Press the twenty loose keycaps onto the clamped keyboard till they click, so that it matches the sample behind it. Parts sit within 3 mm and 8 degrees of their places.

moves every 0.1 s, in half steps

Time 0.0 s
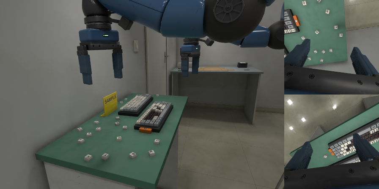C515 R558530440500600500435500424094e625492402 L477519364500600500435500424094e543485327

hold
B501499501
B504497504
R500500500 B509494507
B514491511
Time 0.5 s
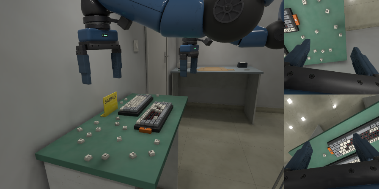C515 R556530441500600500436500423094e624492404 L476519364500600500436500423094e542485328

B518487514
B521485517
B524483520
B527481523
B530479525
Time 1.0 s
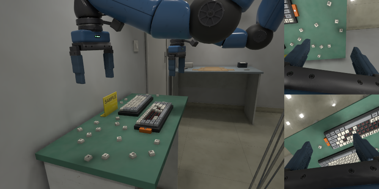C515 R543530451500600500443500418094e615492418 L469519368500600500442500418094e539485336

B532478526
B533477527
L499500502 B534477528
B535477529
B535476529
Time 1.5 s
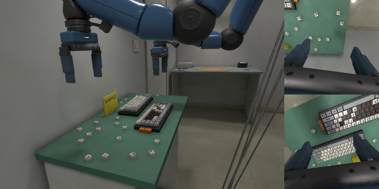C515 R524530463500600500452500412094e599492437 L459519373500600500452500412094e532485348

B534477528
B532478527
B530479526
B528480523
B526482521
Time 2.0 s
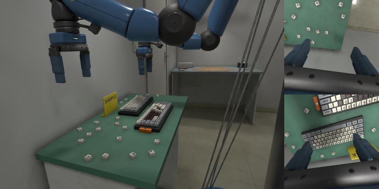C515 R506530472500600500461500408094e583492454 L450519376500600500461500408094e525485358

B522485519
B518487516
B515489512
B511492509
B506496505
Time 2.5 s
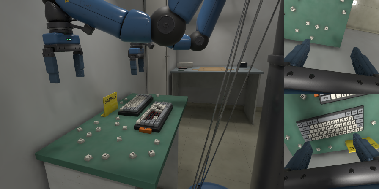C515 R496530476500600500465500406094e573492462 L446519377500600500465500406094e521485364

hold
hold
hold
hold
hold
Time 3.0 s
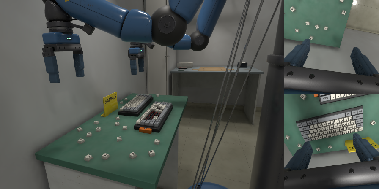C515 R496530475500600500465500406094e573492463 L446519376500600500465500406094e521485364

hold
R499502502
R500508500e500510500 L500508500e500510500
R501522498e500524500 L501524498e500524500
R501536498e500536500 L501538498e500536500
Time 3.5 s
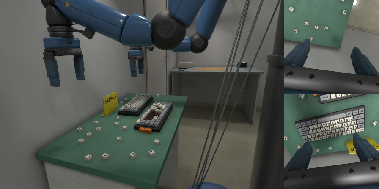C515 R496533476500600500465500406094e572494463 L446522376500600500465500406094e521488364

R500548500e503542500 L500548500e503542500
R500550500e503542500 L500550500e503544500
R500546500e503542500 L500544500e501542498
R500538500e500540500 L500538500e500540500
R500536500e500540500 L500536500e500540500
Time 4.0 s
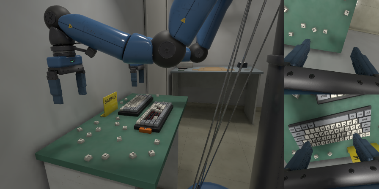C515 R496547475500600500465500406094e573506463 L446536376500600500465500406094e521500364

R500538500e500540500 L500538500e500540500
R500538500e500540500 L500538500e500540500
R500536500e500540500 L500536500e500540500
R500528500e497540500 L500526500e497538500
Re497524500 L502512501e497524500
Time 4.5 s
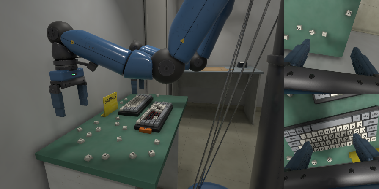C515 R496556475500600500465500406094e573517463 L446545376500600500465500406094e521511364

hold
hold
R503502500
L501502498
R499502502500500500460
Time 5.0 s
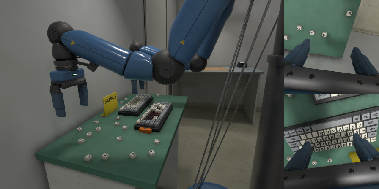C515 R496556475500600500465500406094e573518463 L446545376500600500465500406094e521512364

R488504508500494500460
R473508519500484500460
R447518536500470500500
R422528554500456500500
R410536562500450500460
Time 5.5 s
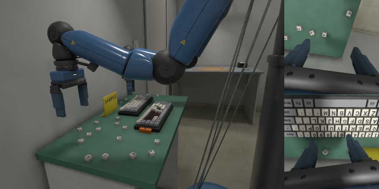C515 R482561485501600499492499400058e562513467 L446545376500600500465500406094e521512364

R411542560500448500464
R428538549502458501500
R452530535502472501500
R474518517500484503500
R490504505
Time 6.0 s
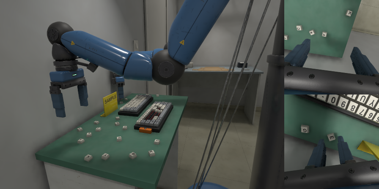C515 R468570495501600499521499402030e544501474 L446545376500600500465500406094e521512364

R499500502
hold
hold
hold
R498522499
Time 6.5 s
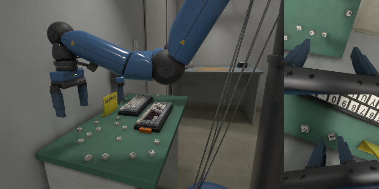C515 R468570495500600500521500402030e544501474 L446545376500600500465500406094e521512364

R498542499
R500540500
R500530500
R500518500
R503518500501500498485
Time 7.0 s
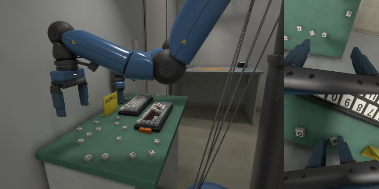C515 R467577495500600500521500402029e542498475 L446545376500600500465500406094e521511364

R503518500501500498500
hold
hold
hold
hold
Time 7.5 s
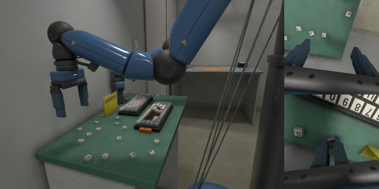C515 R467577494500600499521499402016e542498475 L446545376500600500465500406094e521512364

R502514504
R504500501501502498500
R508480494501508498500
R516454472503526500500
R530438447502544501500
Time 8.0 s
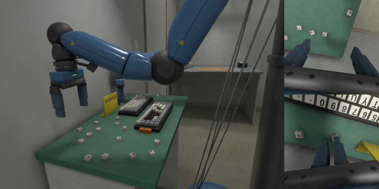C515 R470570490500600500507500400015e546503472 L445546377500600500465500406094e521512364

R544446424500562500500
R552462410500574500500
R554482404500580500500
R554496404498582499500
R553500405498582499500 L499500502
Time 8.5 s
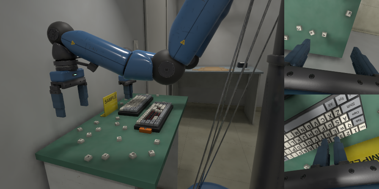C515 R484563465500600500439500421015e562514461 L446545376500600500465500406094e521512364

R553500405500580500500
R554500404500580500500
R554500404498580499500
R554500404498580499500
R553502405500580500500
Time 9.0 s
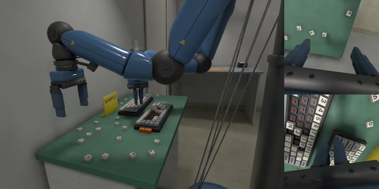C515 R498563439500600501401500485015e574519454 L446545376500600500465500406094e521512364

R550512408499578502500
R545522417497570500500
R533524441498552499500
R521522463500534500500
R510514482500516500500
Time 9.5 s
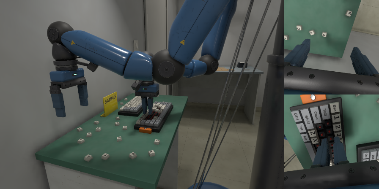C515 R508569422500600501406500534015e581520450 L446545376500600500465500406094e521512364

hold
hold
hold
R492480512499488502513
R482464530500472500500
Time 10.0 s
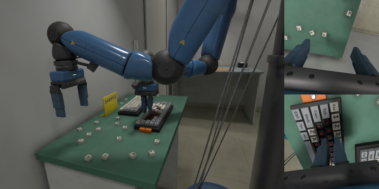C515 R506566424500600500404500528015e581520450 L446545376500600500465500406094e521512364

R470472553500450500500
R456488576498428499500
R450498589498416499500
R446498593500412500500
R447500595502408501500
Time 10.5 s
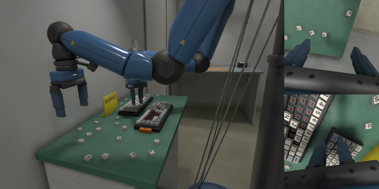C515 R494564446500600499410500457028e573518454 L446545376500600500465500406094e521512364

R447500595502408501500
R447498595502408501500
R445498595500408500500
R445500595500408500500
R446502593502410501500
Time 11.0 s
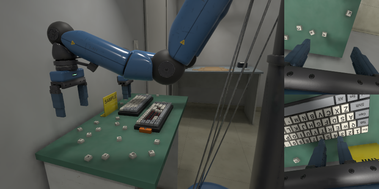C515 R480564470501600499467499406028e559512462 L446545376500600500465500406094e521512364

R450512589502414501500
R454522581502420501500
R466524561502440501500
R480522536502462501500
R491512513502482501500
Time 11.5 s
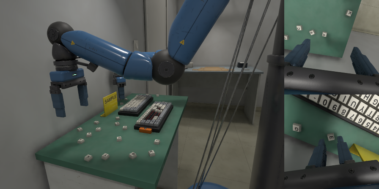C515 R469570490500600500531500405028e547504471 L446545377500600500465500406094e521512364

R497502503
R501500498500500500500
hold
R500504500
R500522500
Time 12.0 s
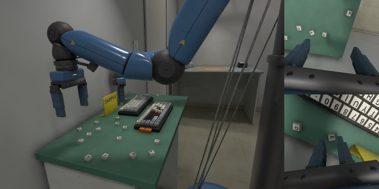C515 R469571490500600500531500405028e546503471 L446545376500600500465500406094e521512364

R498540499
R500540497
R500528500
R500516500
R500508500500500500487
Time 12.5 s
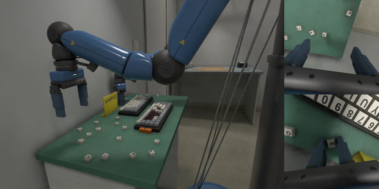C515 R469579490500600500531500405028e544502472 L446545376500600500465500406094e521512364

hold
hold
hold
hold
hold
R500496500
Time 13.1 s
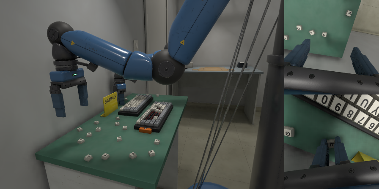C515 R469579490500600500531500405017e544501472 L446545376500600500465500406094e521512364

R501480498
R503462497500502500500
R509448487500512500500
R516442472500526500500
R530450447500550500500
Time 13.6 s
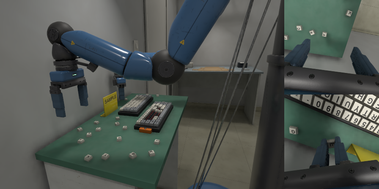C515 R471568486500600500522500402017e549505469 L446545376500600500465500406094e521512364

R543464426500572500500
R550482411500584500500
R555496405500590500500
R557502404498592499500
R555502405498592499500
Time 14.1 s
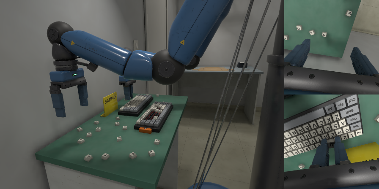C515 R483563465500600500454500411017e564515459 L446545376500600500465500406094e521512364

R554500404498592499500
R554500404498592499500
R555500405500592500500
R555502405500590500500
R553512408498586499500
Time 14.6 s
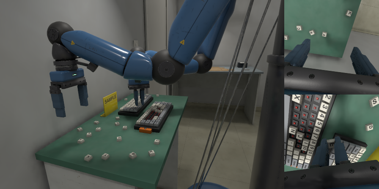C515 R499564436500600501401500487017e576519452 L446545376500600500465500406094e521512364

R548520417498580499500
R535524441500560500500
R521524463499538502500
R509514484497518500500
R501504496
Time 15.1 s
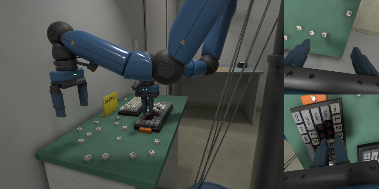C515 R508569422500600500406500535017e581520450 L446545376500600500465500406094e521512364

R500500500500500500500
hold
hold
R502504501
R502508501
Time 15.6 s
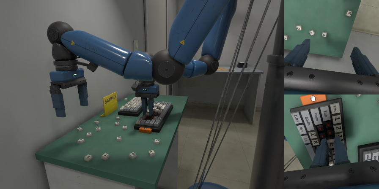C515 R508570422500600500406500535017e582520450 L446545376500600500465500406094e521512364

R500508500
R500504500500500500505
hold
hold
R500500500
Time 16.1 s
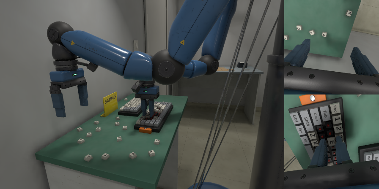C515 R508571422500600500406500535022e582520450 L446545376500600500465500406094e521512364

hold
R500494500
R500490500500500500477
hold
hold
hold
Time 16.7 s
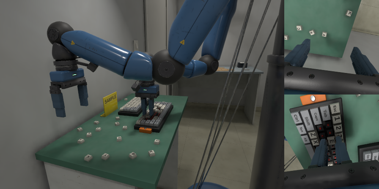C515 R508569422500600500406500535014e582520450 L446545376500600500465500406094e521512364

hold
hold
hold
R500506500
R501514498
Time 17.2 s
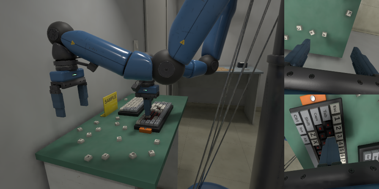C515 R508570422500600500406500535000e582520450 L446545376500600500465500406094e521512364

R501516498
R502520501
R502520501
hold
hold
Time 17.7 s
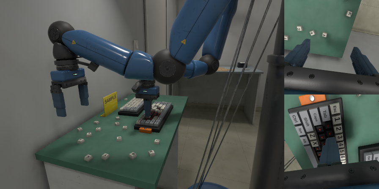C515 R508571422499600500406499535000e582520450 L446545376500600500465500406094e521511364

R503492500
R503466503501498498528
R504458514500494500500
R512470532500490500500
R526484559500482500500
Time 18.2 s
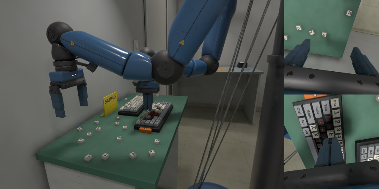C515 R509564425500600500405500531013e583521451 L446545376500600500465500406094e521512364

R535494585500474500500
R539500602500468500500
R540502606500466500500
R540500606500466500500
R542500608501464498500
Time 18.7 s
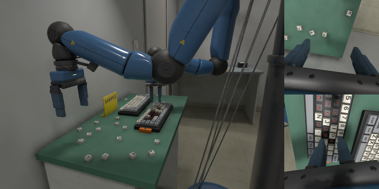C515 R520564452500600499400500502028e597523458 L446545377500600500465500406094e521512364

R543500606501464498500
R543502606501466498500
R540512603503468500500
R537522595503470500500
R526526570501476498500
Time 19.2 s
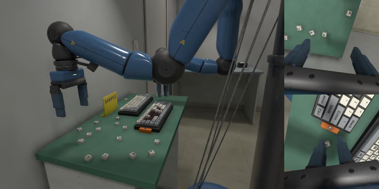C515 R531566480500600499405500470028e606523457 L446545376500600500465500406094e521512364

R516524543501486498500
R507514519503494500500
R500504506502498501500
hold
hold
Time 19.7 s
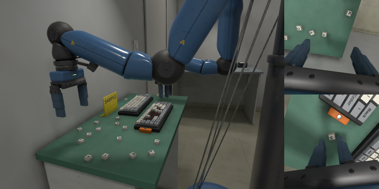C515 R533569486500600500407500463028e606523456 L446545376500600500465500406094e521512364

R500524500
R500544500
R500542500
R500530500
R500518500
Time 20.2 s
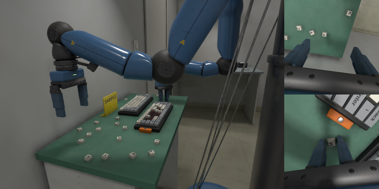C515 R533578486500600500407500463028e607523456 L446545376500600500465500406094e521512364

R500508500500500500487
hold
hold
hold
R500496500
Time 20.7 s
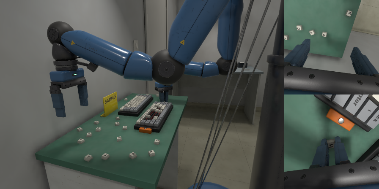C515 R533579486500600500407500463017e607523456 L446545376500600500465500406094e521512364

R500482500
R498464499500498500500
R496448489500488500500
R493440478500472500500
R489452461500446500500
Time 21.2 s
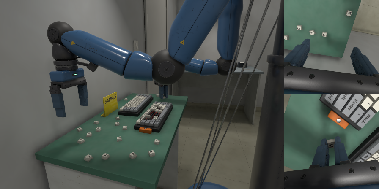C515 R532568484500600500411500454017e606523456 L446545376500600500465500406094e521512364

R483470443500424500500
R479484432500410500500
R479494429498404499500
R481500428498404499500
R478502428500404500500
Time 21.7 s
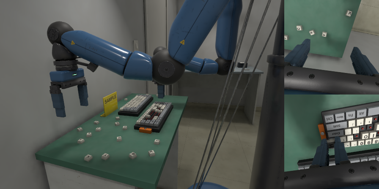C515 R527564466500600500476500403017e604523458 L446545376500600500465500406094e521512364

R478500428500402500500
R481500428498402499500
R481500428498404499500
R479502429497404500500
R479506432497408500500
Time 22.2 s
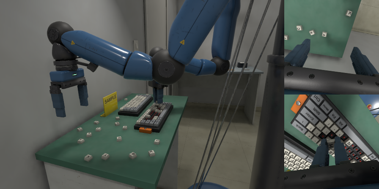C515 R521564446500600500564500423017e598523457 L446545376500600500465500406094e521512364

R483514437498416499500
R485520453500438500500
R491522471499462502500
R498512487499482502500
R500504497
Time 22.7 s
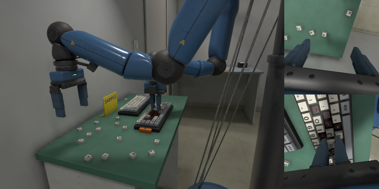C515 R517569434500600500594500465017e593522456 L446545376500600500465500406094e521512364

hold
R502498501498500499500
R500498500
R500500500500500500500
hold
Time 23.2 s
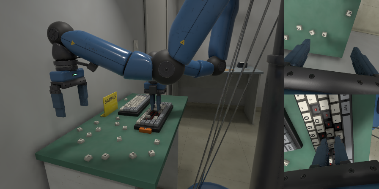C515 R517569435500600500594500465017e593522456 L446545376500600500465500406094e521512364

R500504500
R500508500
R500508500
R500506500500500500505
hold
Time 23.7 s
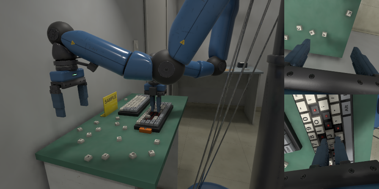C515 R517571435500600500594500465017e593522456 L446545376500600500465500406094e521512364

hold
hold
hold
R501494498
R501490498500500500477
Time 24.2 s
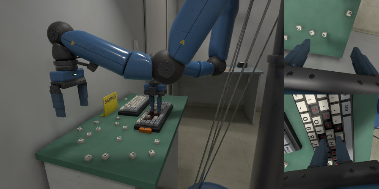C515 R517570434500600500594500465022e593522456 L446545376500600500465500406094e521512364

R500492500
hold
R500500500
hold
hold
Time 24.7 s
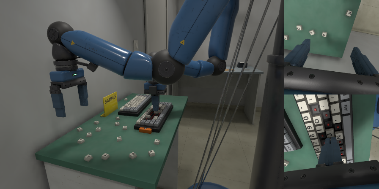C515 R517570434500600500594500465000e593522456 L446545376500600500465500406094e521512364

hold
R500506500
R500514500
R500520500
R502526501
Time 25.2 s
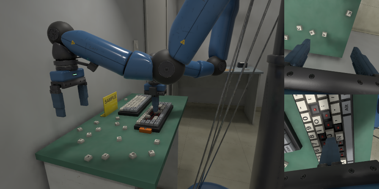C515 R517571434500600500594500465000e593522456 L446545376500600500465500406094e521511364

R502528501
hold
hold
hold
R502496501
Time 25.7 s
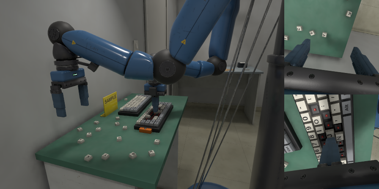C515 R517571434500600500594500465000e593522456 L446545376500600500465500406094e521512364

R500468503500502500528
R491454513499508502500
R482464530499516502500
R467482559500530500500
R452494586500542500500
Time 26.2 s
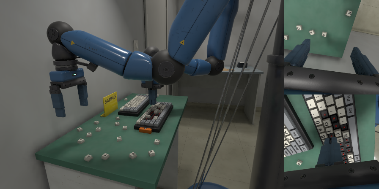C515 R513563442500600500588500453010e590522456 L446545376500600500465500406094e521512364

R445498600500550500500
R440500607500554500500
R438500608503556500500
R440498609503556500500
R440498609502554501500
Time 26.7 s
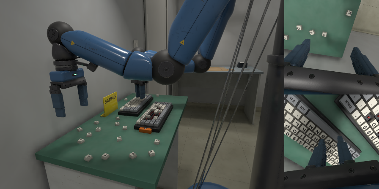C515 R497563471501600500554499416028e575519461 L446545376500600500465500406094e521512364

R440500609502554501500
R440500609502554501500
R440500607502554501500
R441512602502552501500
R447524595502548501500
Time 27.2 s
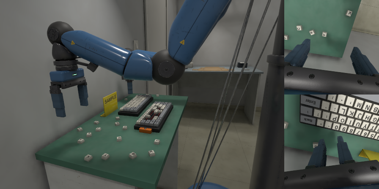C515 R481565501500600500505500400028e556509474 L446545376500600500465500406094e521512364

R462526568502536501500
R478522541502522501500
R489512519502510501500
hold
hold
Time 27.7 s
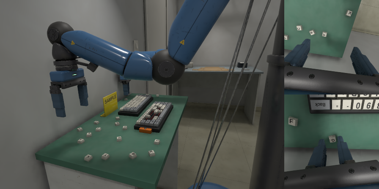C515 R475569512500600500486500401028e548502481 L446545376500600500465500406094e521512364

hold
hold
hold
R497524500
R497544500
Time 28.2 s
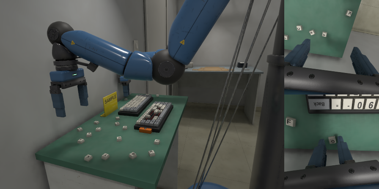C515 R475573512500600500486500401028e548502481 L446545376500600500465500406094e521512364

R498542499
R498530499
R500516500
R500508500500500500487
hold
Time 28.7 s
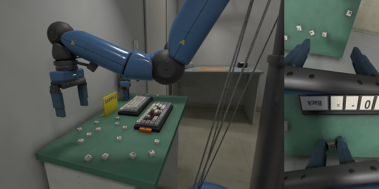C515 R474579512500600500486500401028e546500482 L446545376500600500465500406094e521512364

hold
hold
hold
hold
R503496500
R503482497
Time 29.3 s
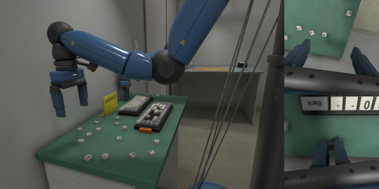C515 R475578511500600500486500401017e546500481 L446545376500600500465500406094e521512364

R506464490500502500500
R516448466500504500500
R531440440500504500500
R545446414500506500500
R553460398500508500500
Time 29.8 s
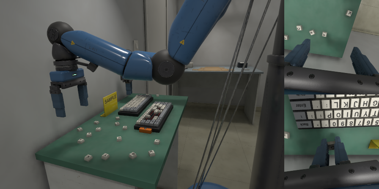C515 R482565496500600500482500402017e557510473 L446545376500600500465500406094e521512364

R557480394498508499500
R557496394498508499500
R556502392498508499500
R557502391498508499500
R557500391498508499500
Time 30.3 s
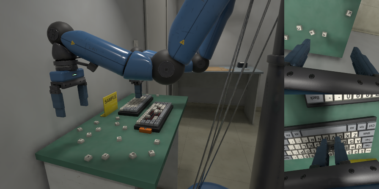C515 R498563466500600500474500403017e575519461 L446545376500600500465500406094e521512364

R556500392500508500500
R556500392500508500500
R556504392498508499500
R555514397498508499500
R548524407498508499500
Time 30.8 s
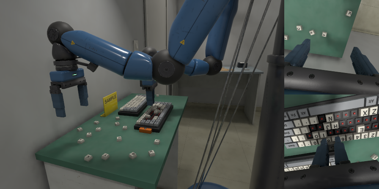C515 R513565438500600501467501406017e588522455 L446545376500600500465500406094e521512364

R536528431
R524524457498502499500
R513514479
hold
R498500499
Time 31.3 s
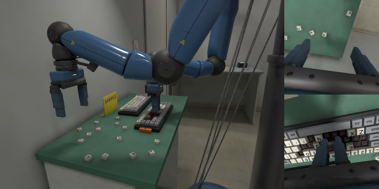C515 R517569429501600500465501406017e592522455 L446545376500600500465500406094e521512364

hold
R500500500
hold
hold
R501500498
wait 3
R499504502499502502500
R500508503
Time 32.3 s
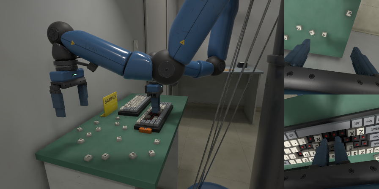C515 R517569429500600500465500406017e592522455 L446545376500600500465500406094e521512364

R500506503
R500504500502500501505
hold
hold
hold
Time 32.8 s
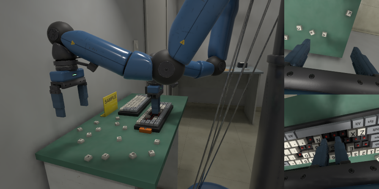C515 R517571429500600500464500407023e592522455 L446545376500600500465500406094e521512364

hold
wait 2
R495496503
R492490503500500500477
R493492502
hold
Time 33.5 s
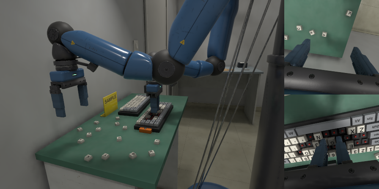C515 R516569430500600500465500406022e591522455 L446545376500600500465500406094e521512364

hold
hold
hold
R500500500
R500506500
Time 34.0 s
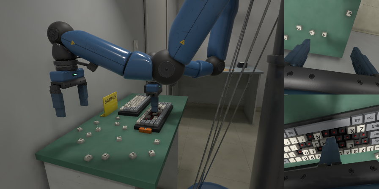C515 R516569430500600500464500407000e591522455 L446545376500600500465500406094e521512364

R500514500
R502520501
R502524501
R502526501
R502526501500500497500
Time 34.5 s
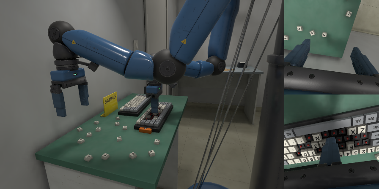C515 R516571430499600500464500407000e591522455 L446545376500600500465500406094e521511364

hold
hold
R502494501
R502466504501500498528
R500454518500498500500
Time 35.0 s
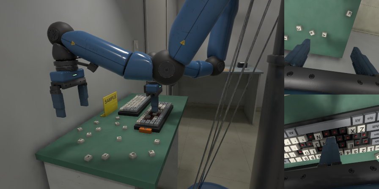C515 R516568430500600500465500407000e591522454 L446546376500600500465500406094e521512364

R506462539500494500500
R511480576500490500500
R515494608500488500500
R515500627500486500500
R514500634500484500500
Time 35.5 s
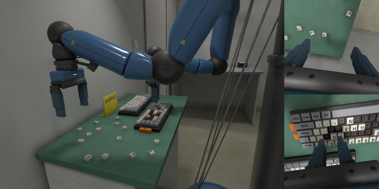C515 R519563453500600499474500404028e596523458 L446545376500600500465500406094e521512364

R514500636500484500500
R516500638503484500500
R516500638503484500500
R516500638503484500500
R516500638503484500500
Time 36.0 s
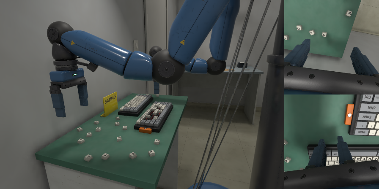C515 R523563491500600499489499401028e594523461 L446545376500600500465500406094e521512364

R514502636503482500500
R514514631503484500500
R513526620501486498500
R509528590501490498500
R505522555503494500500
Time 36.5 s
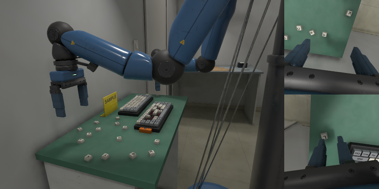C515 R527568524500600499502499400028e586520472 L446545377500600500465500406094e521512364

R502512525
R499504507502498501500
R500500500
hold
R500502500
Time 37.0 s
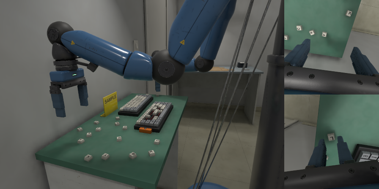C515 R527569527500600500504500400028e585520473 L446545376500600500465500406094e521512364

R499522502
R497542500
R497540500
R500530500
R500518500
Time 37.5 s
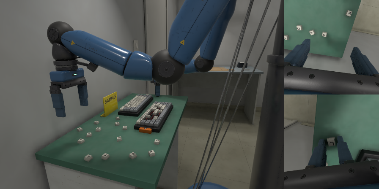C515 R527578527500600500504500400028e585520473 L446545376500600500465500406094e521512364

R500508500500500500487
R500502500
hold
hold
hold
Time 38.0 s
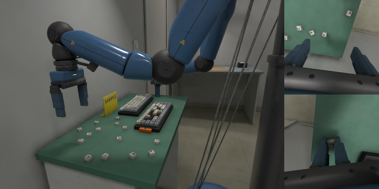C515 R527579527500600500504500400017e585520473 L446545376500600500465500406094e521512364

hold
R501496498
R500480484500502500500
R498464466500506500500
R495448438500510500500
R495442411500512500500
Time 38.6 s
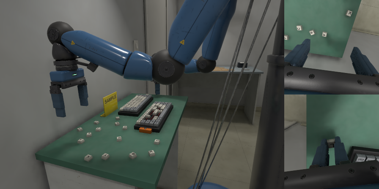C515 R526572520500600500500500400017e588521469 L446545377500600500465500406094e521512364

R495450395500514500500
R495464390500516500500
R496482388498516499500
R496496388498516499500
R493500388499516502500
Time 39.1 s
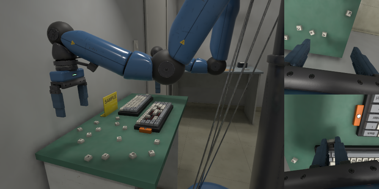C515 R525563489501600501485501401017e597523460 L446545376500600500465500406094e521512364

R493500388499516502500
R495502387497516500500
R493504388497516500500
R495512393500516500500
R494522403500514500500
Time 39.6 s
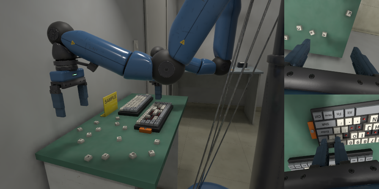C515 R523564459500600501470501405017e601523458 L446545376500600500465500406094e521512364

R496526428497510500500
R497524455497506500500
R500516479
hold
hold
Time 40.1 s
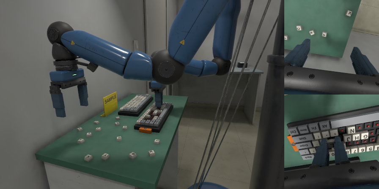C515 R522569448500600500465501406017e600523458 L446545376500600500465500406094e521512364

R500500500
hold
R500504500500502500500
R500508500
R500508500
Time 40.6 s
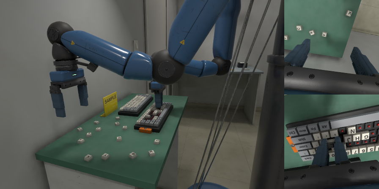C515 R522570448500600500464500407017e601523458 L446545376500600500465500406094e521512364

R500504500500500500505
R500502500
hold
hold
R500498500
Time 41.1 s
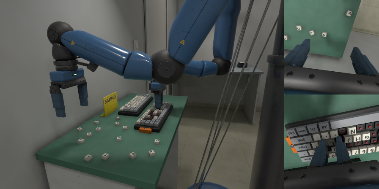C515 R522571448500600500464500407022e601523458 L446545376500600500465500406094e521512364

R500494500
R500490500
hold
hold
R500500500500500500477
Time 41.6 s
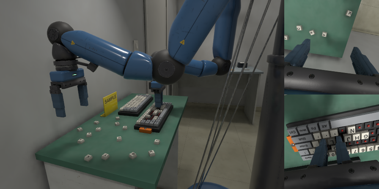C515 R522569448500600500464500407022e600523458 L446545376500600500465500406094e521512364

hold
hold
hold
hold
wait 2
R503506500
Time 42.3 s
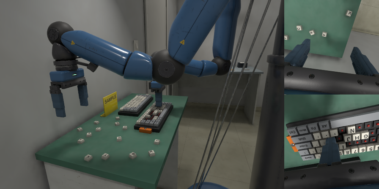C515 R522569448500600500464500407000e600523458 L446545376500600500465500406094e521512364

R503514500
R500520500
R500526500
R500528500
hold
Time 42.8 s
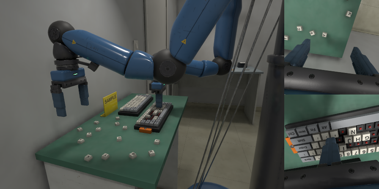C515 R523571448500600500464500407000e601523458 L447545376500600500465500406094e521511364

hold
hold
R500496500
R499468504500498500528
R491454516499494502500
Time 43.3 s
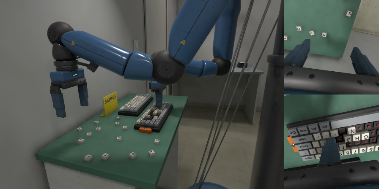C515 R522568448500600500465500406000e600523458 L446545376500600500465500406094e521512364

R487464534500486500500
R478482563500470500500
R467492590500458500500
R460498608500452500500
R456500615502450501500
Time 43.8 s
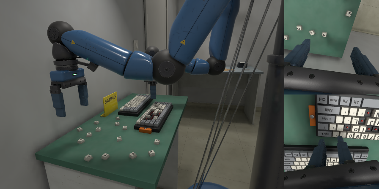C515 R515563468500600499495499400028e592522459 L446545376500600500465500406094e521512364

R456502618502448501500
R458500617503448500500
R458498617503448500500
R458498617502448501500
R456500618502448501500
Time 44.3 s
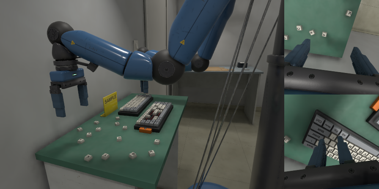C515 R503563500500600499543499410028e576518469 L446545376500600500465500406094e521512364

R458502617500448500500
R459512612500450500500
R461522601502454501500
R473526574503466500500
R484522547503480500500
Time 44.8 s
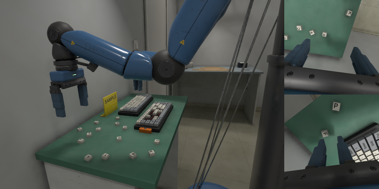C515 R493568528501600499577499436028e560508485 L446545377500600500465500406094e521512364

R491512519502490501500
R496502505
hold
R500500500502500501500
hold
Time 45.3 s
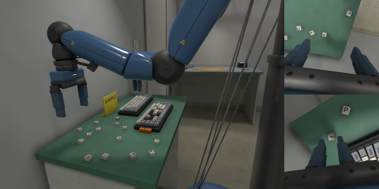C515 R492569531500600500580500440028e559507487 L446545376500600500465500406094e521512364

R500504500
R498522499
R497540500
R497540500
R500530500
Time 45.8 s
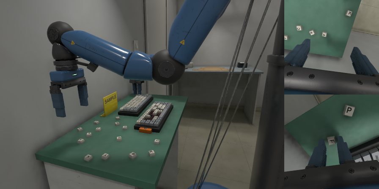C515 R492575531500600500580500440028e558506487 L446545376500600500465500406094e521512364

R500518500
R500508500500500500487
hold
hold
hold
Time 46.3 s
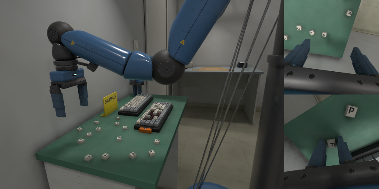C515 R492579531500600500580500440027e557506487 L446545376500600500465500406094e521512364

hold
hold
R500496500
R500482500
R503464497500502500500
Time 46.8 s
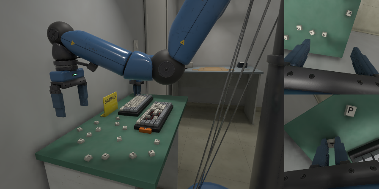C515 R492576531500600500580500439017e557506487 L446545376500600500465500406094e521512364

R506448481500514500500
R510440461500530500500
R515446428500554500500
R521458399500578500500
R527478383500590500500
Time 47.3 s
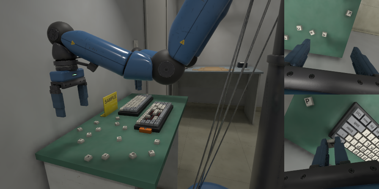C515 R495563513500600501542501409017e565513478 L446545376500600500465500406094e521512364

R528494379498594499500
R525502379498594499500
R525502382500594500500
R526502385499592502500
R526502385497588500500
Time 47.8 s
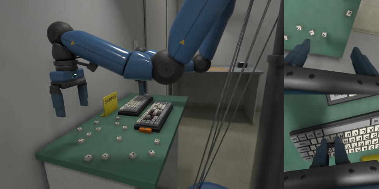C515 R502562480500600501456500410017e578520464 L446545376500600500465500406094e521512364

R524502386497588500500
R524502389500588500500
R526502388498588499500
R524500389497586500500
R523500391499584502500
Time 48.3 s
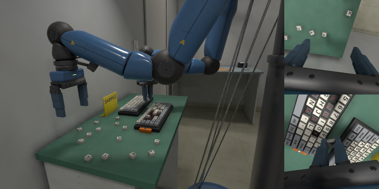C515 R509562449500600501404500471017e586522457 L446545376500600500465500406094e521512364

R523510391500586500500
R525524392498586499500
R520530409497570500500
R514528438499548502500
R509520465499528502500
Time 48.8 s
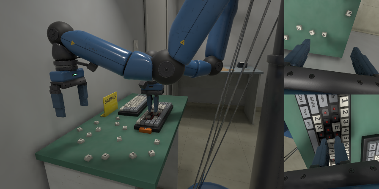C515 R514568426500600501405500533017e588522453 L446545376500600500465500406094e521512364

hold
R501502498498502499500
hold
R498500499
R500504500
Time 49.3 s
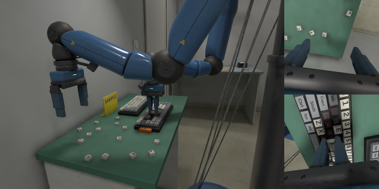C515 R514569425500600500406500535017e588522453 L446545376500600500465500406094e521512364

R502508501
R502508501
R500506500500500500505
hold
hold
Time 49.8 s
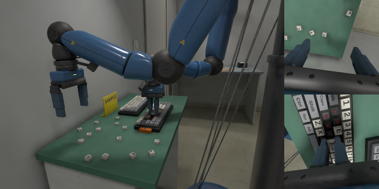C515 R514571426500600500406500535020e588522453 L446545376500600500465500406094e521512364

R500500500
hold
R500496500
R500492500500500500477
R501492498
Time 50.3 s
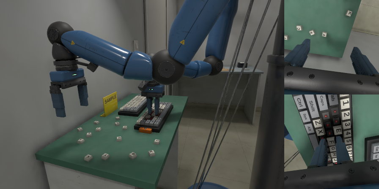C515 R514570426500600500406500535022e588522453 L446545376500600500465500406094e521512364

hold
R500498500
hold
hold
hold
R500504500
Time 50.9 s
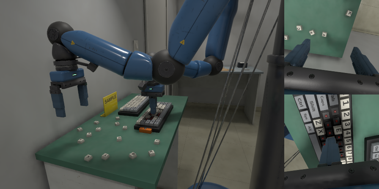C515 R514570426500600500406500535000e588522453 L446545376500600500465500406094e521512364

R500512500
R500518500
R502524501
R503526500
hold
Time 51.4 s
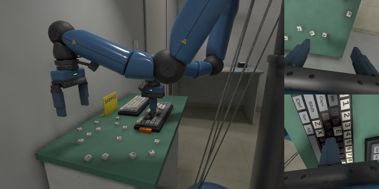C515 R514571425499600500406499535000e588521453 L447545376500600500465500406094e521511364

R503528500
hold
hold
hold
R502496501
R502468504498500499528
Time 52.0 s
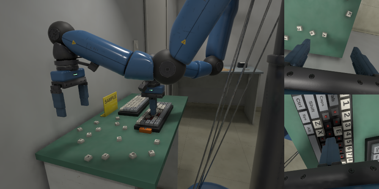C515 R514570426500600501406500535000e588522453 L446545376500600500465500406094e521512364

R498452517499496502500
R500460540500490500500
R500478574500482500500
R496492605500476500500
R494500624500472500500
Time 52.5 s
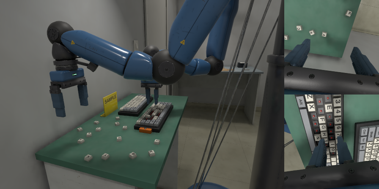C515 R513562441500600500403500523028e590522456 L446545376500600500465500406094e521512364

R493502631500470500500
R494500632501470498500
R496500634503470500500
R494500635502468501500
R494500635502468501500
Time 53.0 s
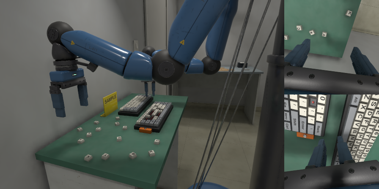C515 R512563478500600499400500494028e588522461 L446545376500600500465500406094e521512364

R493500634503470500500
R493500634501470498500
R493498634501468498500
R494502632503468500500
R494514629503470500500
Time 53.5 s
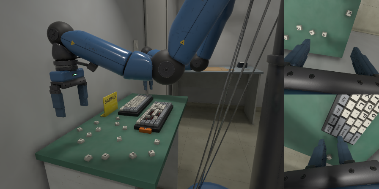C515 R511563511500600499405500467028e577518473 L446545376500600500465500406094e521512364

R494526617502474501500
R496530587502480501500
R497524553503488500500
R498512524503494500500
hold
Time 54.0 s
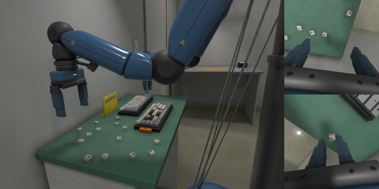C515 R510569535500600500413500450028e571514484 L446545377500600500465500406094e521512364

hold
hold
hold
hold
R499500502
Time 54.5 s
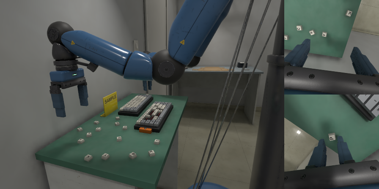C515 R510569535500600500413500450028e571514484 L446545376500600500465500406094e521512364

R497500500
hold
hold
hold
R502522501
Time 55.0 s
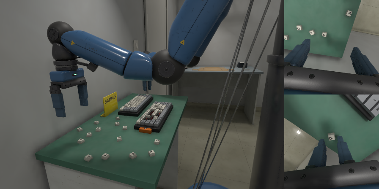C515 R509570535500600500413500450028e571513484 L446545376500600500465500406094e521512364

R502542501
R500542500
R499530502
R500516500
R500506500500500500487
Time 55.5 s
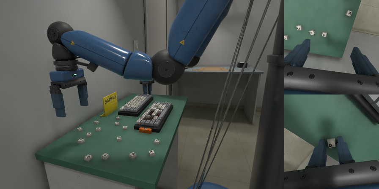C515 R510578536500600500413500450028e570513484 L446545376500600500465500406094e521512364

hold
R500500500
hold
R501498498
R501482496500496500500
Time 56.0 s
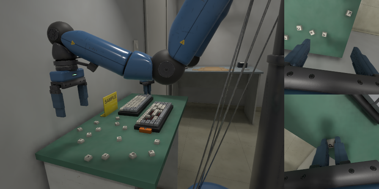C515 R510578535500600500414500450017e570513484 L446545376500600500465500406094e521512364

R500462487500490500500
R504448461500470500500
R510442430500446500500
R512450400500424500500
R515464381498408499500
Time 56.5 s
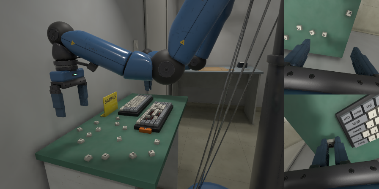C515 R511565518500600501447500415017e576518475 L446545376500600500465500406094e521512364

R516480374498400499500
R515494373498400499500
R515502373498400499500
R516502374498400499500
R518502373498400499500
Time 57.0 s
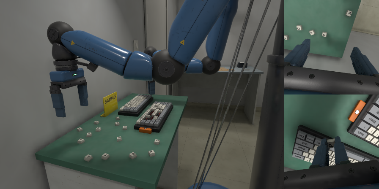C515 R515563486500600501530501405017e589522462 L446545376500600500465500406094e521512364

R516502374498400499500
R515512378497404500500
R514522388497412500500
R511526417498434499500
R506524450498460499500
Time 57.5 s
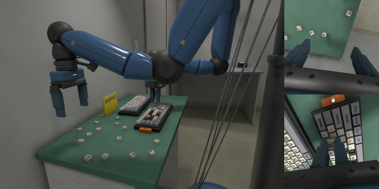C515 R519568455500600501592500460017e597523458 L446545376500600500465500406094e521512364

R502516476497480500500
R501506493499494502500
R501500498
hold
hold
hold
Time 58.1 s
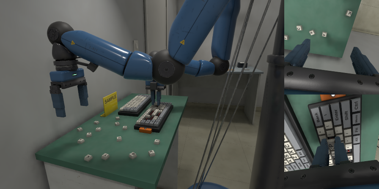C515 R519569453500600500594500465017e598523458 L446545376500600500465500406094e521512364

R500506500
R501510498
R501508498
R500506500500500500505
hold
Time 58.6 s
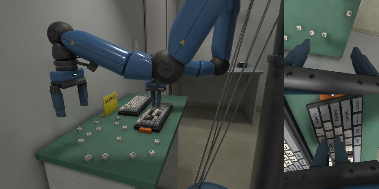C515 R519571453500600500594500465018e598523458 L446545376500600500465500406094e521512364

hold
hold
R500498500
R502494501
R502490501
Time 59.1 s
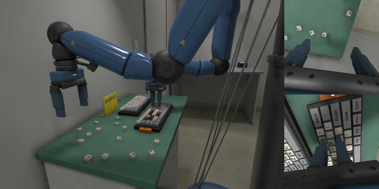C515 R519570453500600500594500465022e598523458 L446545376500600500465500406094e521512364

hold
hold
R500500500500500500477
hold
hold
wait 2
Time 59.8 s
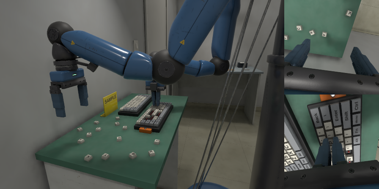C515 R519570453500600500594500465003e598523458 L446545376500600500465500406094e521512364

hold
hold
R500506500
R500514500
R500520500
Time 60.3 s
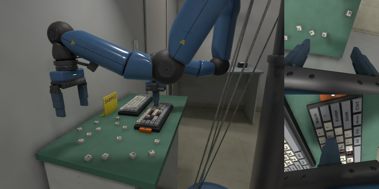C515 R519571453500600500594500465000e598523458 L446545376500600500465500406094e521512364

R502526501
R502528501
hold
hold
hold
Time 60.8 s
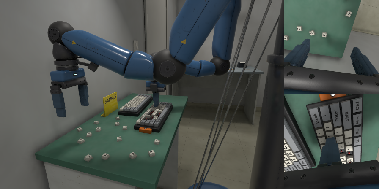C515 R519571453500600500594500465000e598523458 L446545376500600500465500406094e521511364

R502496501 L496520505500500500460
R502464501500502497528 L495538509500502500460
R501438511500512500500 L496552517500504500460
R509436523502526501500 L497560521500504500500
R522458545500548500500 L499566523500504500460
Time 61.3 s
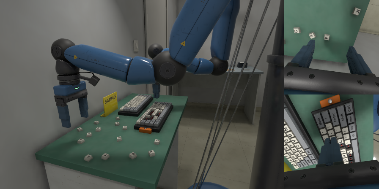C515 R520559457500600500587500451009e597523458 L445558380501600500463500407067e522512365

R528482566500568500500 L499568523500506500460
R531494577500580500500 L498556517500504500468
R531498580500586500500 L496538510
R531500580501588498500 L498518506
R533500581501588498500 L499504502502502501500
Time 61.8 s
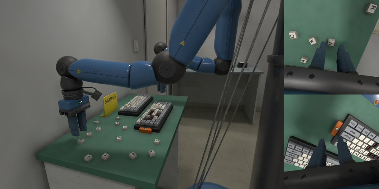C515 R529558478500600499526499403028e602523458 L444570384501600500461500408028e522512366

R533500581503588500500 L501500498
R533500581503586500500
R531500580501582498500
R528500572501576498500
R518500553503556500500
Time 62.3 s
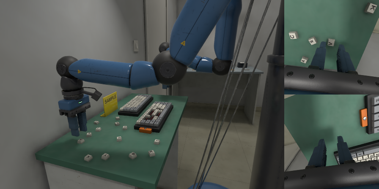C515 R538558499500600499451500413028e602523458 L445570384500600500460500408028e522512366

R511500533502534501500
R507500514500516500500
R503500503
hold
hold
L500522503
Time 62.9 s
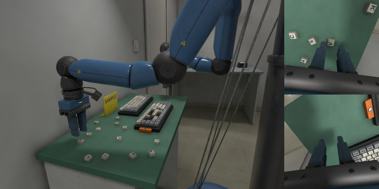C515 R539558502500600499442500419028e601523458 L445570383500600500460500408028e522512366

L499542504
L497540503
L499528502499500502500
L500518500
L500508500500500500487
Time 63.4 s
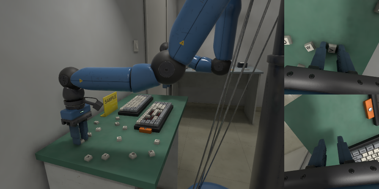C515 R539558502500600500442500419028e601523458 L444579384500600500460500408028e522512367

hold
L500500500
hold
L503498500
L504482501500498500500
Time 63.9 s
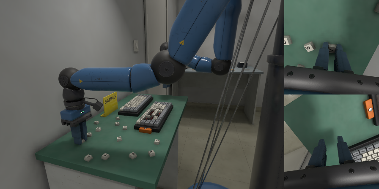C515 R539558502500600500442500419028e601523458 L444579384500600500460500408018e522512366

L510462506500492500500
L536448520500478500500
L565442535500460500500
L590450552500444500500
L608464562500434500500
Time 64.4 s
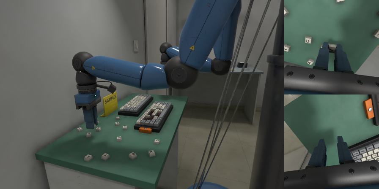C515 R539558502500600500442500419028e601523458 L458566392500600500488500401018e533517367

L614482564500430500500
L617494564501428498500
L617500564500428497500
L615502565500428497500
L615502565501428498500
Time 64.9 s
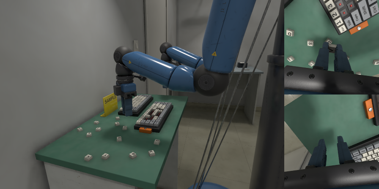C515 R539558502500600500442500419028e601523458 L489563409500600499553499415018e553522365

L614504564501428498500
L611512561501432498500
L602522556500438500500
L574526543500454500500
L546524526501470498500
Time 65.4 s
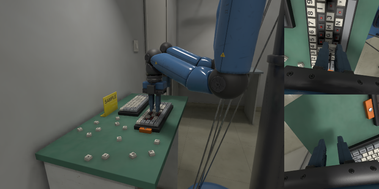C515 R539558502500600500442500419028e601523458 L515566424499600499590500456018e562523360

L522516511501484498500
hold
hold
hold
L499504502
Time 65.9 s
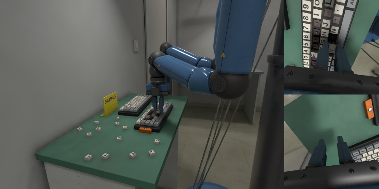C515 R539558502500600500442500419028e601523458 L520569426500600499594500465018e562523360

L499510502
L499508502
L500504500501500498505
hold
hold
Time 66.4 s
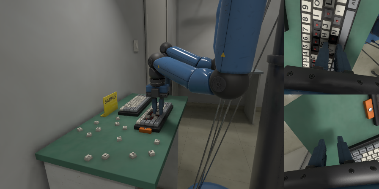C515 R539558502500600500442500419028e601523458 L519571426501600500594499465018e562523360

L500500500
hold
L500494500
L500490503500500500477
hold
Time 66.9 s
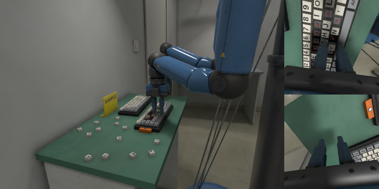C515 R539558502500600500442500419028e601523458 L519570426501600500594499465023e562523360

hold
hold
hold
hold
hold
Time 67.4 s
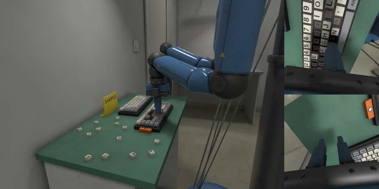C515 R539558502500600500442500419028e601523458 L519570426501600500594499465000e562523360

L501506498
L501514498
L500520500
L500526500
L500526500
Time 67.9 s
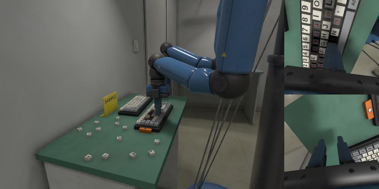C515 R540558502500600500442500419028e601523458 L519571426500600500594500465000e562523360

L500526500
hold
hold
L500496500
L498468499500504500528
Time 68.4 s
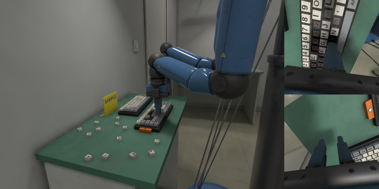C515 R539558502500600500442500419028e601523458 L519570426501600500594499465000e562523360

L485460495502514501500
L471474485500528500500
L447488470500552500500
L425496459500574500500
L414500455500584500500
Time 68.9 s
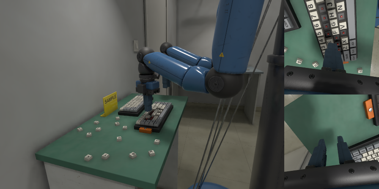C515 R539558502500600500442500419028e601523458 L506565419501600500567500426000e559523362

L412500455500586500500
L412506455500586500500
L414514455499584502500
L434520464500566503500
L457522476500544503500
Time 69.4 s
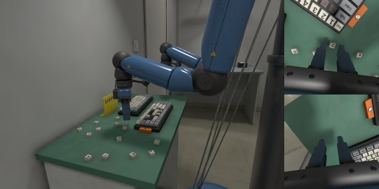C515 R539558502500600500442500419028e601523458 L484568408501600501502501400028e551521365

L478516489499522502500
L494506498499508502500
hold
hold
L499520502
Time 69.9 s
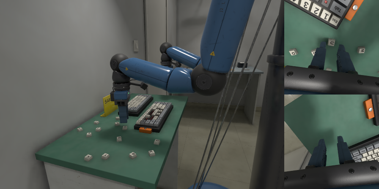C515 R539558502500600499442500419028e601523458 L482570407500600500496500400028e550521366

L497540500
L500540500
L500530500
L500518500
L500508500500500500487
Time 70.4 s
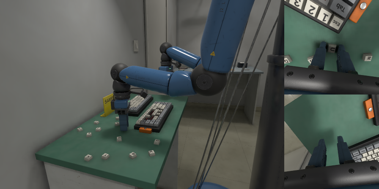C515 R539558502500600500442500419028e601523458 L482579407500600500496500400028e550521365

hold
hold
L500500500
L500498500
L503482503500502500500
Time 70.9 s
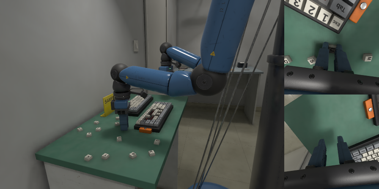C515 R539558502500600500442500419028e601523458 L482578407500600500495500400018e550521365

L508462507500510500500
L518448519500532500500
L532442533500554500500
L546454545500576500500
L554472554501592498500
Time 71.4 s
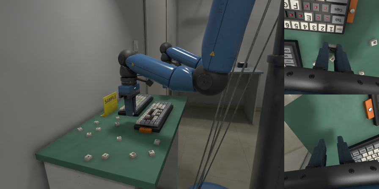C515 R539558502500600500442500419028e601523458 L491565416500600500448500414018e552521366

L558488558501598498500
L560496559500598500500
L558500558500600500500
L555500558500600500500
L555506556500594500500
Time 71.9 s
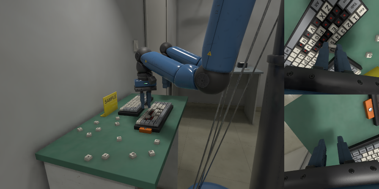C515 R539558502500600500442500419028e601523458 L507565432499600500400499493018e554521369

L551514552501586498500
L537520537501564498500
L523522522500538500500
L509512511500518500500
L503504503
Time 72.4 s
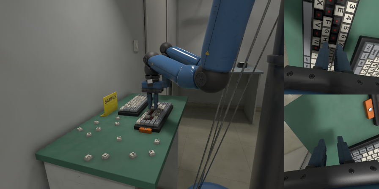C515 R539558502500600500442500419028e601523458 L514569440500600500406500535018e555521372

L500500500
hold
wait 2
L502504501
L500508503
L499508502
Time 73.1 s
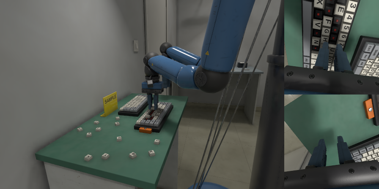C515 R539558502500600500442500419028e601523458 L514570440500600500406500535018e555521372

L500506500501500498505
hold
L500500500500500500500
hold
L500498500
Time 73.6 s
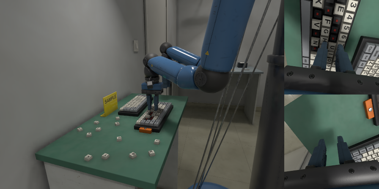C515 R539558502500600500442500419028e601523458 L514571440500600500406500535023e555521372

L501494498
L500490497
hold
hold
L500500500500500500477
hold
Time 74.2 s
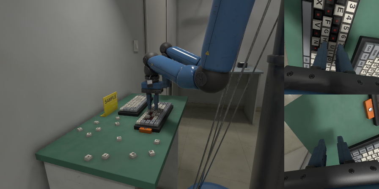C515 R539558502500600500442500419028e601523458 L514570440500600500406500535023e555521372

hold
hold
hold
hold
hold
L500506500
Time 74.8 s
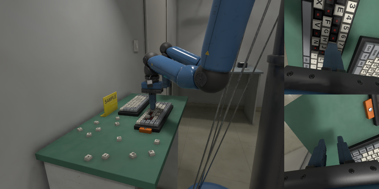C515 R539558502500600500442500419028e601523458 L514570440500600500406500535000e555521372

L500514500
L501520498
L501524498
L501526498
hold
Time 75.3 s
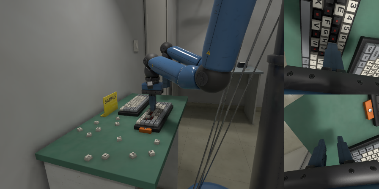C515 R540558502500600500442500419028e601523458 L514571440500600501406499535000e555521372

hold
L501494498
L498468499498500499528
L483460498500494500500
L467472493500484500500
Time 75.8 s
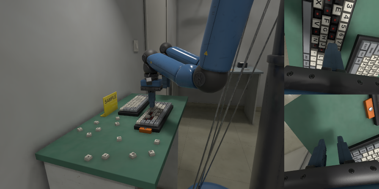C515 R539558502500600499442500419028e601523458 L512566440500600500406500533000e554521373

R501498498 L438486489500470500500
L411496487500458500500
L394500485500452500500
L388502486499448502500
L392508484499450502500
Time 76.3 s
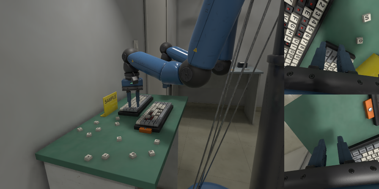C515 R539558502500600500442500419028e601523458 L488565436501600500400501494028e543517379

L402516484500456500500
L428520488500466500500
L456520493500478503500
L480512496500490503500
L496504499
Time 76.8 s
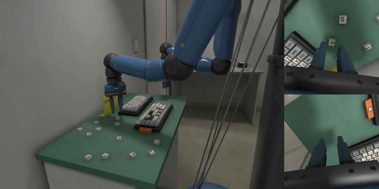C515 R539558502500600500442500419028e601523458 L471570433501600500406501467028e532513383

hold
hold
hold
hold
L502522501
L500542503
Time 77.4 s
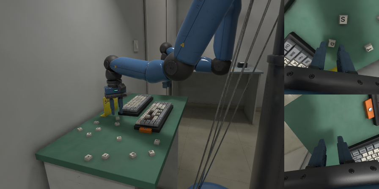C515 R539558502500600500442500419028e601523458 L471573434500600500406500467028e533513383

L500542503
L500530500
L500518500
L501508498500500500487
L500502500
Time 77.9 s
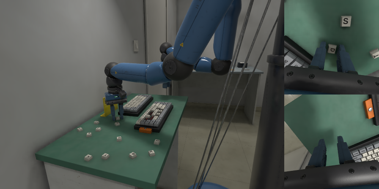C515 R539558502500600500442500419028e601523458 L471579434500600500406500467026e532513383

hold
hold
L503496500
L517480496500508500500
L533462489500516500500
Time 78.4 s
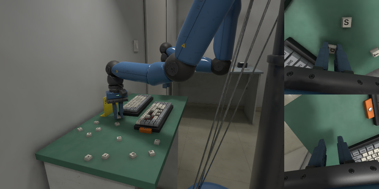C515 R539558502500600499442500419028e601523458 L473576433500600500404500471018e534514382

L561448481500530500500
L588442475500542500500
L604454468500548500500
L608472467498552499500
L606494470498550499500
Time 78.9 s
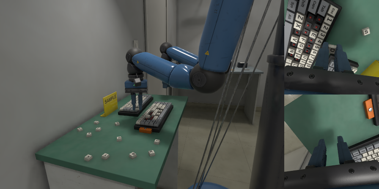C515 R539558502500600499442500419028e601523458 L499565426500600500401500512018e551521370

L596512472498546499500
L572522478498536499500
L543522487501522498500
L521514494501510498500
hold
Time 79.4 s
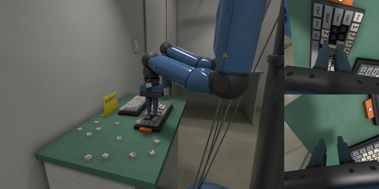C515 R539558502500600500442500419028e601523458 L512569421500600500406500535018e562523360

hold
hold
L500506500
L500510500
L500508500
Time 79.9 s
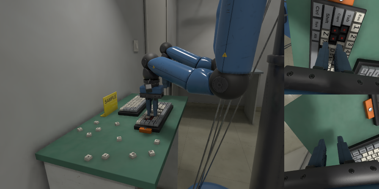C515 R539558502500600500442500419028e601523458 L512570421500600500406500535018e562523360

L500504500500500500505
L500502500
hold
hold
hold
L500494500
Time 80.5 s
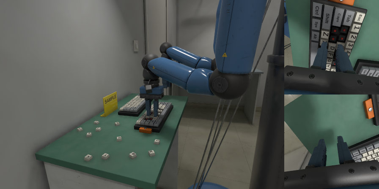C515 R539558502500600500442500419028e601523458 L512571421500600500406500535023e562523360

L500490500500500500477
hold
hold
hold
hold
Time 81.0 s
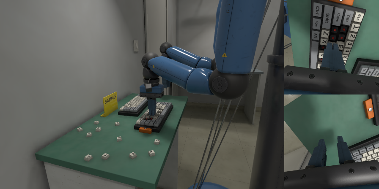C515 R539558502500600500442500419028e601523458 L512570421500600500406500535000e562523360

hold
hold
L500506500
L501514498
L501520498
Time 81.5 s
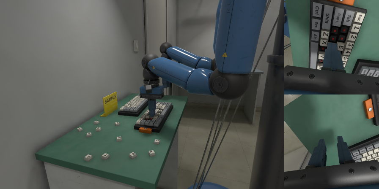C515 R539558502500600500442500419028e601523458 L512571421500600500406500535000e562523360

L501526498
L501526498
hold
hold
L501528498
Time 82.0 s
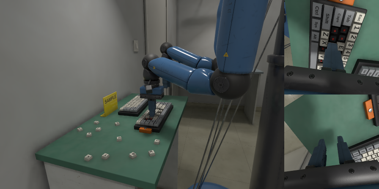C515 R539558502500600500442500419028e601523458 L512571421500600501406499535000e562523359

L501522498
L501496498
L498468499498498499528
L484460500500490500500
L469472497500480500500
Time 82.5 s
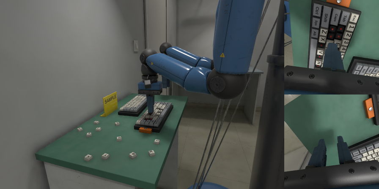C515 R539558502500600499442500419028e601523458 L510566421500600500405500530000e561523361

L444488494500464500500
L417496492500448500500
L402500492500438500500
L396502492499434502500
L402508492499438502500
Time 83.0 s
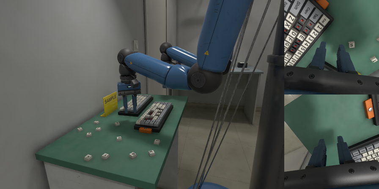C515 R539558502500600500442500419028e601523458 L486565419500600500403500477028e549521369

L412514492500442500500
L434520493500456500500
L461520496499474502500
L483512498
L494504500
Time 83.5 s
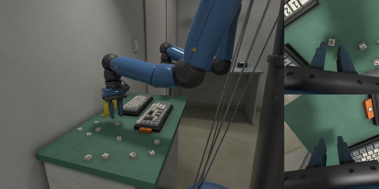C515 R539558502500600500442500419028e601523458 L473569418501600500413500450028e539518374

L500500500502500501500
hold
L501504498500500500500
L500522500
L502540501
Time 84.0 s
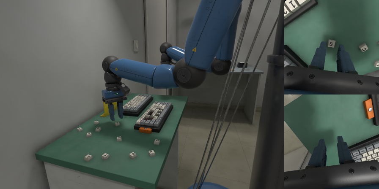C515 R539558502500600500442500419028e601523458 L473573418500600500413500450028e539518374

L502540501
L500530500
L500518500
L500508500500500500487
hold
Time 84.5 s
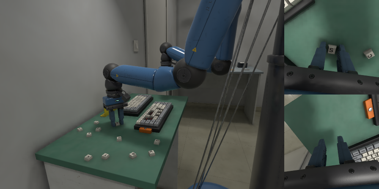C515 R539558502500600500442500419028e601523458 L473579418501600500413500450028e539518374

hold
hold
hold
hold
L502498501500502500500
L508482499500514500500
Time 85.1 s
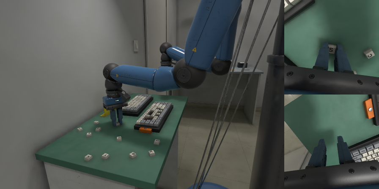C515 R539558502500600500442500419028e601523458 L473579418501600500413500450018e539518374

L517462499500530500500
L530448499500554500500
L543442500500576500500
L549454498500590500500
L552474498500598500500
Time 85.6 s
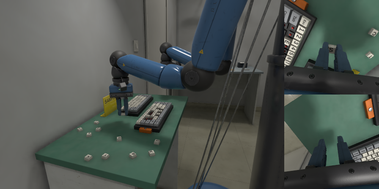C515 R539558502500600499442500419028e601523458 L482566418500600500400500506018e545520371

L554488499500600500500
L554496499500598500500
L554500499498598499500
L552502498498600499500
L552502498501600498500
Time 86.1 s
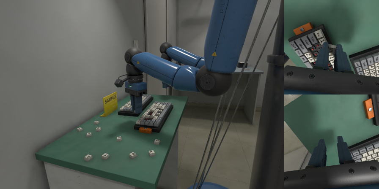C515 R539558502500600500442500419028e601523458 L495565417500600500440500580018e555522365

L554500499501598498500
L551506499500594500500
L547512498500586500500
L534518498500564500500
L520522499500538500500
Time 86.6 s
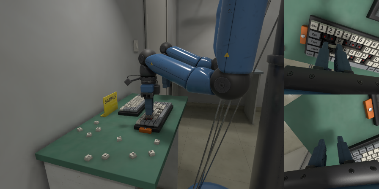C515 R539558502500600500442500419028e601523458 L509566417500600500523500597018e563523358

L508514499501518498500
hold
hold
L500506500
L502510501
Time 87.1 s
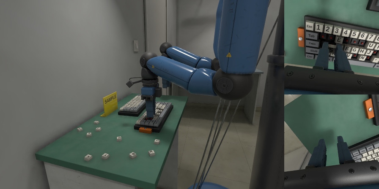C515 R539558502500600500442500419028e601523458 L511570417500600500535500594018e563523358

L502508501
L500504500500500500505
hold
hold
L500500500
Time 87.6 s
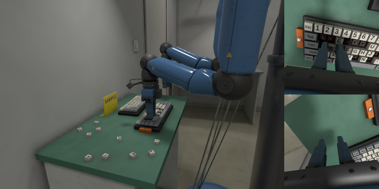C515 R539558502500600500442500419028e601523458 L511571417500600500535500594023e563523358

hold
L500494500
L500490500500500500477
hold
hold
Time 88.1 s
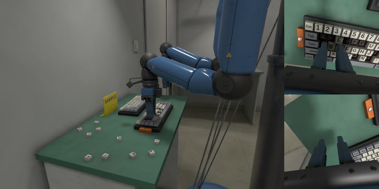C515 R539558502500600500442500419028e601523458 L511570417500600500535500594022e563523358

hold
hold
hold
hold
L500506500
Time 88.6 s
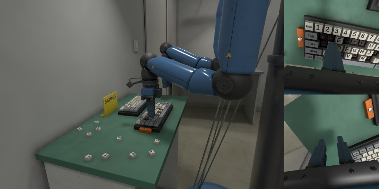C515 R539558502500600500442500419028e601523458 L511570417500600500535500594000e563523358

L500514500
L500520500
L500526500
L500526500
hold
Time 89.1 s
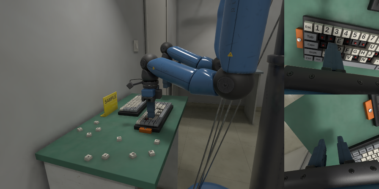C515 R540558502500600500442500419028e601523458 L511571417500600500535500594000e563523358

hold
hold
L500496500
L500468497500498500528
L501460490500488500500
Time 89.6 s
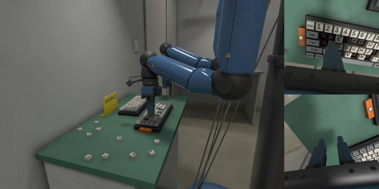C515 R539558502500600499442500419028e601523458 L511567417500600500533500594000e563523358

L502474476500472500500
L505488454500450500500
L507496437500428500500
L506500426499416502500
L506500423499412502500
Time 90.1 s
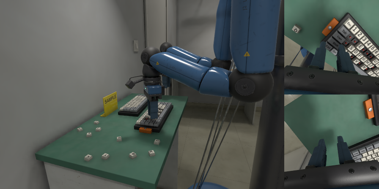C515 R539558502500600500442500419028e601523458 L512565401500600500473500596028e570522351

L507500421500410500500
L507500421500410500500
L507508424497414500500
L506516431497422500500
L503520450500442500500
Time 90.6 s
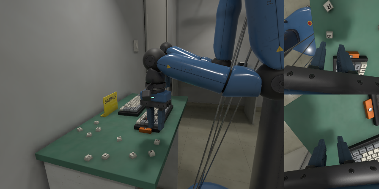C515 R539558502500600499442500419028e601523458 L514567381500600500412500547028e584520347

L502522470500464500500
L502514486497482500500
L501504496
hold
hold
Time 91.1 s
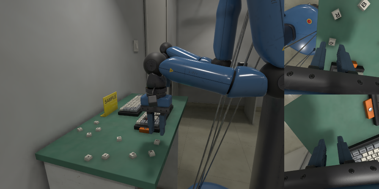C515 R539558502500600500442500419028e601523458 L514569378500600500407500536028e587519347

L499524502
L497544500
L497542500
L499530502
L502518501
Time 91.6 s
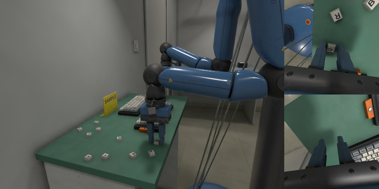C515 R539558502500600500442500419028e601523458 L513578378500600499407501536028e587519347

L500508500502500501487
L501504498
hold
hold
L499498502
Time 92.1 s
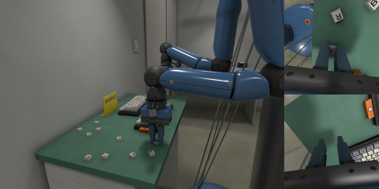C515 R539558502500600500442500419028e601523458 L514579378500600500407500536018e587519347

hold
L499496502500498500500
L499482504500488500500
L496464510500472500500
L496448520500446500500
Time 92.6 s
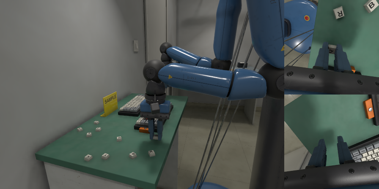C515 R539558502500600500442500419028e601523458 L513573380500600500402500521018e586519347

L494442529498424499500
L491454535498412499500
L490472536501404498500
L489488538500402500500
L490496536500402500500
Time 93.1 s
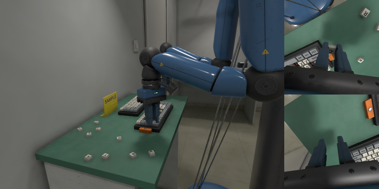C515 R539558502500600500442500419028e601523458 L510565390500600499422500438018e578521348

L490500536500402500500
L490500536500402500500
L490500536502402501500
L490500536502402501500
L491500537501402498500
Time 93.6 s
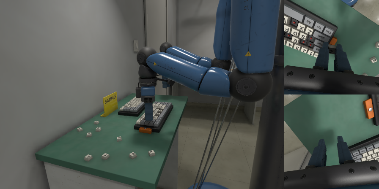C515 R539558502500600500442500419028e601523458 L508565400500600500504500400018e571522352

L491498537501402498500
L490500536500402500500
L490500536500404500500
L490504536500408500500
L491512532500414500500
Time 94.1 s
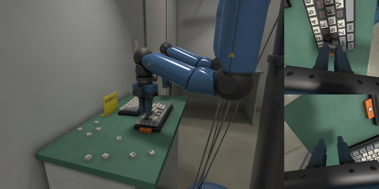C515 R539558502500600500442500419028e601523458 L505565409501600500576499436018e563523357

L495518522502436501500
L497520513502460501500
L499514507500482500500
hold
hold
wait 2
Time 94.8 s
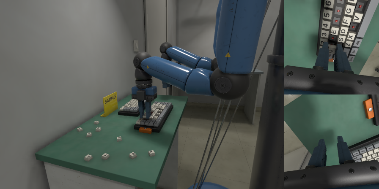C515 R539558502500600500442500419028e601523458 L504569413500600500594500465018e562523359

hold
L501498498
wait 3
L499506502500498500500
L497510500
L497508500
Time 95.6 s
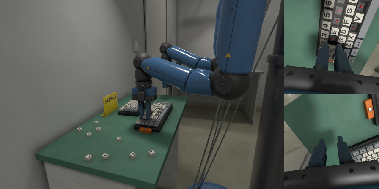C515 R539558502500600500442500419028e601523458 L504570413500600500594500466018e562523359

L500506500500500500505
hold
hold
hold
L500498500
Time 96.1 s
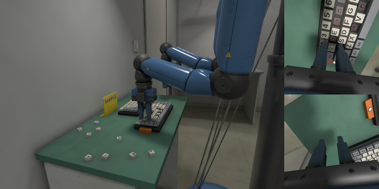C515 R539558502500600500442500419028e601523458 L504571413500600500594500466023e562523359

L500494500
L500490500
hold
hold
L501500498500500500477
hold
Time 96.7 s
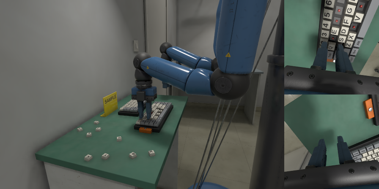C515 R539558502500600500442500419028e601523458 L504570413500600500594500465023e562523359

hold
hold
hold
hold
L500500500
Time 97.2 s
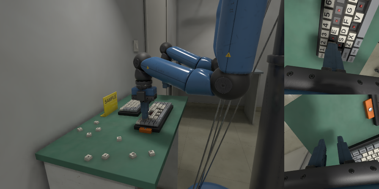C515 R539558502500600500442500419028e601523458 L504570413500600500594500466000e562523359

L500506500
L500514500
L500520500
L500526500
L500528500
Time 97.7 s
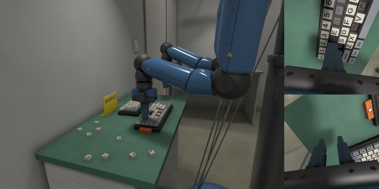C515 R540558502500600500442500419028e601523458 L504571413499600500594501466000e562523359

hold
hold
L500496500
L498468499501502498528
L489460491502510501500
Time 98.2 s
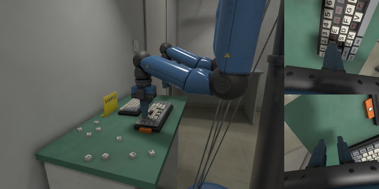C515 R539558502500600499442500419028e601523458 L504567413500600500593500464000e562523359

L483472477500524500500
L467488458500544500500
L449496443500562500500
L440500432500574500500
L435502428500578500500
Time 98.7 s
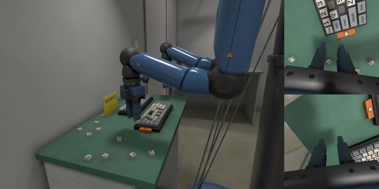C515 R539558502500600500442500419028e601523458 L491565398500600500562500421028e560523360

L438508431500576500500
L444514436499570502500
L460520452499552502500
L475520471499532502500
L488512487499516502500
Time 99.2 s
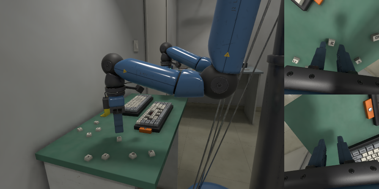C515 R539558502500600500442500419028e601523458 L480569385500600500517500402028e555522360

hold
hold
L502500501500500500500
L500504500
L500524500
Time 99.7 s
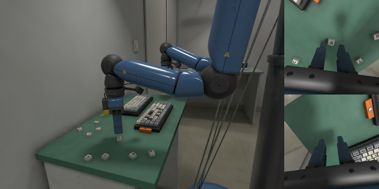C515 R539558502500600500442500419028e601523458 L479570385500600500516500401028e554522360

L499542502
L500542503
L500530503
L500518500
L501508498500500500487
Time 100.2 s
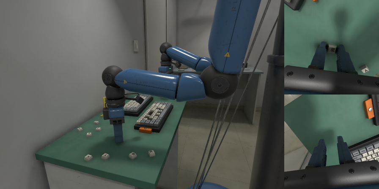C515 R539558502500600500442500419028e601523458 L479579386500600500516500401028e555522360

hold
L500500500
hold
hold
hold
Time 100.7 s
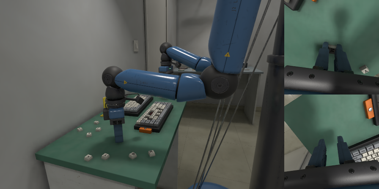C515 R539558502500600500442500419028e601523458 L479579385500600500516500401018e555522360

L502496501500502500500
L509482511500512500500
L520464523500526500500
L534448543500546500500
L548440560500566500500
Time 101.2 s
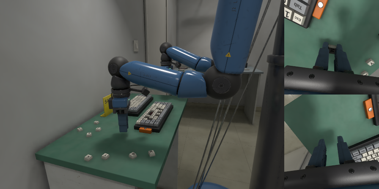C515 R539558502500600500442500419028e601523458 L485570393500600500489500401018e557522360

L558450571500578500500
L562466575500582500500
L564482576501584498500
L564494576501586498500
L564500576501586498500
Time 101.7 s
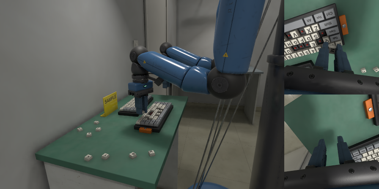C515 R539558502500600500442500419028e601523458 L503564413500600500421500439018e560523360

L562500578501584498500
L562500578501584498500
L562502578500584500500
L561512574500582500500
L555520568501574498500
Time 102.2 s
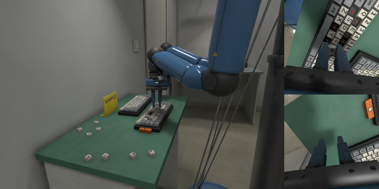C515 R539558502500600500442500419028e601523458 L520565434500600499401500513018e559522365

L540524548501554498500
L525522529501534498500
L512514513501516498500
L503504505
hold
L500500500500500500500
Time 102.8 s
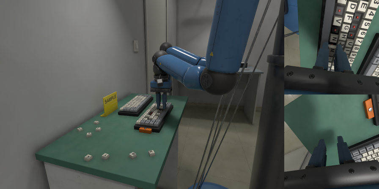C515 R539558502500600500442500419028e601523458 L525569440500600500406500535018e559522368

hold
L498504499
L498508499
L498508499
L500506500500500500505
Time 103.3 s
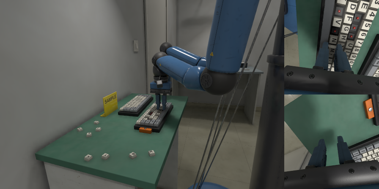C515 R539558502500600500442500419028e601523458 L524570439500600500406500535018e559522368

hold
hold
hold
L500498500
L500494500
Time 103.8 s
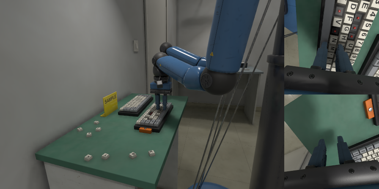C515 R539558502500600500442500419028e601523458 L524571440500600500406500535023e559522368

L500490500500500500477
hold
hold
hold
hold
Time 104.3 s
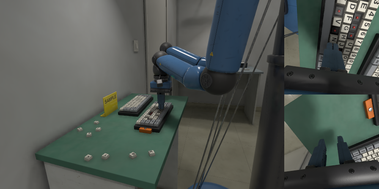C515 R539558502500600500442500419028e601523458 L524569440500600500406500535000e558522368

hold
L500500500
L500506500
L500514500
L500520500
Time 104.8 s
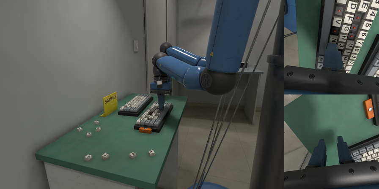C515 R539558502500600500442500419028e601523458 L524571440500600500406500535000e558522368

L500524500
L500526500
hold
hold
L500494500
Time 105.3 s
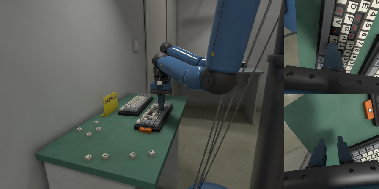C515 R539558502500600500442500419028e601523458 L524571439500600500406500535000e558522368

L498466499500500500528
L484456494
L465466483500498500500
L437482466500496500500
L410494454500494500500
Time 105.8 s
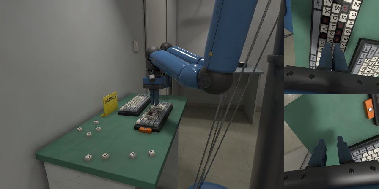C515 R539558502500600500442500419028e601523458 L514563434500600500406500533016e557522369

L394500448500492500500
L385500446500492500500
L384500445499492502500
L385500443499492502500
L385500443499492502500
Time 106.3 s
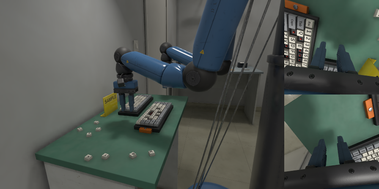C515 R539558502500600499442500419028e601523458 L482564419501600500403501526028e546520371

L384502445500492503500
L388512446500492503500
L398522449499492502500
L425524464
L455522479499498502500
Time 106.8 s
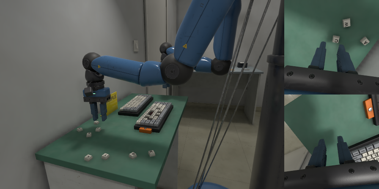C515 R539558502500600500442500419028e601523458 L456568407501600500402501520028e529514373

L479514490
hold
hold
hold
L499522502
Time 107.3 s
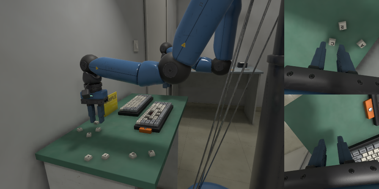C515 R539558502500600500442500419028e601523458 L455570406500600500402500519028e527514373

L497544503
L499542502
L500528500
L500516500
L500508500502498501487
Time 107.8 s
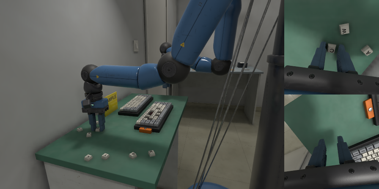C515 R539558502500600500442500419028e601523458 L454579406500600500402500519028e527513374

hold
L500500500500500500500
hold
hold
hold
L503496500500498500500
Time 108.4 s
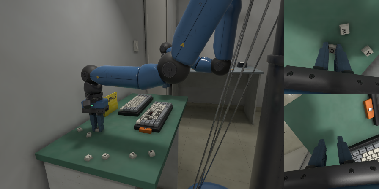C515 R539558502500600500442500419028e601523458 L454579406500600500402500519018e527513374

L519482503500490500500
L539464510500476500500
L574448519500454500500
L603440525500436500500
L621452528500424500500
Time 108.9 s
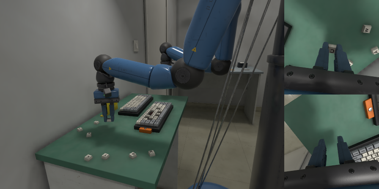C515 R539558502500600500442500419028e601523458 L470568410499600500401499486018e539518371

L629468532501418498500
L630484533500416497500
L629498532500418497500
L624510531501422498500
L614518527501428498500
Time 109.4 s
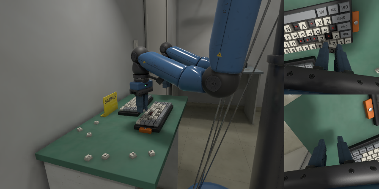C515 R539558502500600500442500419028e601523458 L505564419499600500439499420018e559523362

L585524521500446497500
L552524513500466497500
L523516507501482498500
L506506502
hold
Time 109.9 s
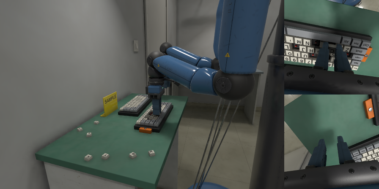C515 R539558502500600500442500419028e601523458 L518569422500600500465500406018e564523357

hold
L502504501
L500510503500502500500
L499508502
L500504500500500500505
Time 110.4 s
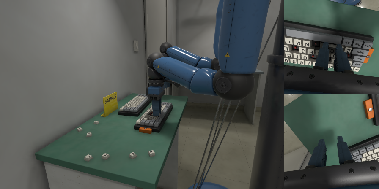C515 R539558502500600500442500419028e601523458 L518570422500600500465500407018e563523358

L500502500
hold
hold
hold
L500494500
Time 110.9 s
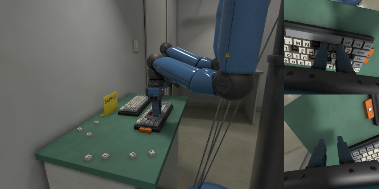C515 R539558502500600500442500419028e601523458 L518571422500600500465500406023e564523358

L501490498500500500477
hold
hold
hold
hold
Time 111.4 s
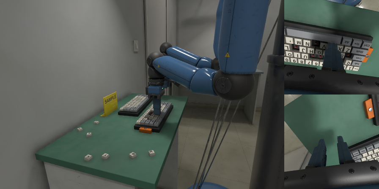C515 R539558502500600500442500419028e601523458 L518569422500600500465500406000e564523357

hold
hold
L500506500
L500514500
L500520500
L500524500
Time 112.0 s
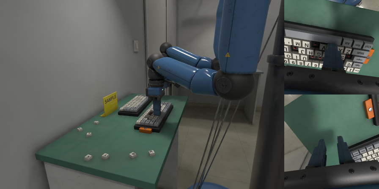C515 R539558502500600500442500419028e601523458 L518571422500600500465500406000e564523357

L500526500
hold
hold
hold
L500494500
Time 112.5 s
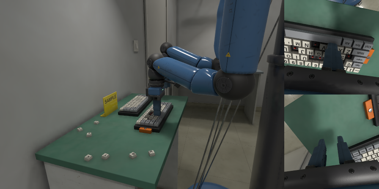C515 R539558502500600500442500419028e601523458 L518571422500600500465500406000e563523358

L500468497500502500528
L496458486500508500500
L494470464500516500500
L492484430500530500500
L487494402500544500500
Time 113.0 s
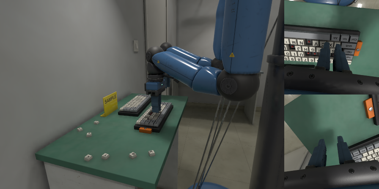C515 R539558502500600499442500419028e601523458 L516564413500600500452500412020e567523354

L482500386502550501500
L480500380500554500500
L481500378499556502500
L481502378499556502500
L482510384499552502500
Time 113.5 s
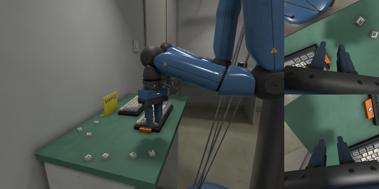C515 R539558502500600499442500419028e601523458 L511564380501600501415501447028e583520349

L482520392499548502500
L488524419497536500500
L491522450497522500500
L494514476497512500500
L498504493
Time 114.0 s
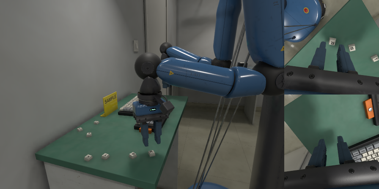C515 R539558502500600500442500419028e601523458 L508569362501600501404501474028e587520355

L501500498499500502500
L500500500
L500504500
L499524502
L499542502
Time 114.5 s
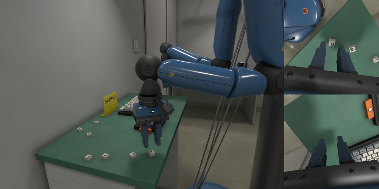C515 R539558502500600500442500419028e601523458 L508572362500600500404500474028e587520355

L498540499
L500530500
L500518500
L500510500500500500487
hold
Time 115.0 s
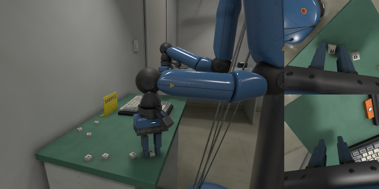C515 R539558502500600500442500419028e601523458 L508579362500600500404500474028e587520355

hold
hold
hold
hold
L500496503500498500500
L501480517500492500500
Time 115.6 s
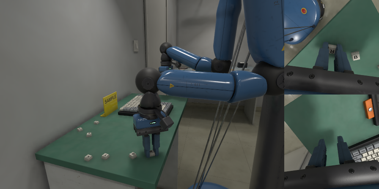C515 R539558502500600500442500419028e601523458 L508579362500600500404500473018e587520355

L501464538500484500500
L500448574500470500500
L501440603500456500500
L502452620500448500500
L501468630500446500500
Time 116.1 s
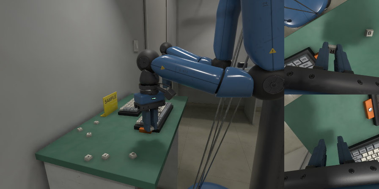C515 R539558502500600500442500419028e601523458 L509566384500600499417499444018e579521349

L501482633503444500500
L500496632503444500500
L501510625501446498500
L501518615501450498500
L502522586503464500500
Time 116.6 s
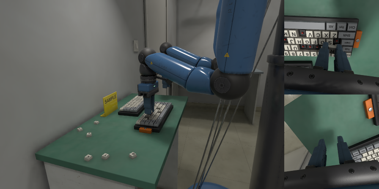C515 R539558502500600500442500419028e601523458 L509566419500600499456499410018e561523361

L501522554503478500500
L500514524
hold
L500500500500498500500
hold
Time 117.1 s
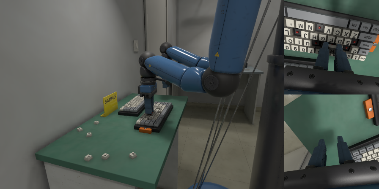C515 R539558502500600500442500419028e601523458 L509569426500600500465500406018e558522364

L500500500
hold
L500504500500502500500
L498508499
L498508499
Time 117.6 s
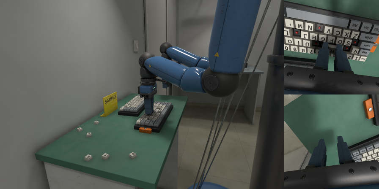C515 R539558502500600500442500419028e601523458 L509570426500600500465500406018e558522364

L500506500500500500505
hold
hold
hold
hold
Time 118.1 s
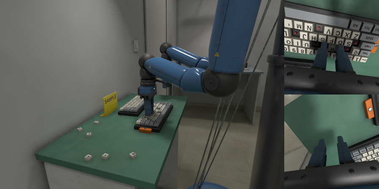C515 R539558502500600500442500419028e601523458 L509571426500600500465500406023e558522364

L500494500
L500490500500500500477
hold
hold
hold
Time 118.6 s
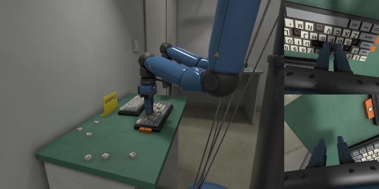C515 R539558502500600500442500419028e601523458 L509570426500600500465500406009e558522364

hold
hold
hold
L500506500
L500514500
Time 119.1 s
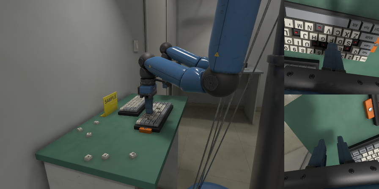C515 R539558502500600500442500419028e601523458 L509571426500600500465500406000e558522364

L501520498
L501526498
L501526498
L500526497
hold
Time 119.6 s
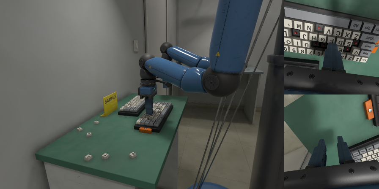C515 R540558502500600500442500419028e601523458 L509571426500600500465500406000e558522365

hold
L500496497
L497468497500500500528
L482458500
L464468498500502500500
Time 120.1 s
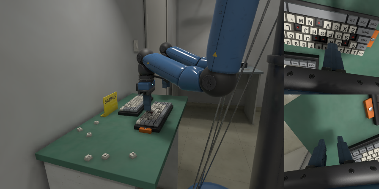C515 R539558502500600500442500419028e601523458 L506565426500600500465500407000e557522365

L433484498
L402496497500504500500
L383500494
L375500495502504501500
L375498495502506501500
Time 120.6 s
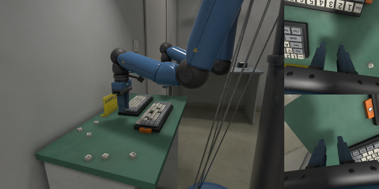C515 R539558502500600500442500419028e601523458 L477564425501600500461501408028e542518375

L378500495499506502500
L382508493499504502500
L392518494
L420522497502502501500
L450522499
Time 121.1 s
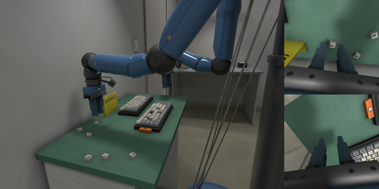C515 R539558502500600500442500419028e601523458 L450568424501600500458501409028e519507383

L479514500500502503500
hold
hold
hold
L500500500
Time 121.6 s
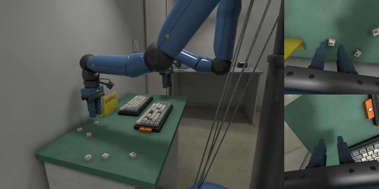C515 R539558502500600500442500419028e601523458 L448569424500600500457500409028e517505384

hold
L499500502
L499500502
hold
L500500500
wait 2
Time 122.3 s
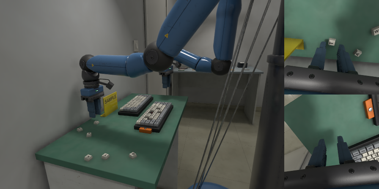C515 R539558502500600500442500419028e601523458 L448570424500600500458500409028e517505384

L500522500
L500542497
L500540497
L500528500
L500518500
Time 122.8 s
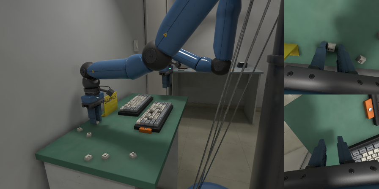C515 R539558502500600500442500419028e601523458 L448578424500600500458500409028e516504385

L500508500500500500487
hold
hold
hold
L504498501500498500500
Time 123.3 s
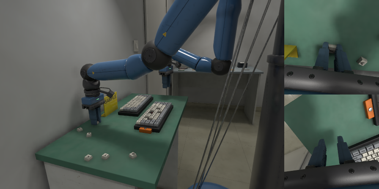C515 R539558502500600500442500419028e601523458 L448579424500600500458500409018e515504385

L519482503500488500500
L539462504500472500500
L570450508500448500500
L599444511500426500500
L617452514498412499500
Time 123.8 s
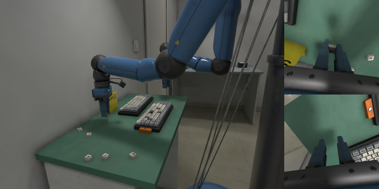C515 R539558502500600499442500419028e601523458 L462569425499600500495500400018e529512381

L626466513498406499500
L627484515501404498500
L624496515501406498500
L621508512500408497500
L616518513500412497500
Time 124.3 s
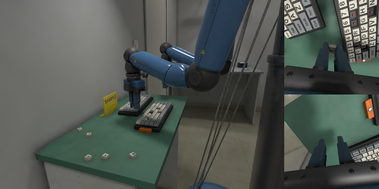C515 R539558502500600499442500419028e601523458 L496564429499600500574501433018e550521372

L592522510498432499500
L560524507498456499500
L529516504501478498500
L510506501
hold
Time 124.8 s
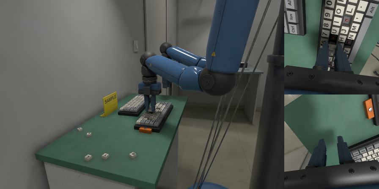C515 R539558502500600500442500419028e601523458 L511569431500600500594500465018e557522367

hold
L500500500
hold
L500502500
L500506500
L500508500
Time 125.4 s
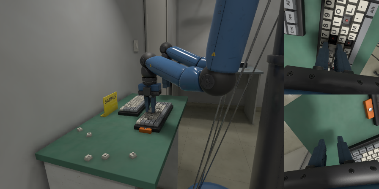C515 R539558502500600500442500419028e601523458 L511570431500600500594500465018e557522367

L500508500500498500500
L500504500500498500505
hold
hold
hold
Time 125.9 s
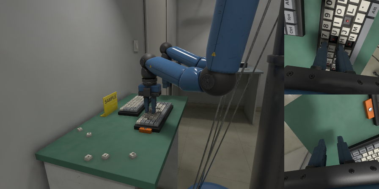C515 R539558502500600500442500419028e601523458 L511571431500600500594500466023e557522366

L500498500
L500494500
L502492501500500500477
L502494501
hold
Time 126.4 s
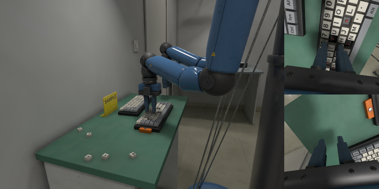C515 R539558502500600500442500419028e601523458 L511570431500600500594500466023e557522367

hold
hold
hold
L500502500
L500508500
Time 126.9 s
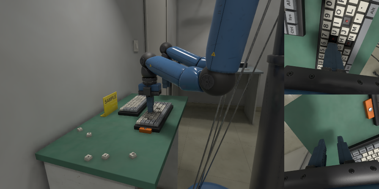C515 R539558502500600500442500419028e601523458 L511570431500600500594500466000e557522367

L500516500
L501522498
L501526498
L500526497
hold
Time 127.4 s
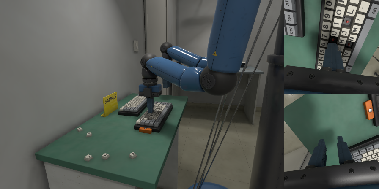C515 R540558502500600500442500419028e601523458 L511571431499600500594501465000e557522367

hold
L501496498
L500468497498502499528
L488456495500512500500
L476466488502528501500
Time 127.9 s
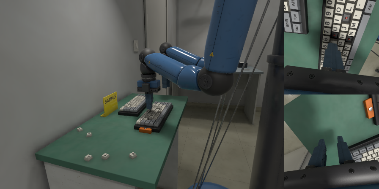C515 R539558502500600499442500419028e601523458 L509565430500600500591500459003e556522367

L458482475500550500500
L441494465500572500500
L429500460500584500500
L425502459500590500500
L425500459500592500500
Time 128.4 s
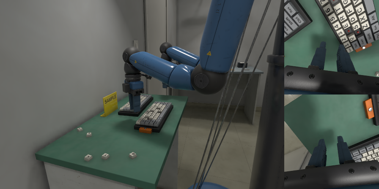C515 R539558502500600500442500419028e601523458 L491564420500600500540500408028e551521368

L426498457500592500500
L427500456499592502500
L424500456499592502500
L423500457500592500500
L425500459500592500500
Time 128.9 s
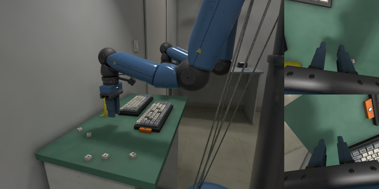C515 R539558502500600500442500419028e601523458 L470564408501600500455501411028e540519370

L426500457499592502500
L426500457500592503500
L429510460502588501500
L435520462500580500500
L453524472499558502500
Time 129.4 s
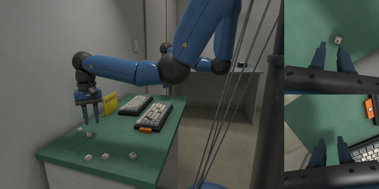C515 R539558502500600500442500419028e601523458 L451567397501600500404501471028e526514370

L472522484499536502500
L488512492499518502500
hold
hold
L502500501
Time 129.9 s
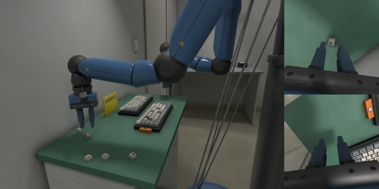C515 R539558502500600500442500419028e601523458 L448569396500600500402500483028e524512370

hold
L500512500
L500534500
L501544498
L500536500
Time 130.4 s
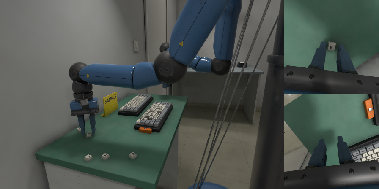C515 R539558502500600500442500419028e601523458 L448577395500600500402500482028e524512370

L500522500
L500512500
L500506500500500500487
hold
hold
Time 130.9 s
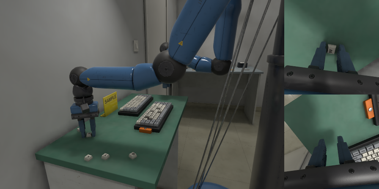C515 R539558502500600500442500419028e601523458 L448579396500600500402500482028e523512371

hold
hold
hold
L506490502500494500500
L515472505500482500500
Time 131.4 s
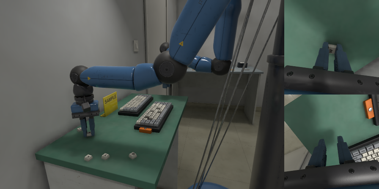C515 R539558502500600500442500419028e601523458 L449578396500600500402500479018e524512370

L531454511500462500500
L548442518500438500500
L561446524500422500500
L569460528500412500500
L571476527501410498500
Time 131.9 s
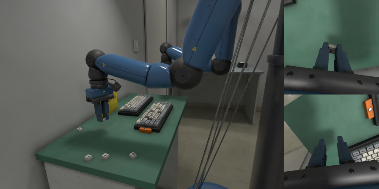C515 R539558502500600500442500419028e601523458 L464565402500600500437500422018e535517370

L570490526501408498500
L570498526500408500500
L569500528500408500500
L570500526501408498500
L570500526501410498500
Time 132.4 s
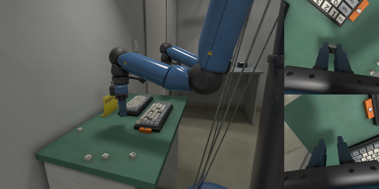C515 R539558502500600500442500419028e601523458 L484564409500600500520500402018e548521367

L569500528501408498500
L569500528501408498500
L568506525500410500500
L564514524500414500500
L551518520501430498500
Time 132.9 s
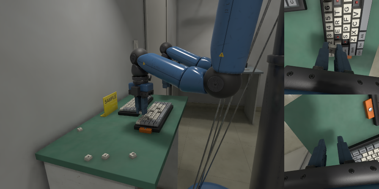C515 R539558502500600500442500419028e601523458 L502566416500600500586500449018e558522362

L535522514501452498500
L520520507501474498500
L507508504500490500500
L500500500
hold
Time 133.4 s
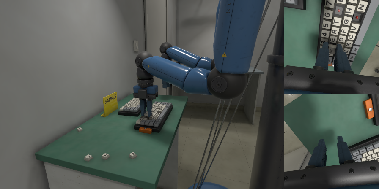C515 R539558502500600500442500419028e601523458 L506569417500600500594500465018e561523360

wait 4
L501498498
hold
hold
hold
L499506502
L499510502
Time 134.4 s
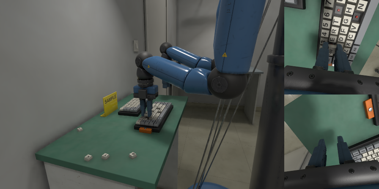C515 R539558502500600500442500419028e601523458 L506569417500600500594500465018e561523360

L499508502
L502506501500500500505
hold
hold
hold
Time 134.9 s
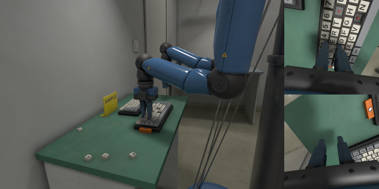C515 R539558502500600500442500419028e601523458 L506571418500600500594500465018e561523360

hold
hold
hold
L500494500
L500490500500500500477
hold
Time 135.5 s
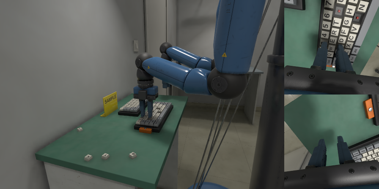C515 R539558502500600500442500419028e601523458 L506570418500600500594500465023e561523360

hold
hold
hold
hold
hold
L500506500
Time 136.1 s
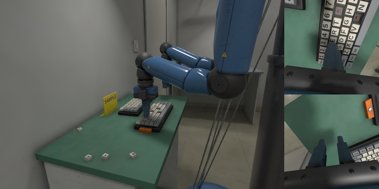C515 R539558502500600500442500419028e601523458 L506570418500600500594500465000e561523360

L500514500
L501520498
L501524498
L501526498
hold
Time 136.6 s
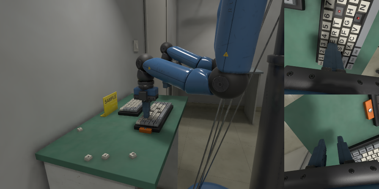C515 R540558502500600500442500419028e601523458 L506571418499600500594501465000e561522360

hold
L501494498
L501466496500500497528
L495458485501502498500
L493470465500508500500
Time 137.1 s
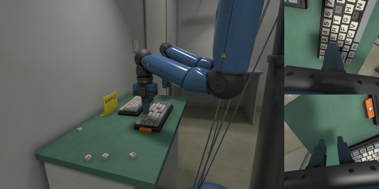C515 R539558502500600499442500419028e601523458 L505566416501600500593499464000e561523360

L488486434500516500500
L482496405500522500500
L478500391500526500500
L475500386499528502500
L474500383499528502500
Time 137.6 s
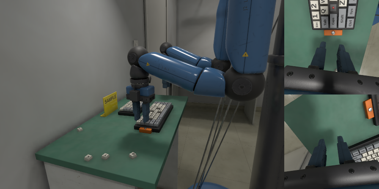C515 R539558502500600500442500419028e601523458 L500564391500600501584500445028e569523354

L477502383499528502500
L476508387499526502500
L478518397497524500500
L484524423497518500500
L489524451497512500500
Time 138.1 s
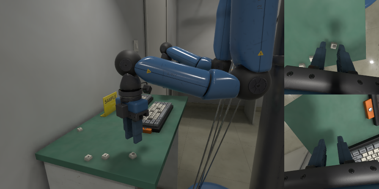C515 R539558502500600499442500419028e601523458 L494567363500600501569500428028e573522356

L494514476
hold
hold
hold
L500524500
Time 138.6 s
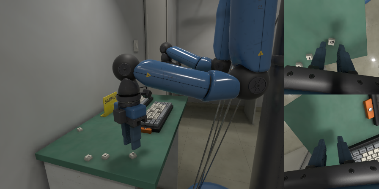C515 R539558502500600500442500419028e601523458 L494569360500600500567500426028e572522357

L500546500
L500542500
L499530502
L499518502
L500508500502500501487
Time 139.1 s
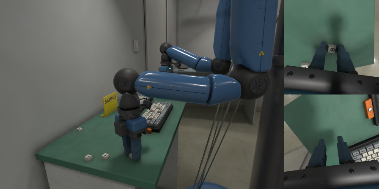C515 R539558502500600500442500419028e601523458 L493579360501600500567499426028e573522356

hold
hold
hold
L502496501500502500500
L505480512500512500500
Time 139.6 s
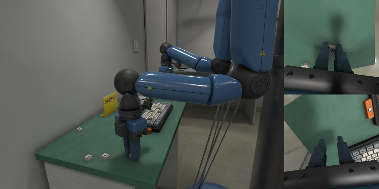C515 R539558502500600500442500419028e601523458 L494579360500600500567500426018e573522356

L511462528500528500500
L519448548500552500500
L526442568500574500500
L530450579500586500500
L533466584500590500500
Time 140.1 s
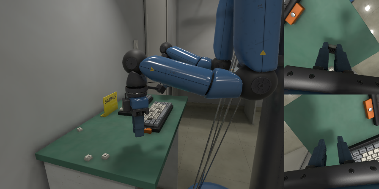C515 R539558502500600500442500419028e601523458 L499566375500600500518500402018e575522354

L533482587501592498500
L532494586501594498500
L532500586501594498500
L533502587501594498500
L533502587501594498500
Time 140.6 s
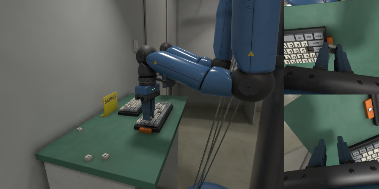C515 R539558502500600500442500419028e601523458 L509563398500600500434500424018e571522352

L533500587501594498500
L533500587500594500500
L532502588502592501500
L530510584501588498500
L528520575501582498500
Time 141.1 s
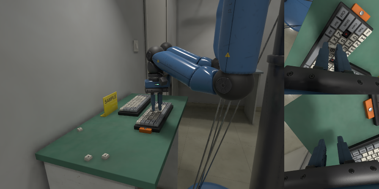C515 R539558502500600500442500419028e601523458 L518564422500600499400500503018e563523359

L521524555501560498500
L512522535501538498500
L506514518503518500500
hold
L501500498500500500500
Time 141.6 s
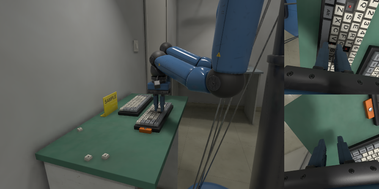C515 R539558502500600500442500419028e601523458 L521569431500600500406500535018e561523362

hold
L500500500
L500504500
L498508499
L500508497
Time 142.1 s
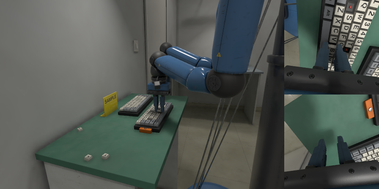C515 R539558502500600499442500419028e601523458 L521570431500600500406500535018e561523362

L500506500500500500505
hold
hold
hold
hold
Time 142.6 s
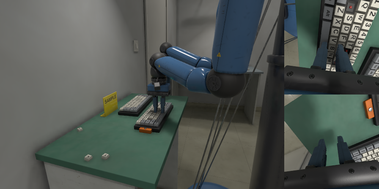C515 R539558502500600500442500419028e601523458 L521571431500600500406500535023e561523362

L501494498
L501490498500500500477
L500494500
hold
hold
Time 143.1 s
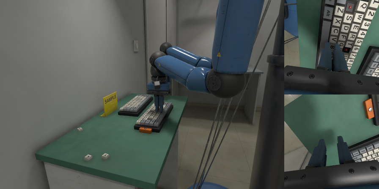C515 R539558502500600500442500419028e601523458 L521569431500600500406500535001e561523362

hold
hold
hold
L500506500
L500514500
L500520500
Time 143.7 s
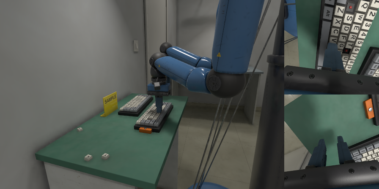C515 R539558502500600500442500419028e601523458 L521571431500600500406500535000e561523362

L501524498
L500524500
hold
hold
L501494498
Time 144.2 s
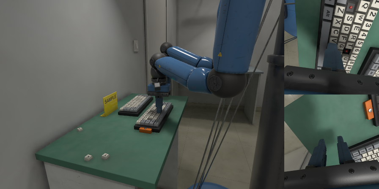C515 R539558502500600500442500419028e601523458 L521571431500600500406500535000e561522362

L498466496500498500528
L489454488500492500500
L481464470500482500500
L465482443500468500500
L447496420500456500500
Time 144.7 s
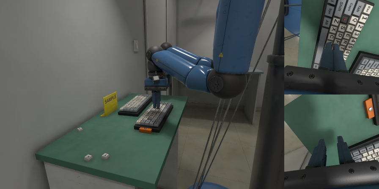C515 R539558502500600499442500419028e601523458 L516563424500600500402500521012e561523360

L437500408500448500500
L432500404500444500500
L432500401499442502500
L432500399499442502500
L433500400499442502500
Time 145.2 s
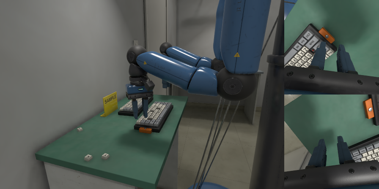C515 R539558502500600499442500419028e601523458 L498563397501600501405501469028e564523357

L430500400499442502500
L430498400497444500500
L430502400497444500500
L432512404499444502500
L440524411499450502500
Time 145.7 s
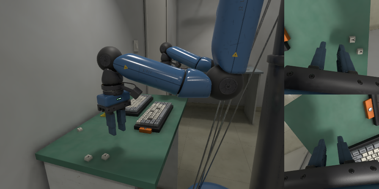C515 R539558502500600499442500419028e601523458 L479564370501600501435501424028e556522358

L456526435497464500500
L472522460497476500500
L487512481499488502500
L497504495
hold
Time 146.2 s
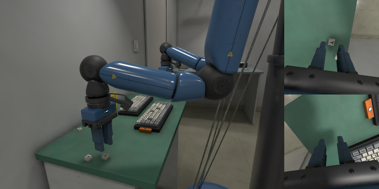C515 R539558502500600500442500419028e601523458 L472569359501600500452501412028e551522357

hold
L500524503
L499544504
L499542502
L500530500
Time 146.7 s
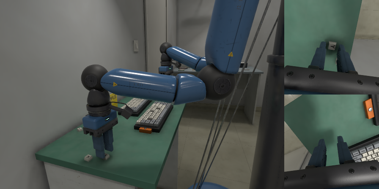C515 R539558502500600500442500419028e601523458 L472576360501600500452500413028e552522357

L500518500
L500508500499500502487
hold
L502500501500500500500
hold
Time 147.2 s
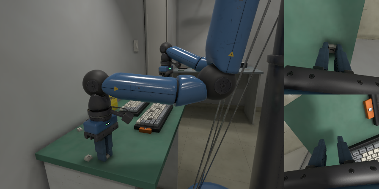C515 R539558502500600500442500419028e601523458 L472579360500600500452500412018e552522357

L502496501500502500500
L508482512500508500500
L518464531500516500500
L531448559500532500500
L543440585500546500500
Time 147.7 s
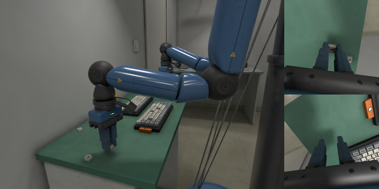C515 R539558502500600500442500419028e601523458 L476572367500600500440500420018e555522358

L553448598501552498500
L556462604501556498500
L556482606501558498500
L556496606501558498500
L556500606501558498500
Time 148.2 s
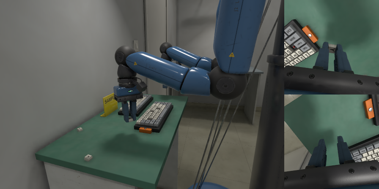C515 R539558502500600500442500419028e601523458 L490563393500600499410500457018e560523359

L556500606501558498500
L556500606501558498500
L556502606503558500500
L554512602503554500500
L548522594501550498500
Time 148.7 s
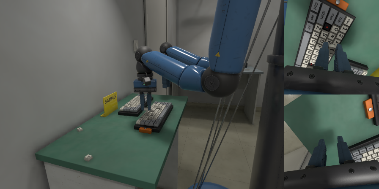C515 R539558502500600500442500419028e601523458 L507564425500600500401500515018e557522365

L535526570501538498500
L520524544503522500500
L510514519501510498500
L503504505500504500500
hold
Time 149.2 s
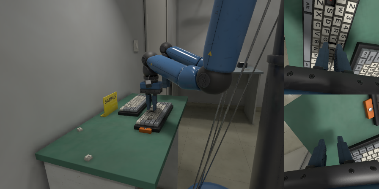C515 R539558502500600500442500419028e601523458 L513569435500600499406500535018e556522369

hold
L502506501
L500510503
L499508502
L500504500501500498505
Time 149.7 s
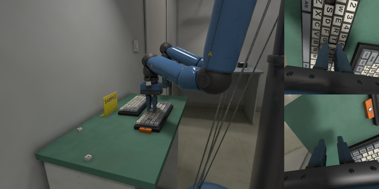C515 R539558502500600499442500419028e601523458 L513570436500600500406500535018e556522369

hold
hold
L500500500
hold
L498494499
L500490497500500500477
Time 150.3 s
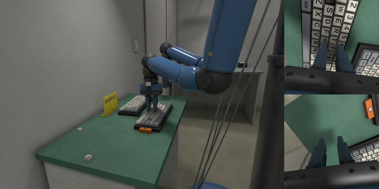C515 R539558502500600500442500419028e601523458 L513570435501600500406501535023e556522369

hold
L500498500
hold
hold
hold
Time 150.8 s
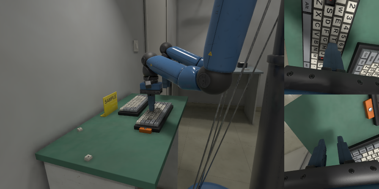C515 R539558502500600500442500419028e601523458 L513570435501600500406501535000e556522369

L500500500
L500506500
L500514500
L501520498
L501526498
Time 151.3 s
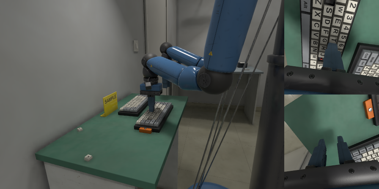C515 R539558502500600500442500419028e601523458 L512571435500600501406500535000e556522369

L501528498
hold
L500526497498500499500
hold
L500522497
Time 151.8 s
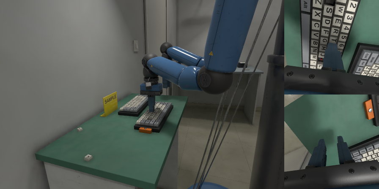C515 R540558502500600500442500419028e601523458 L513571435500600500406500535000e556522369

L500496497
L497468497500498500528
L481454494500492500500
L463464484500484500500
L431482472500470500500
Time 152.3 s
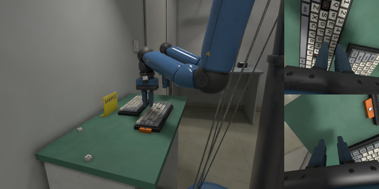C515 R539558502500600500442500419028e601523458 L506564433500600500403500526026e554521370

L401494462500456500500
L382500456500448500500
L373500454500444500500
L372500453499444502500
L373500451499444502500
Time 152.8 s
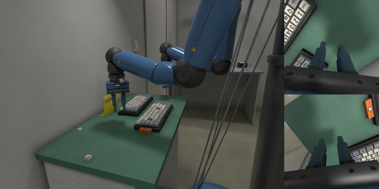C515 R539558502500600499442500419028e601523458 L476564422501600500402501481028e539518375

L373500451499444502500
L375500452499444502500
L378510455499446502500
L388522459500452503500
L418526469500464503500
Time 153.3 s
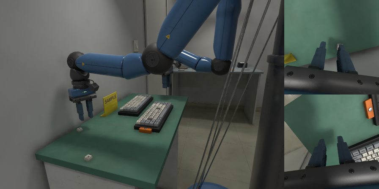C515 R539558502500600500442500419028e601523458 L440567408501600500426501432028e516506378

L450522481499478502500
L478512492499490502500
hold
L502500501502500501500
hold
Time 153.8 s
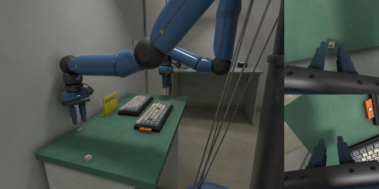C515 R539558502500600500442500419028e601523458 L436569407500600500431500427028e510502378

hold
hold
hold
L499522502
L497542500
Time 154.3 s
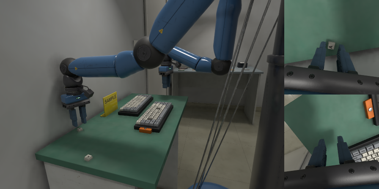C515 R539558502500600500442500419028e601523458 L436573407500600500431500427028e509502378

L498540499
L498530499
L500518500
L500508500500500500487
hold
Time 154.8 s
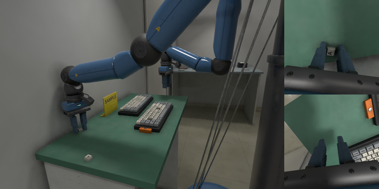C515 R539558502500600500442500419028e601523458 L435579407500600500431500427028e507500379

hold
hold
hold
hold
hold
hold
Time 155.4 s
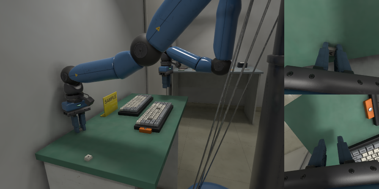C515 R539558502500600500442500419028e601523458 L435579407500600500431500427018e507500379

L504496501500498500500
L517480502500486500500
L536464504500472500500
L560454507500454500500
L583448508500438500500
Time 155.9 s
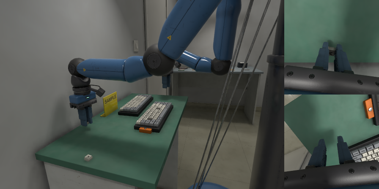C515 R539558502500600499442500419028e601523458 L445571408500600500454500411018e517507377

L601452511500424500500
L616462513498414499500
L624478512498408499500
L624492512500404500500
L624498512501404498500
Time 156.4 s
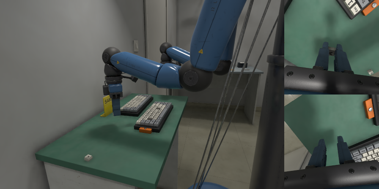C515 R539558502500600499442500419028e601523458 L478563411499600500536500407018e542519370

L623500514501406498500
L621508512500408497500
L616518513500410497500
L594524510501428498500
L561526505500452500500
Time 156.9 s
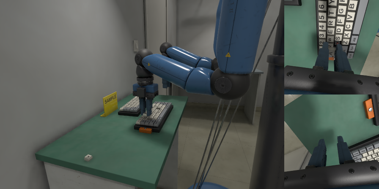C515 R539558502500600500442500419028e601523458 L507567414500600500591500458018e562523359

L531520503500474500500
L511508502
L503502500501498498500
hold
hold
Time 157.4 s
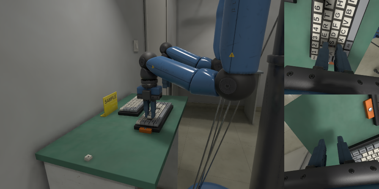C515 R539558502500600500442500419028e601523458 L510569414500600500594500465018e564523357

L500502500
L499506502
L499508502
L500506500498502499506
hold
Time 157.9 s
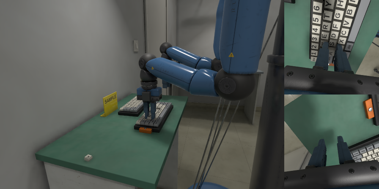C515 R539558502500600500442500419028e601523458 L510571414501600500594499465018e564523357

L500500500500500500500
hold
hold
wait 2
L500496497
L497492492500500500476
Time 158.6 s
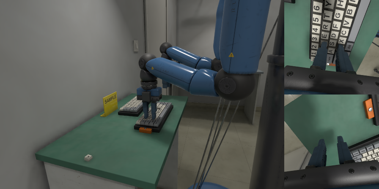C515 R539558502500600500442500419028e601523458 L510570414500600500594499465024e564523357

L498492490
L500496494
hold
hold
hold
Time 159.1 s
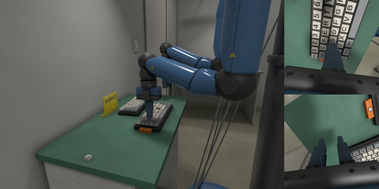C515 R539558502500600500442500419028e601523458 L509569412501600500594499465000e564523356

hold
L500504500
L500512500
L500518500
L500522500
L501524498
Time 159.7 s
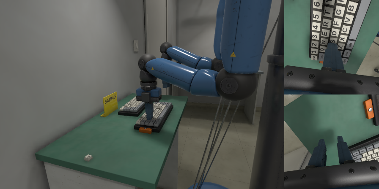C515 R539558502500600500442500419028e601523458 L509571413500600500594500465000e564523356

hold
L501526498
hold
hold
L501506498
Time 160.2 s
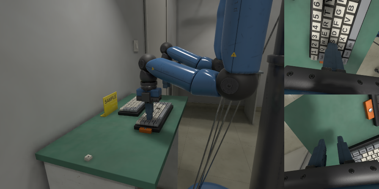C515 R540558502500600500442500419028e601523458 L509571413500600500594500465000e564523356

L500476500500500500528
L494458492500500500500
L483460480
L464478459500502500500
L443492435500504500500
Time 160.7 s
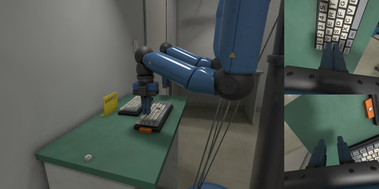C515 R539558502500600500442500419028e601523458 L505564408500600500593500464012e564523357

L428498422500506500500
L420500415500506500500
L415502411500506500500
L417500410499508502500
L417500410499508502500
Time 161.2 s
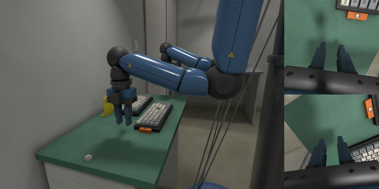C515 R539558502500600499442500419028e601523458 L483564384501600501591500459028e556522359

L417500410497506500500
L420506412497506500500
L424518416499506502500
L438526434499504502500
L458526456
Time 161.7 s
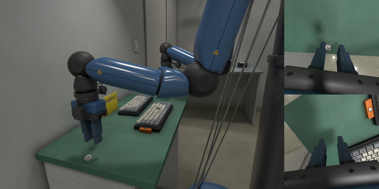C515 R539558502500600500442500419028e601523458 L462567362501600500589499454028e541520358

L478516476499502502500
L492506491
L498500499
hold
hold
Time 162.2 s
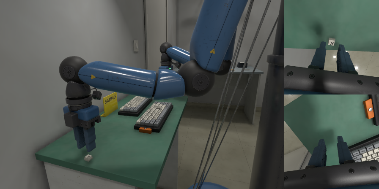C515 R539558502500600500442500419028e601523458 L459569359500600500588500453028e538519357

L500514500
L500536503
L500542503
L500534500
L500522500
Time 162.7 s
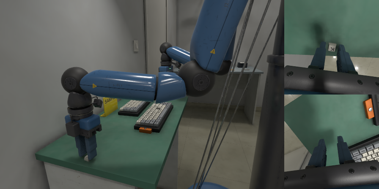C515 R539558502500600500442500419028e601523458 L459577359501600500588499453028e539519357

L500512500500500500487
L500504500
hold
hold
hold
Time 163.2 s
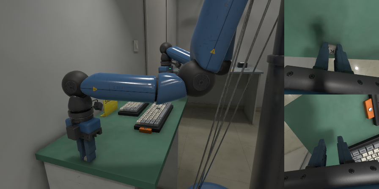C515 R539558502500600500442500419028e601523458 L459579359501600500588499453018e539519357

L506488508500504500500
L517470523500510500500
L533454547500522500500
L554442573500536500500
L566444592500544500500
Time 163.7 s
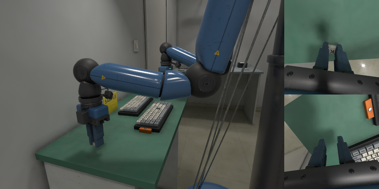C515 R539558502500600500442500419028e601523458 L466569369500600500579500439018e545521359

L573454600500548500500
L574470604501550498500
L574488604501552498500
L574500604501552498500
L574502604501550498500
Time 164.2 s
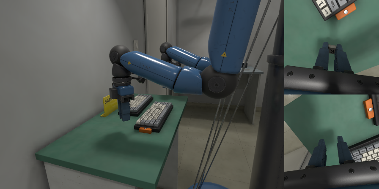C515 R539558502500600500442500419028e601523458 L487563397500600499542500409018e556522361

L576500602501550498500
L574500604501550498500
L576500605501552498500
L576500605501552498500
L571510601501548498500
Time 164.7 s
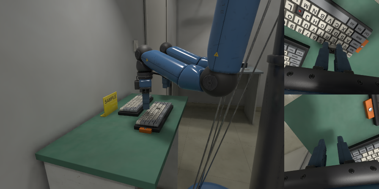C515 R539558502500600500442500419028e601523458 L508563426500600499494499400018e557522366

L567522597501546498500
L557528578501538498500
L539528552503526500500
L521520528503514500500
hold
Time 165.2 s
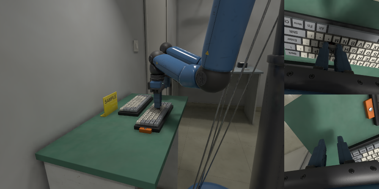C515 R539558502500600499442500419028e601523458 L521569443500600499465499406018e556521373

hold
hold
hold
L499506502
L499510502
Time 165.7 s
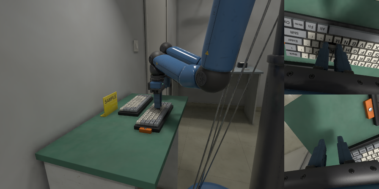C515 R539558502500600500442500419028e601523458 L521569444500600500465500406018e556521373

L500508500
L501504498500500500505
hold
L500500500
hold
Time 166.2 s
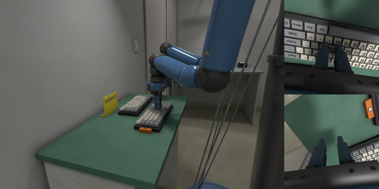C515 R539558502500600500442500419028e601523458 L521571444500600500465500406023e556521373

hold
hold
hold
L500494500
L500490500500500500477
hold
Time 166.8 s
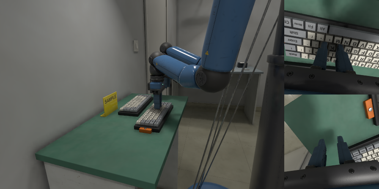C515 R539558502500600500442500419028e601523458 L521570444500600500465500406023e556521373

hold
hold
hold
hold
L500500500
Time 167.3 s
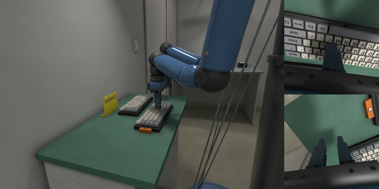C515 R539558502500600500442500419028e601523458 L521570444500600500465500406000e556521373

L500506500
L500514500
L501520498
L501526498
L501528498
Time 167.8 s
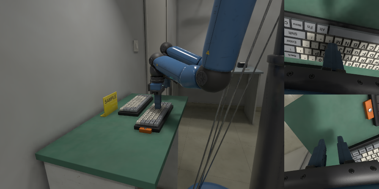C515 R539558502500600500442500419028e601523458 L521571444500600501465500406000e556521373

hold
hold
L500496500
L498464496498500499540
L493438483500500500540
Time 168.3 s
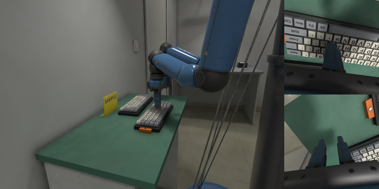C515 R539558502500600499442500419028e601523458 L520566443501600500465500406000e556521373

L487434463502500501540
L478452428500500500540
L467472400500502500540
L460490384500502500540
L458498377500502500528
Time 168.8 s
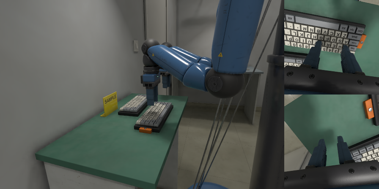C515 R539558502500600499442500419028e601523458 L512557419501600501464501407054e560523362

L457500376
L457500376497502500500
L460500378
L463500389
L473500418499502502500
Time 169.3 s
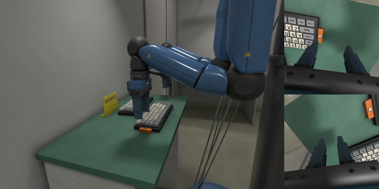C515 R539558502500600499442500419028e601523458 L501557387501600501463501407060e569523354

L482502450
L490500475
hold
hold
hold
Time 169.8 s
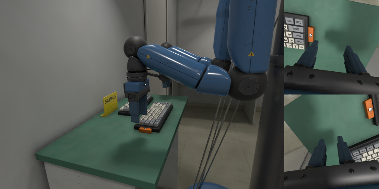C515 R539558502500600499442500419028e601523458 L499557383501600500462500407060e570523355

hold
hold
hold
hold
L500500500
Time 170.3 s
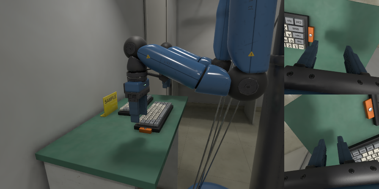C515 R539558502500600500442500419028e601523458 L499557383500600500462500407060e570523355

hold
hold
hold
hold
hold
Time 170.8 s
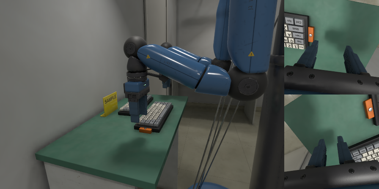C515 R539558502500600500442500419028e601523458 L499557383500600500462500407060e570523355

done
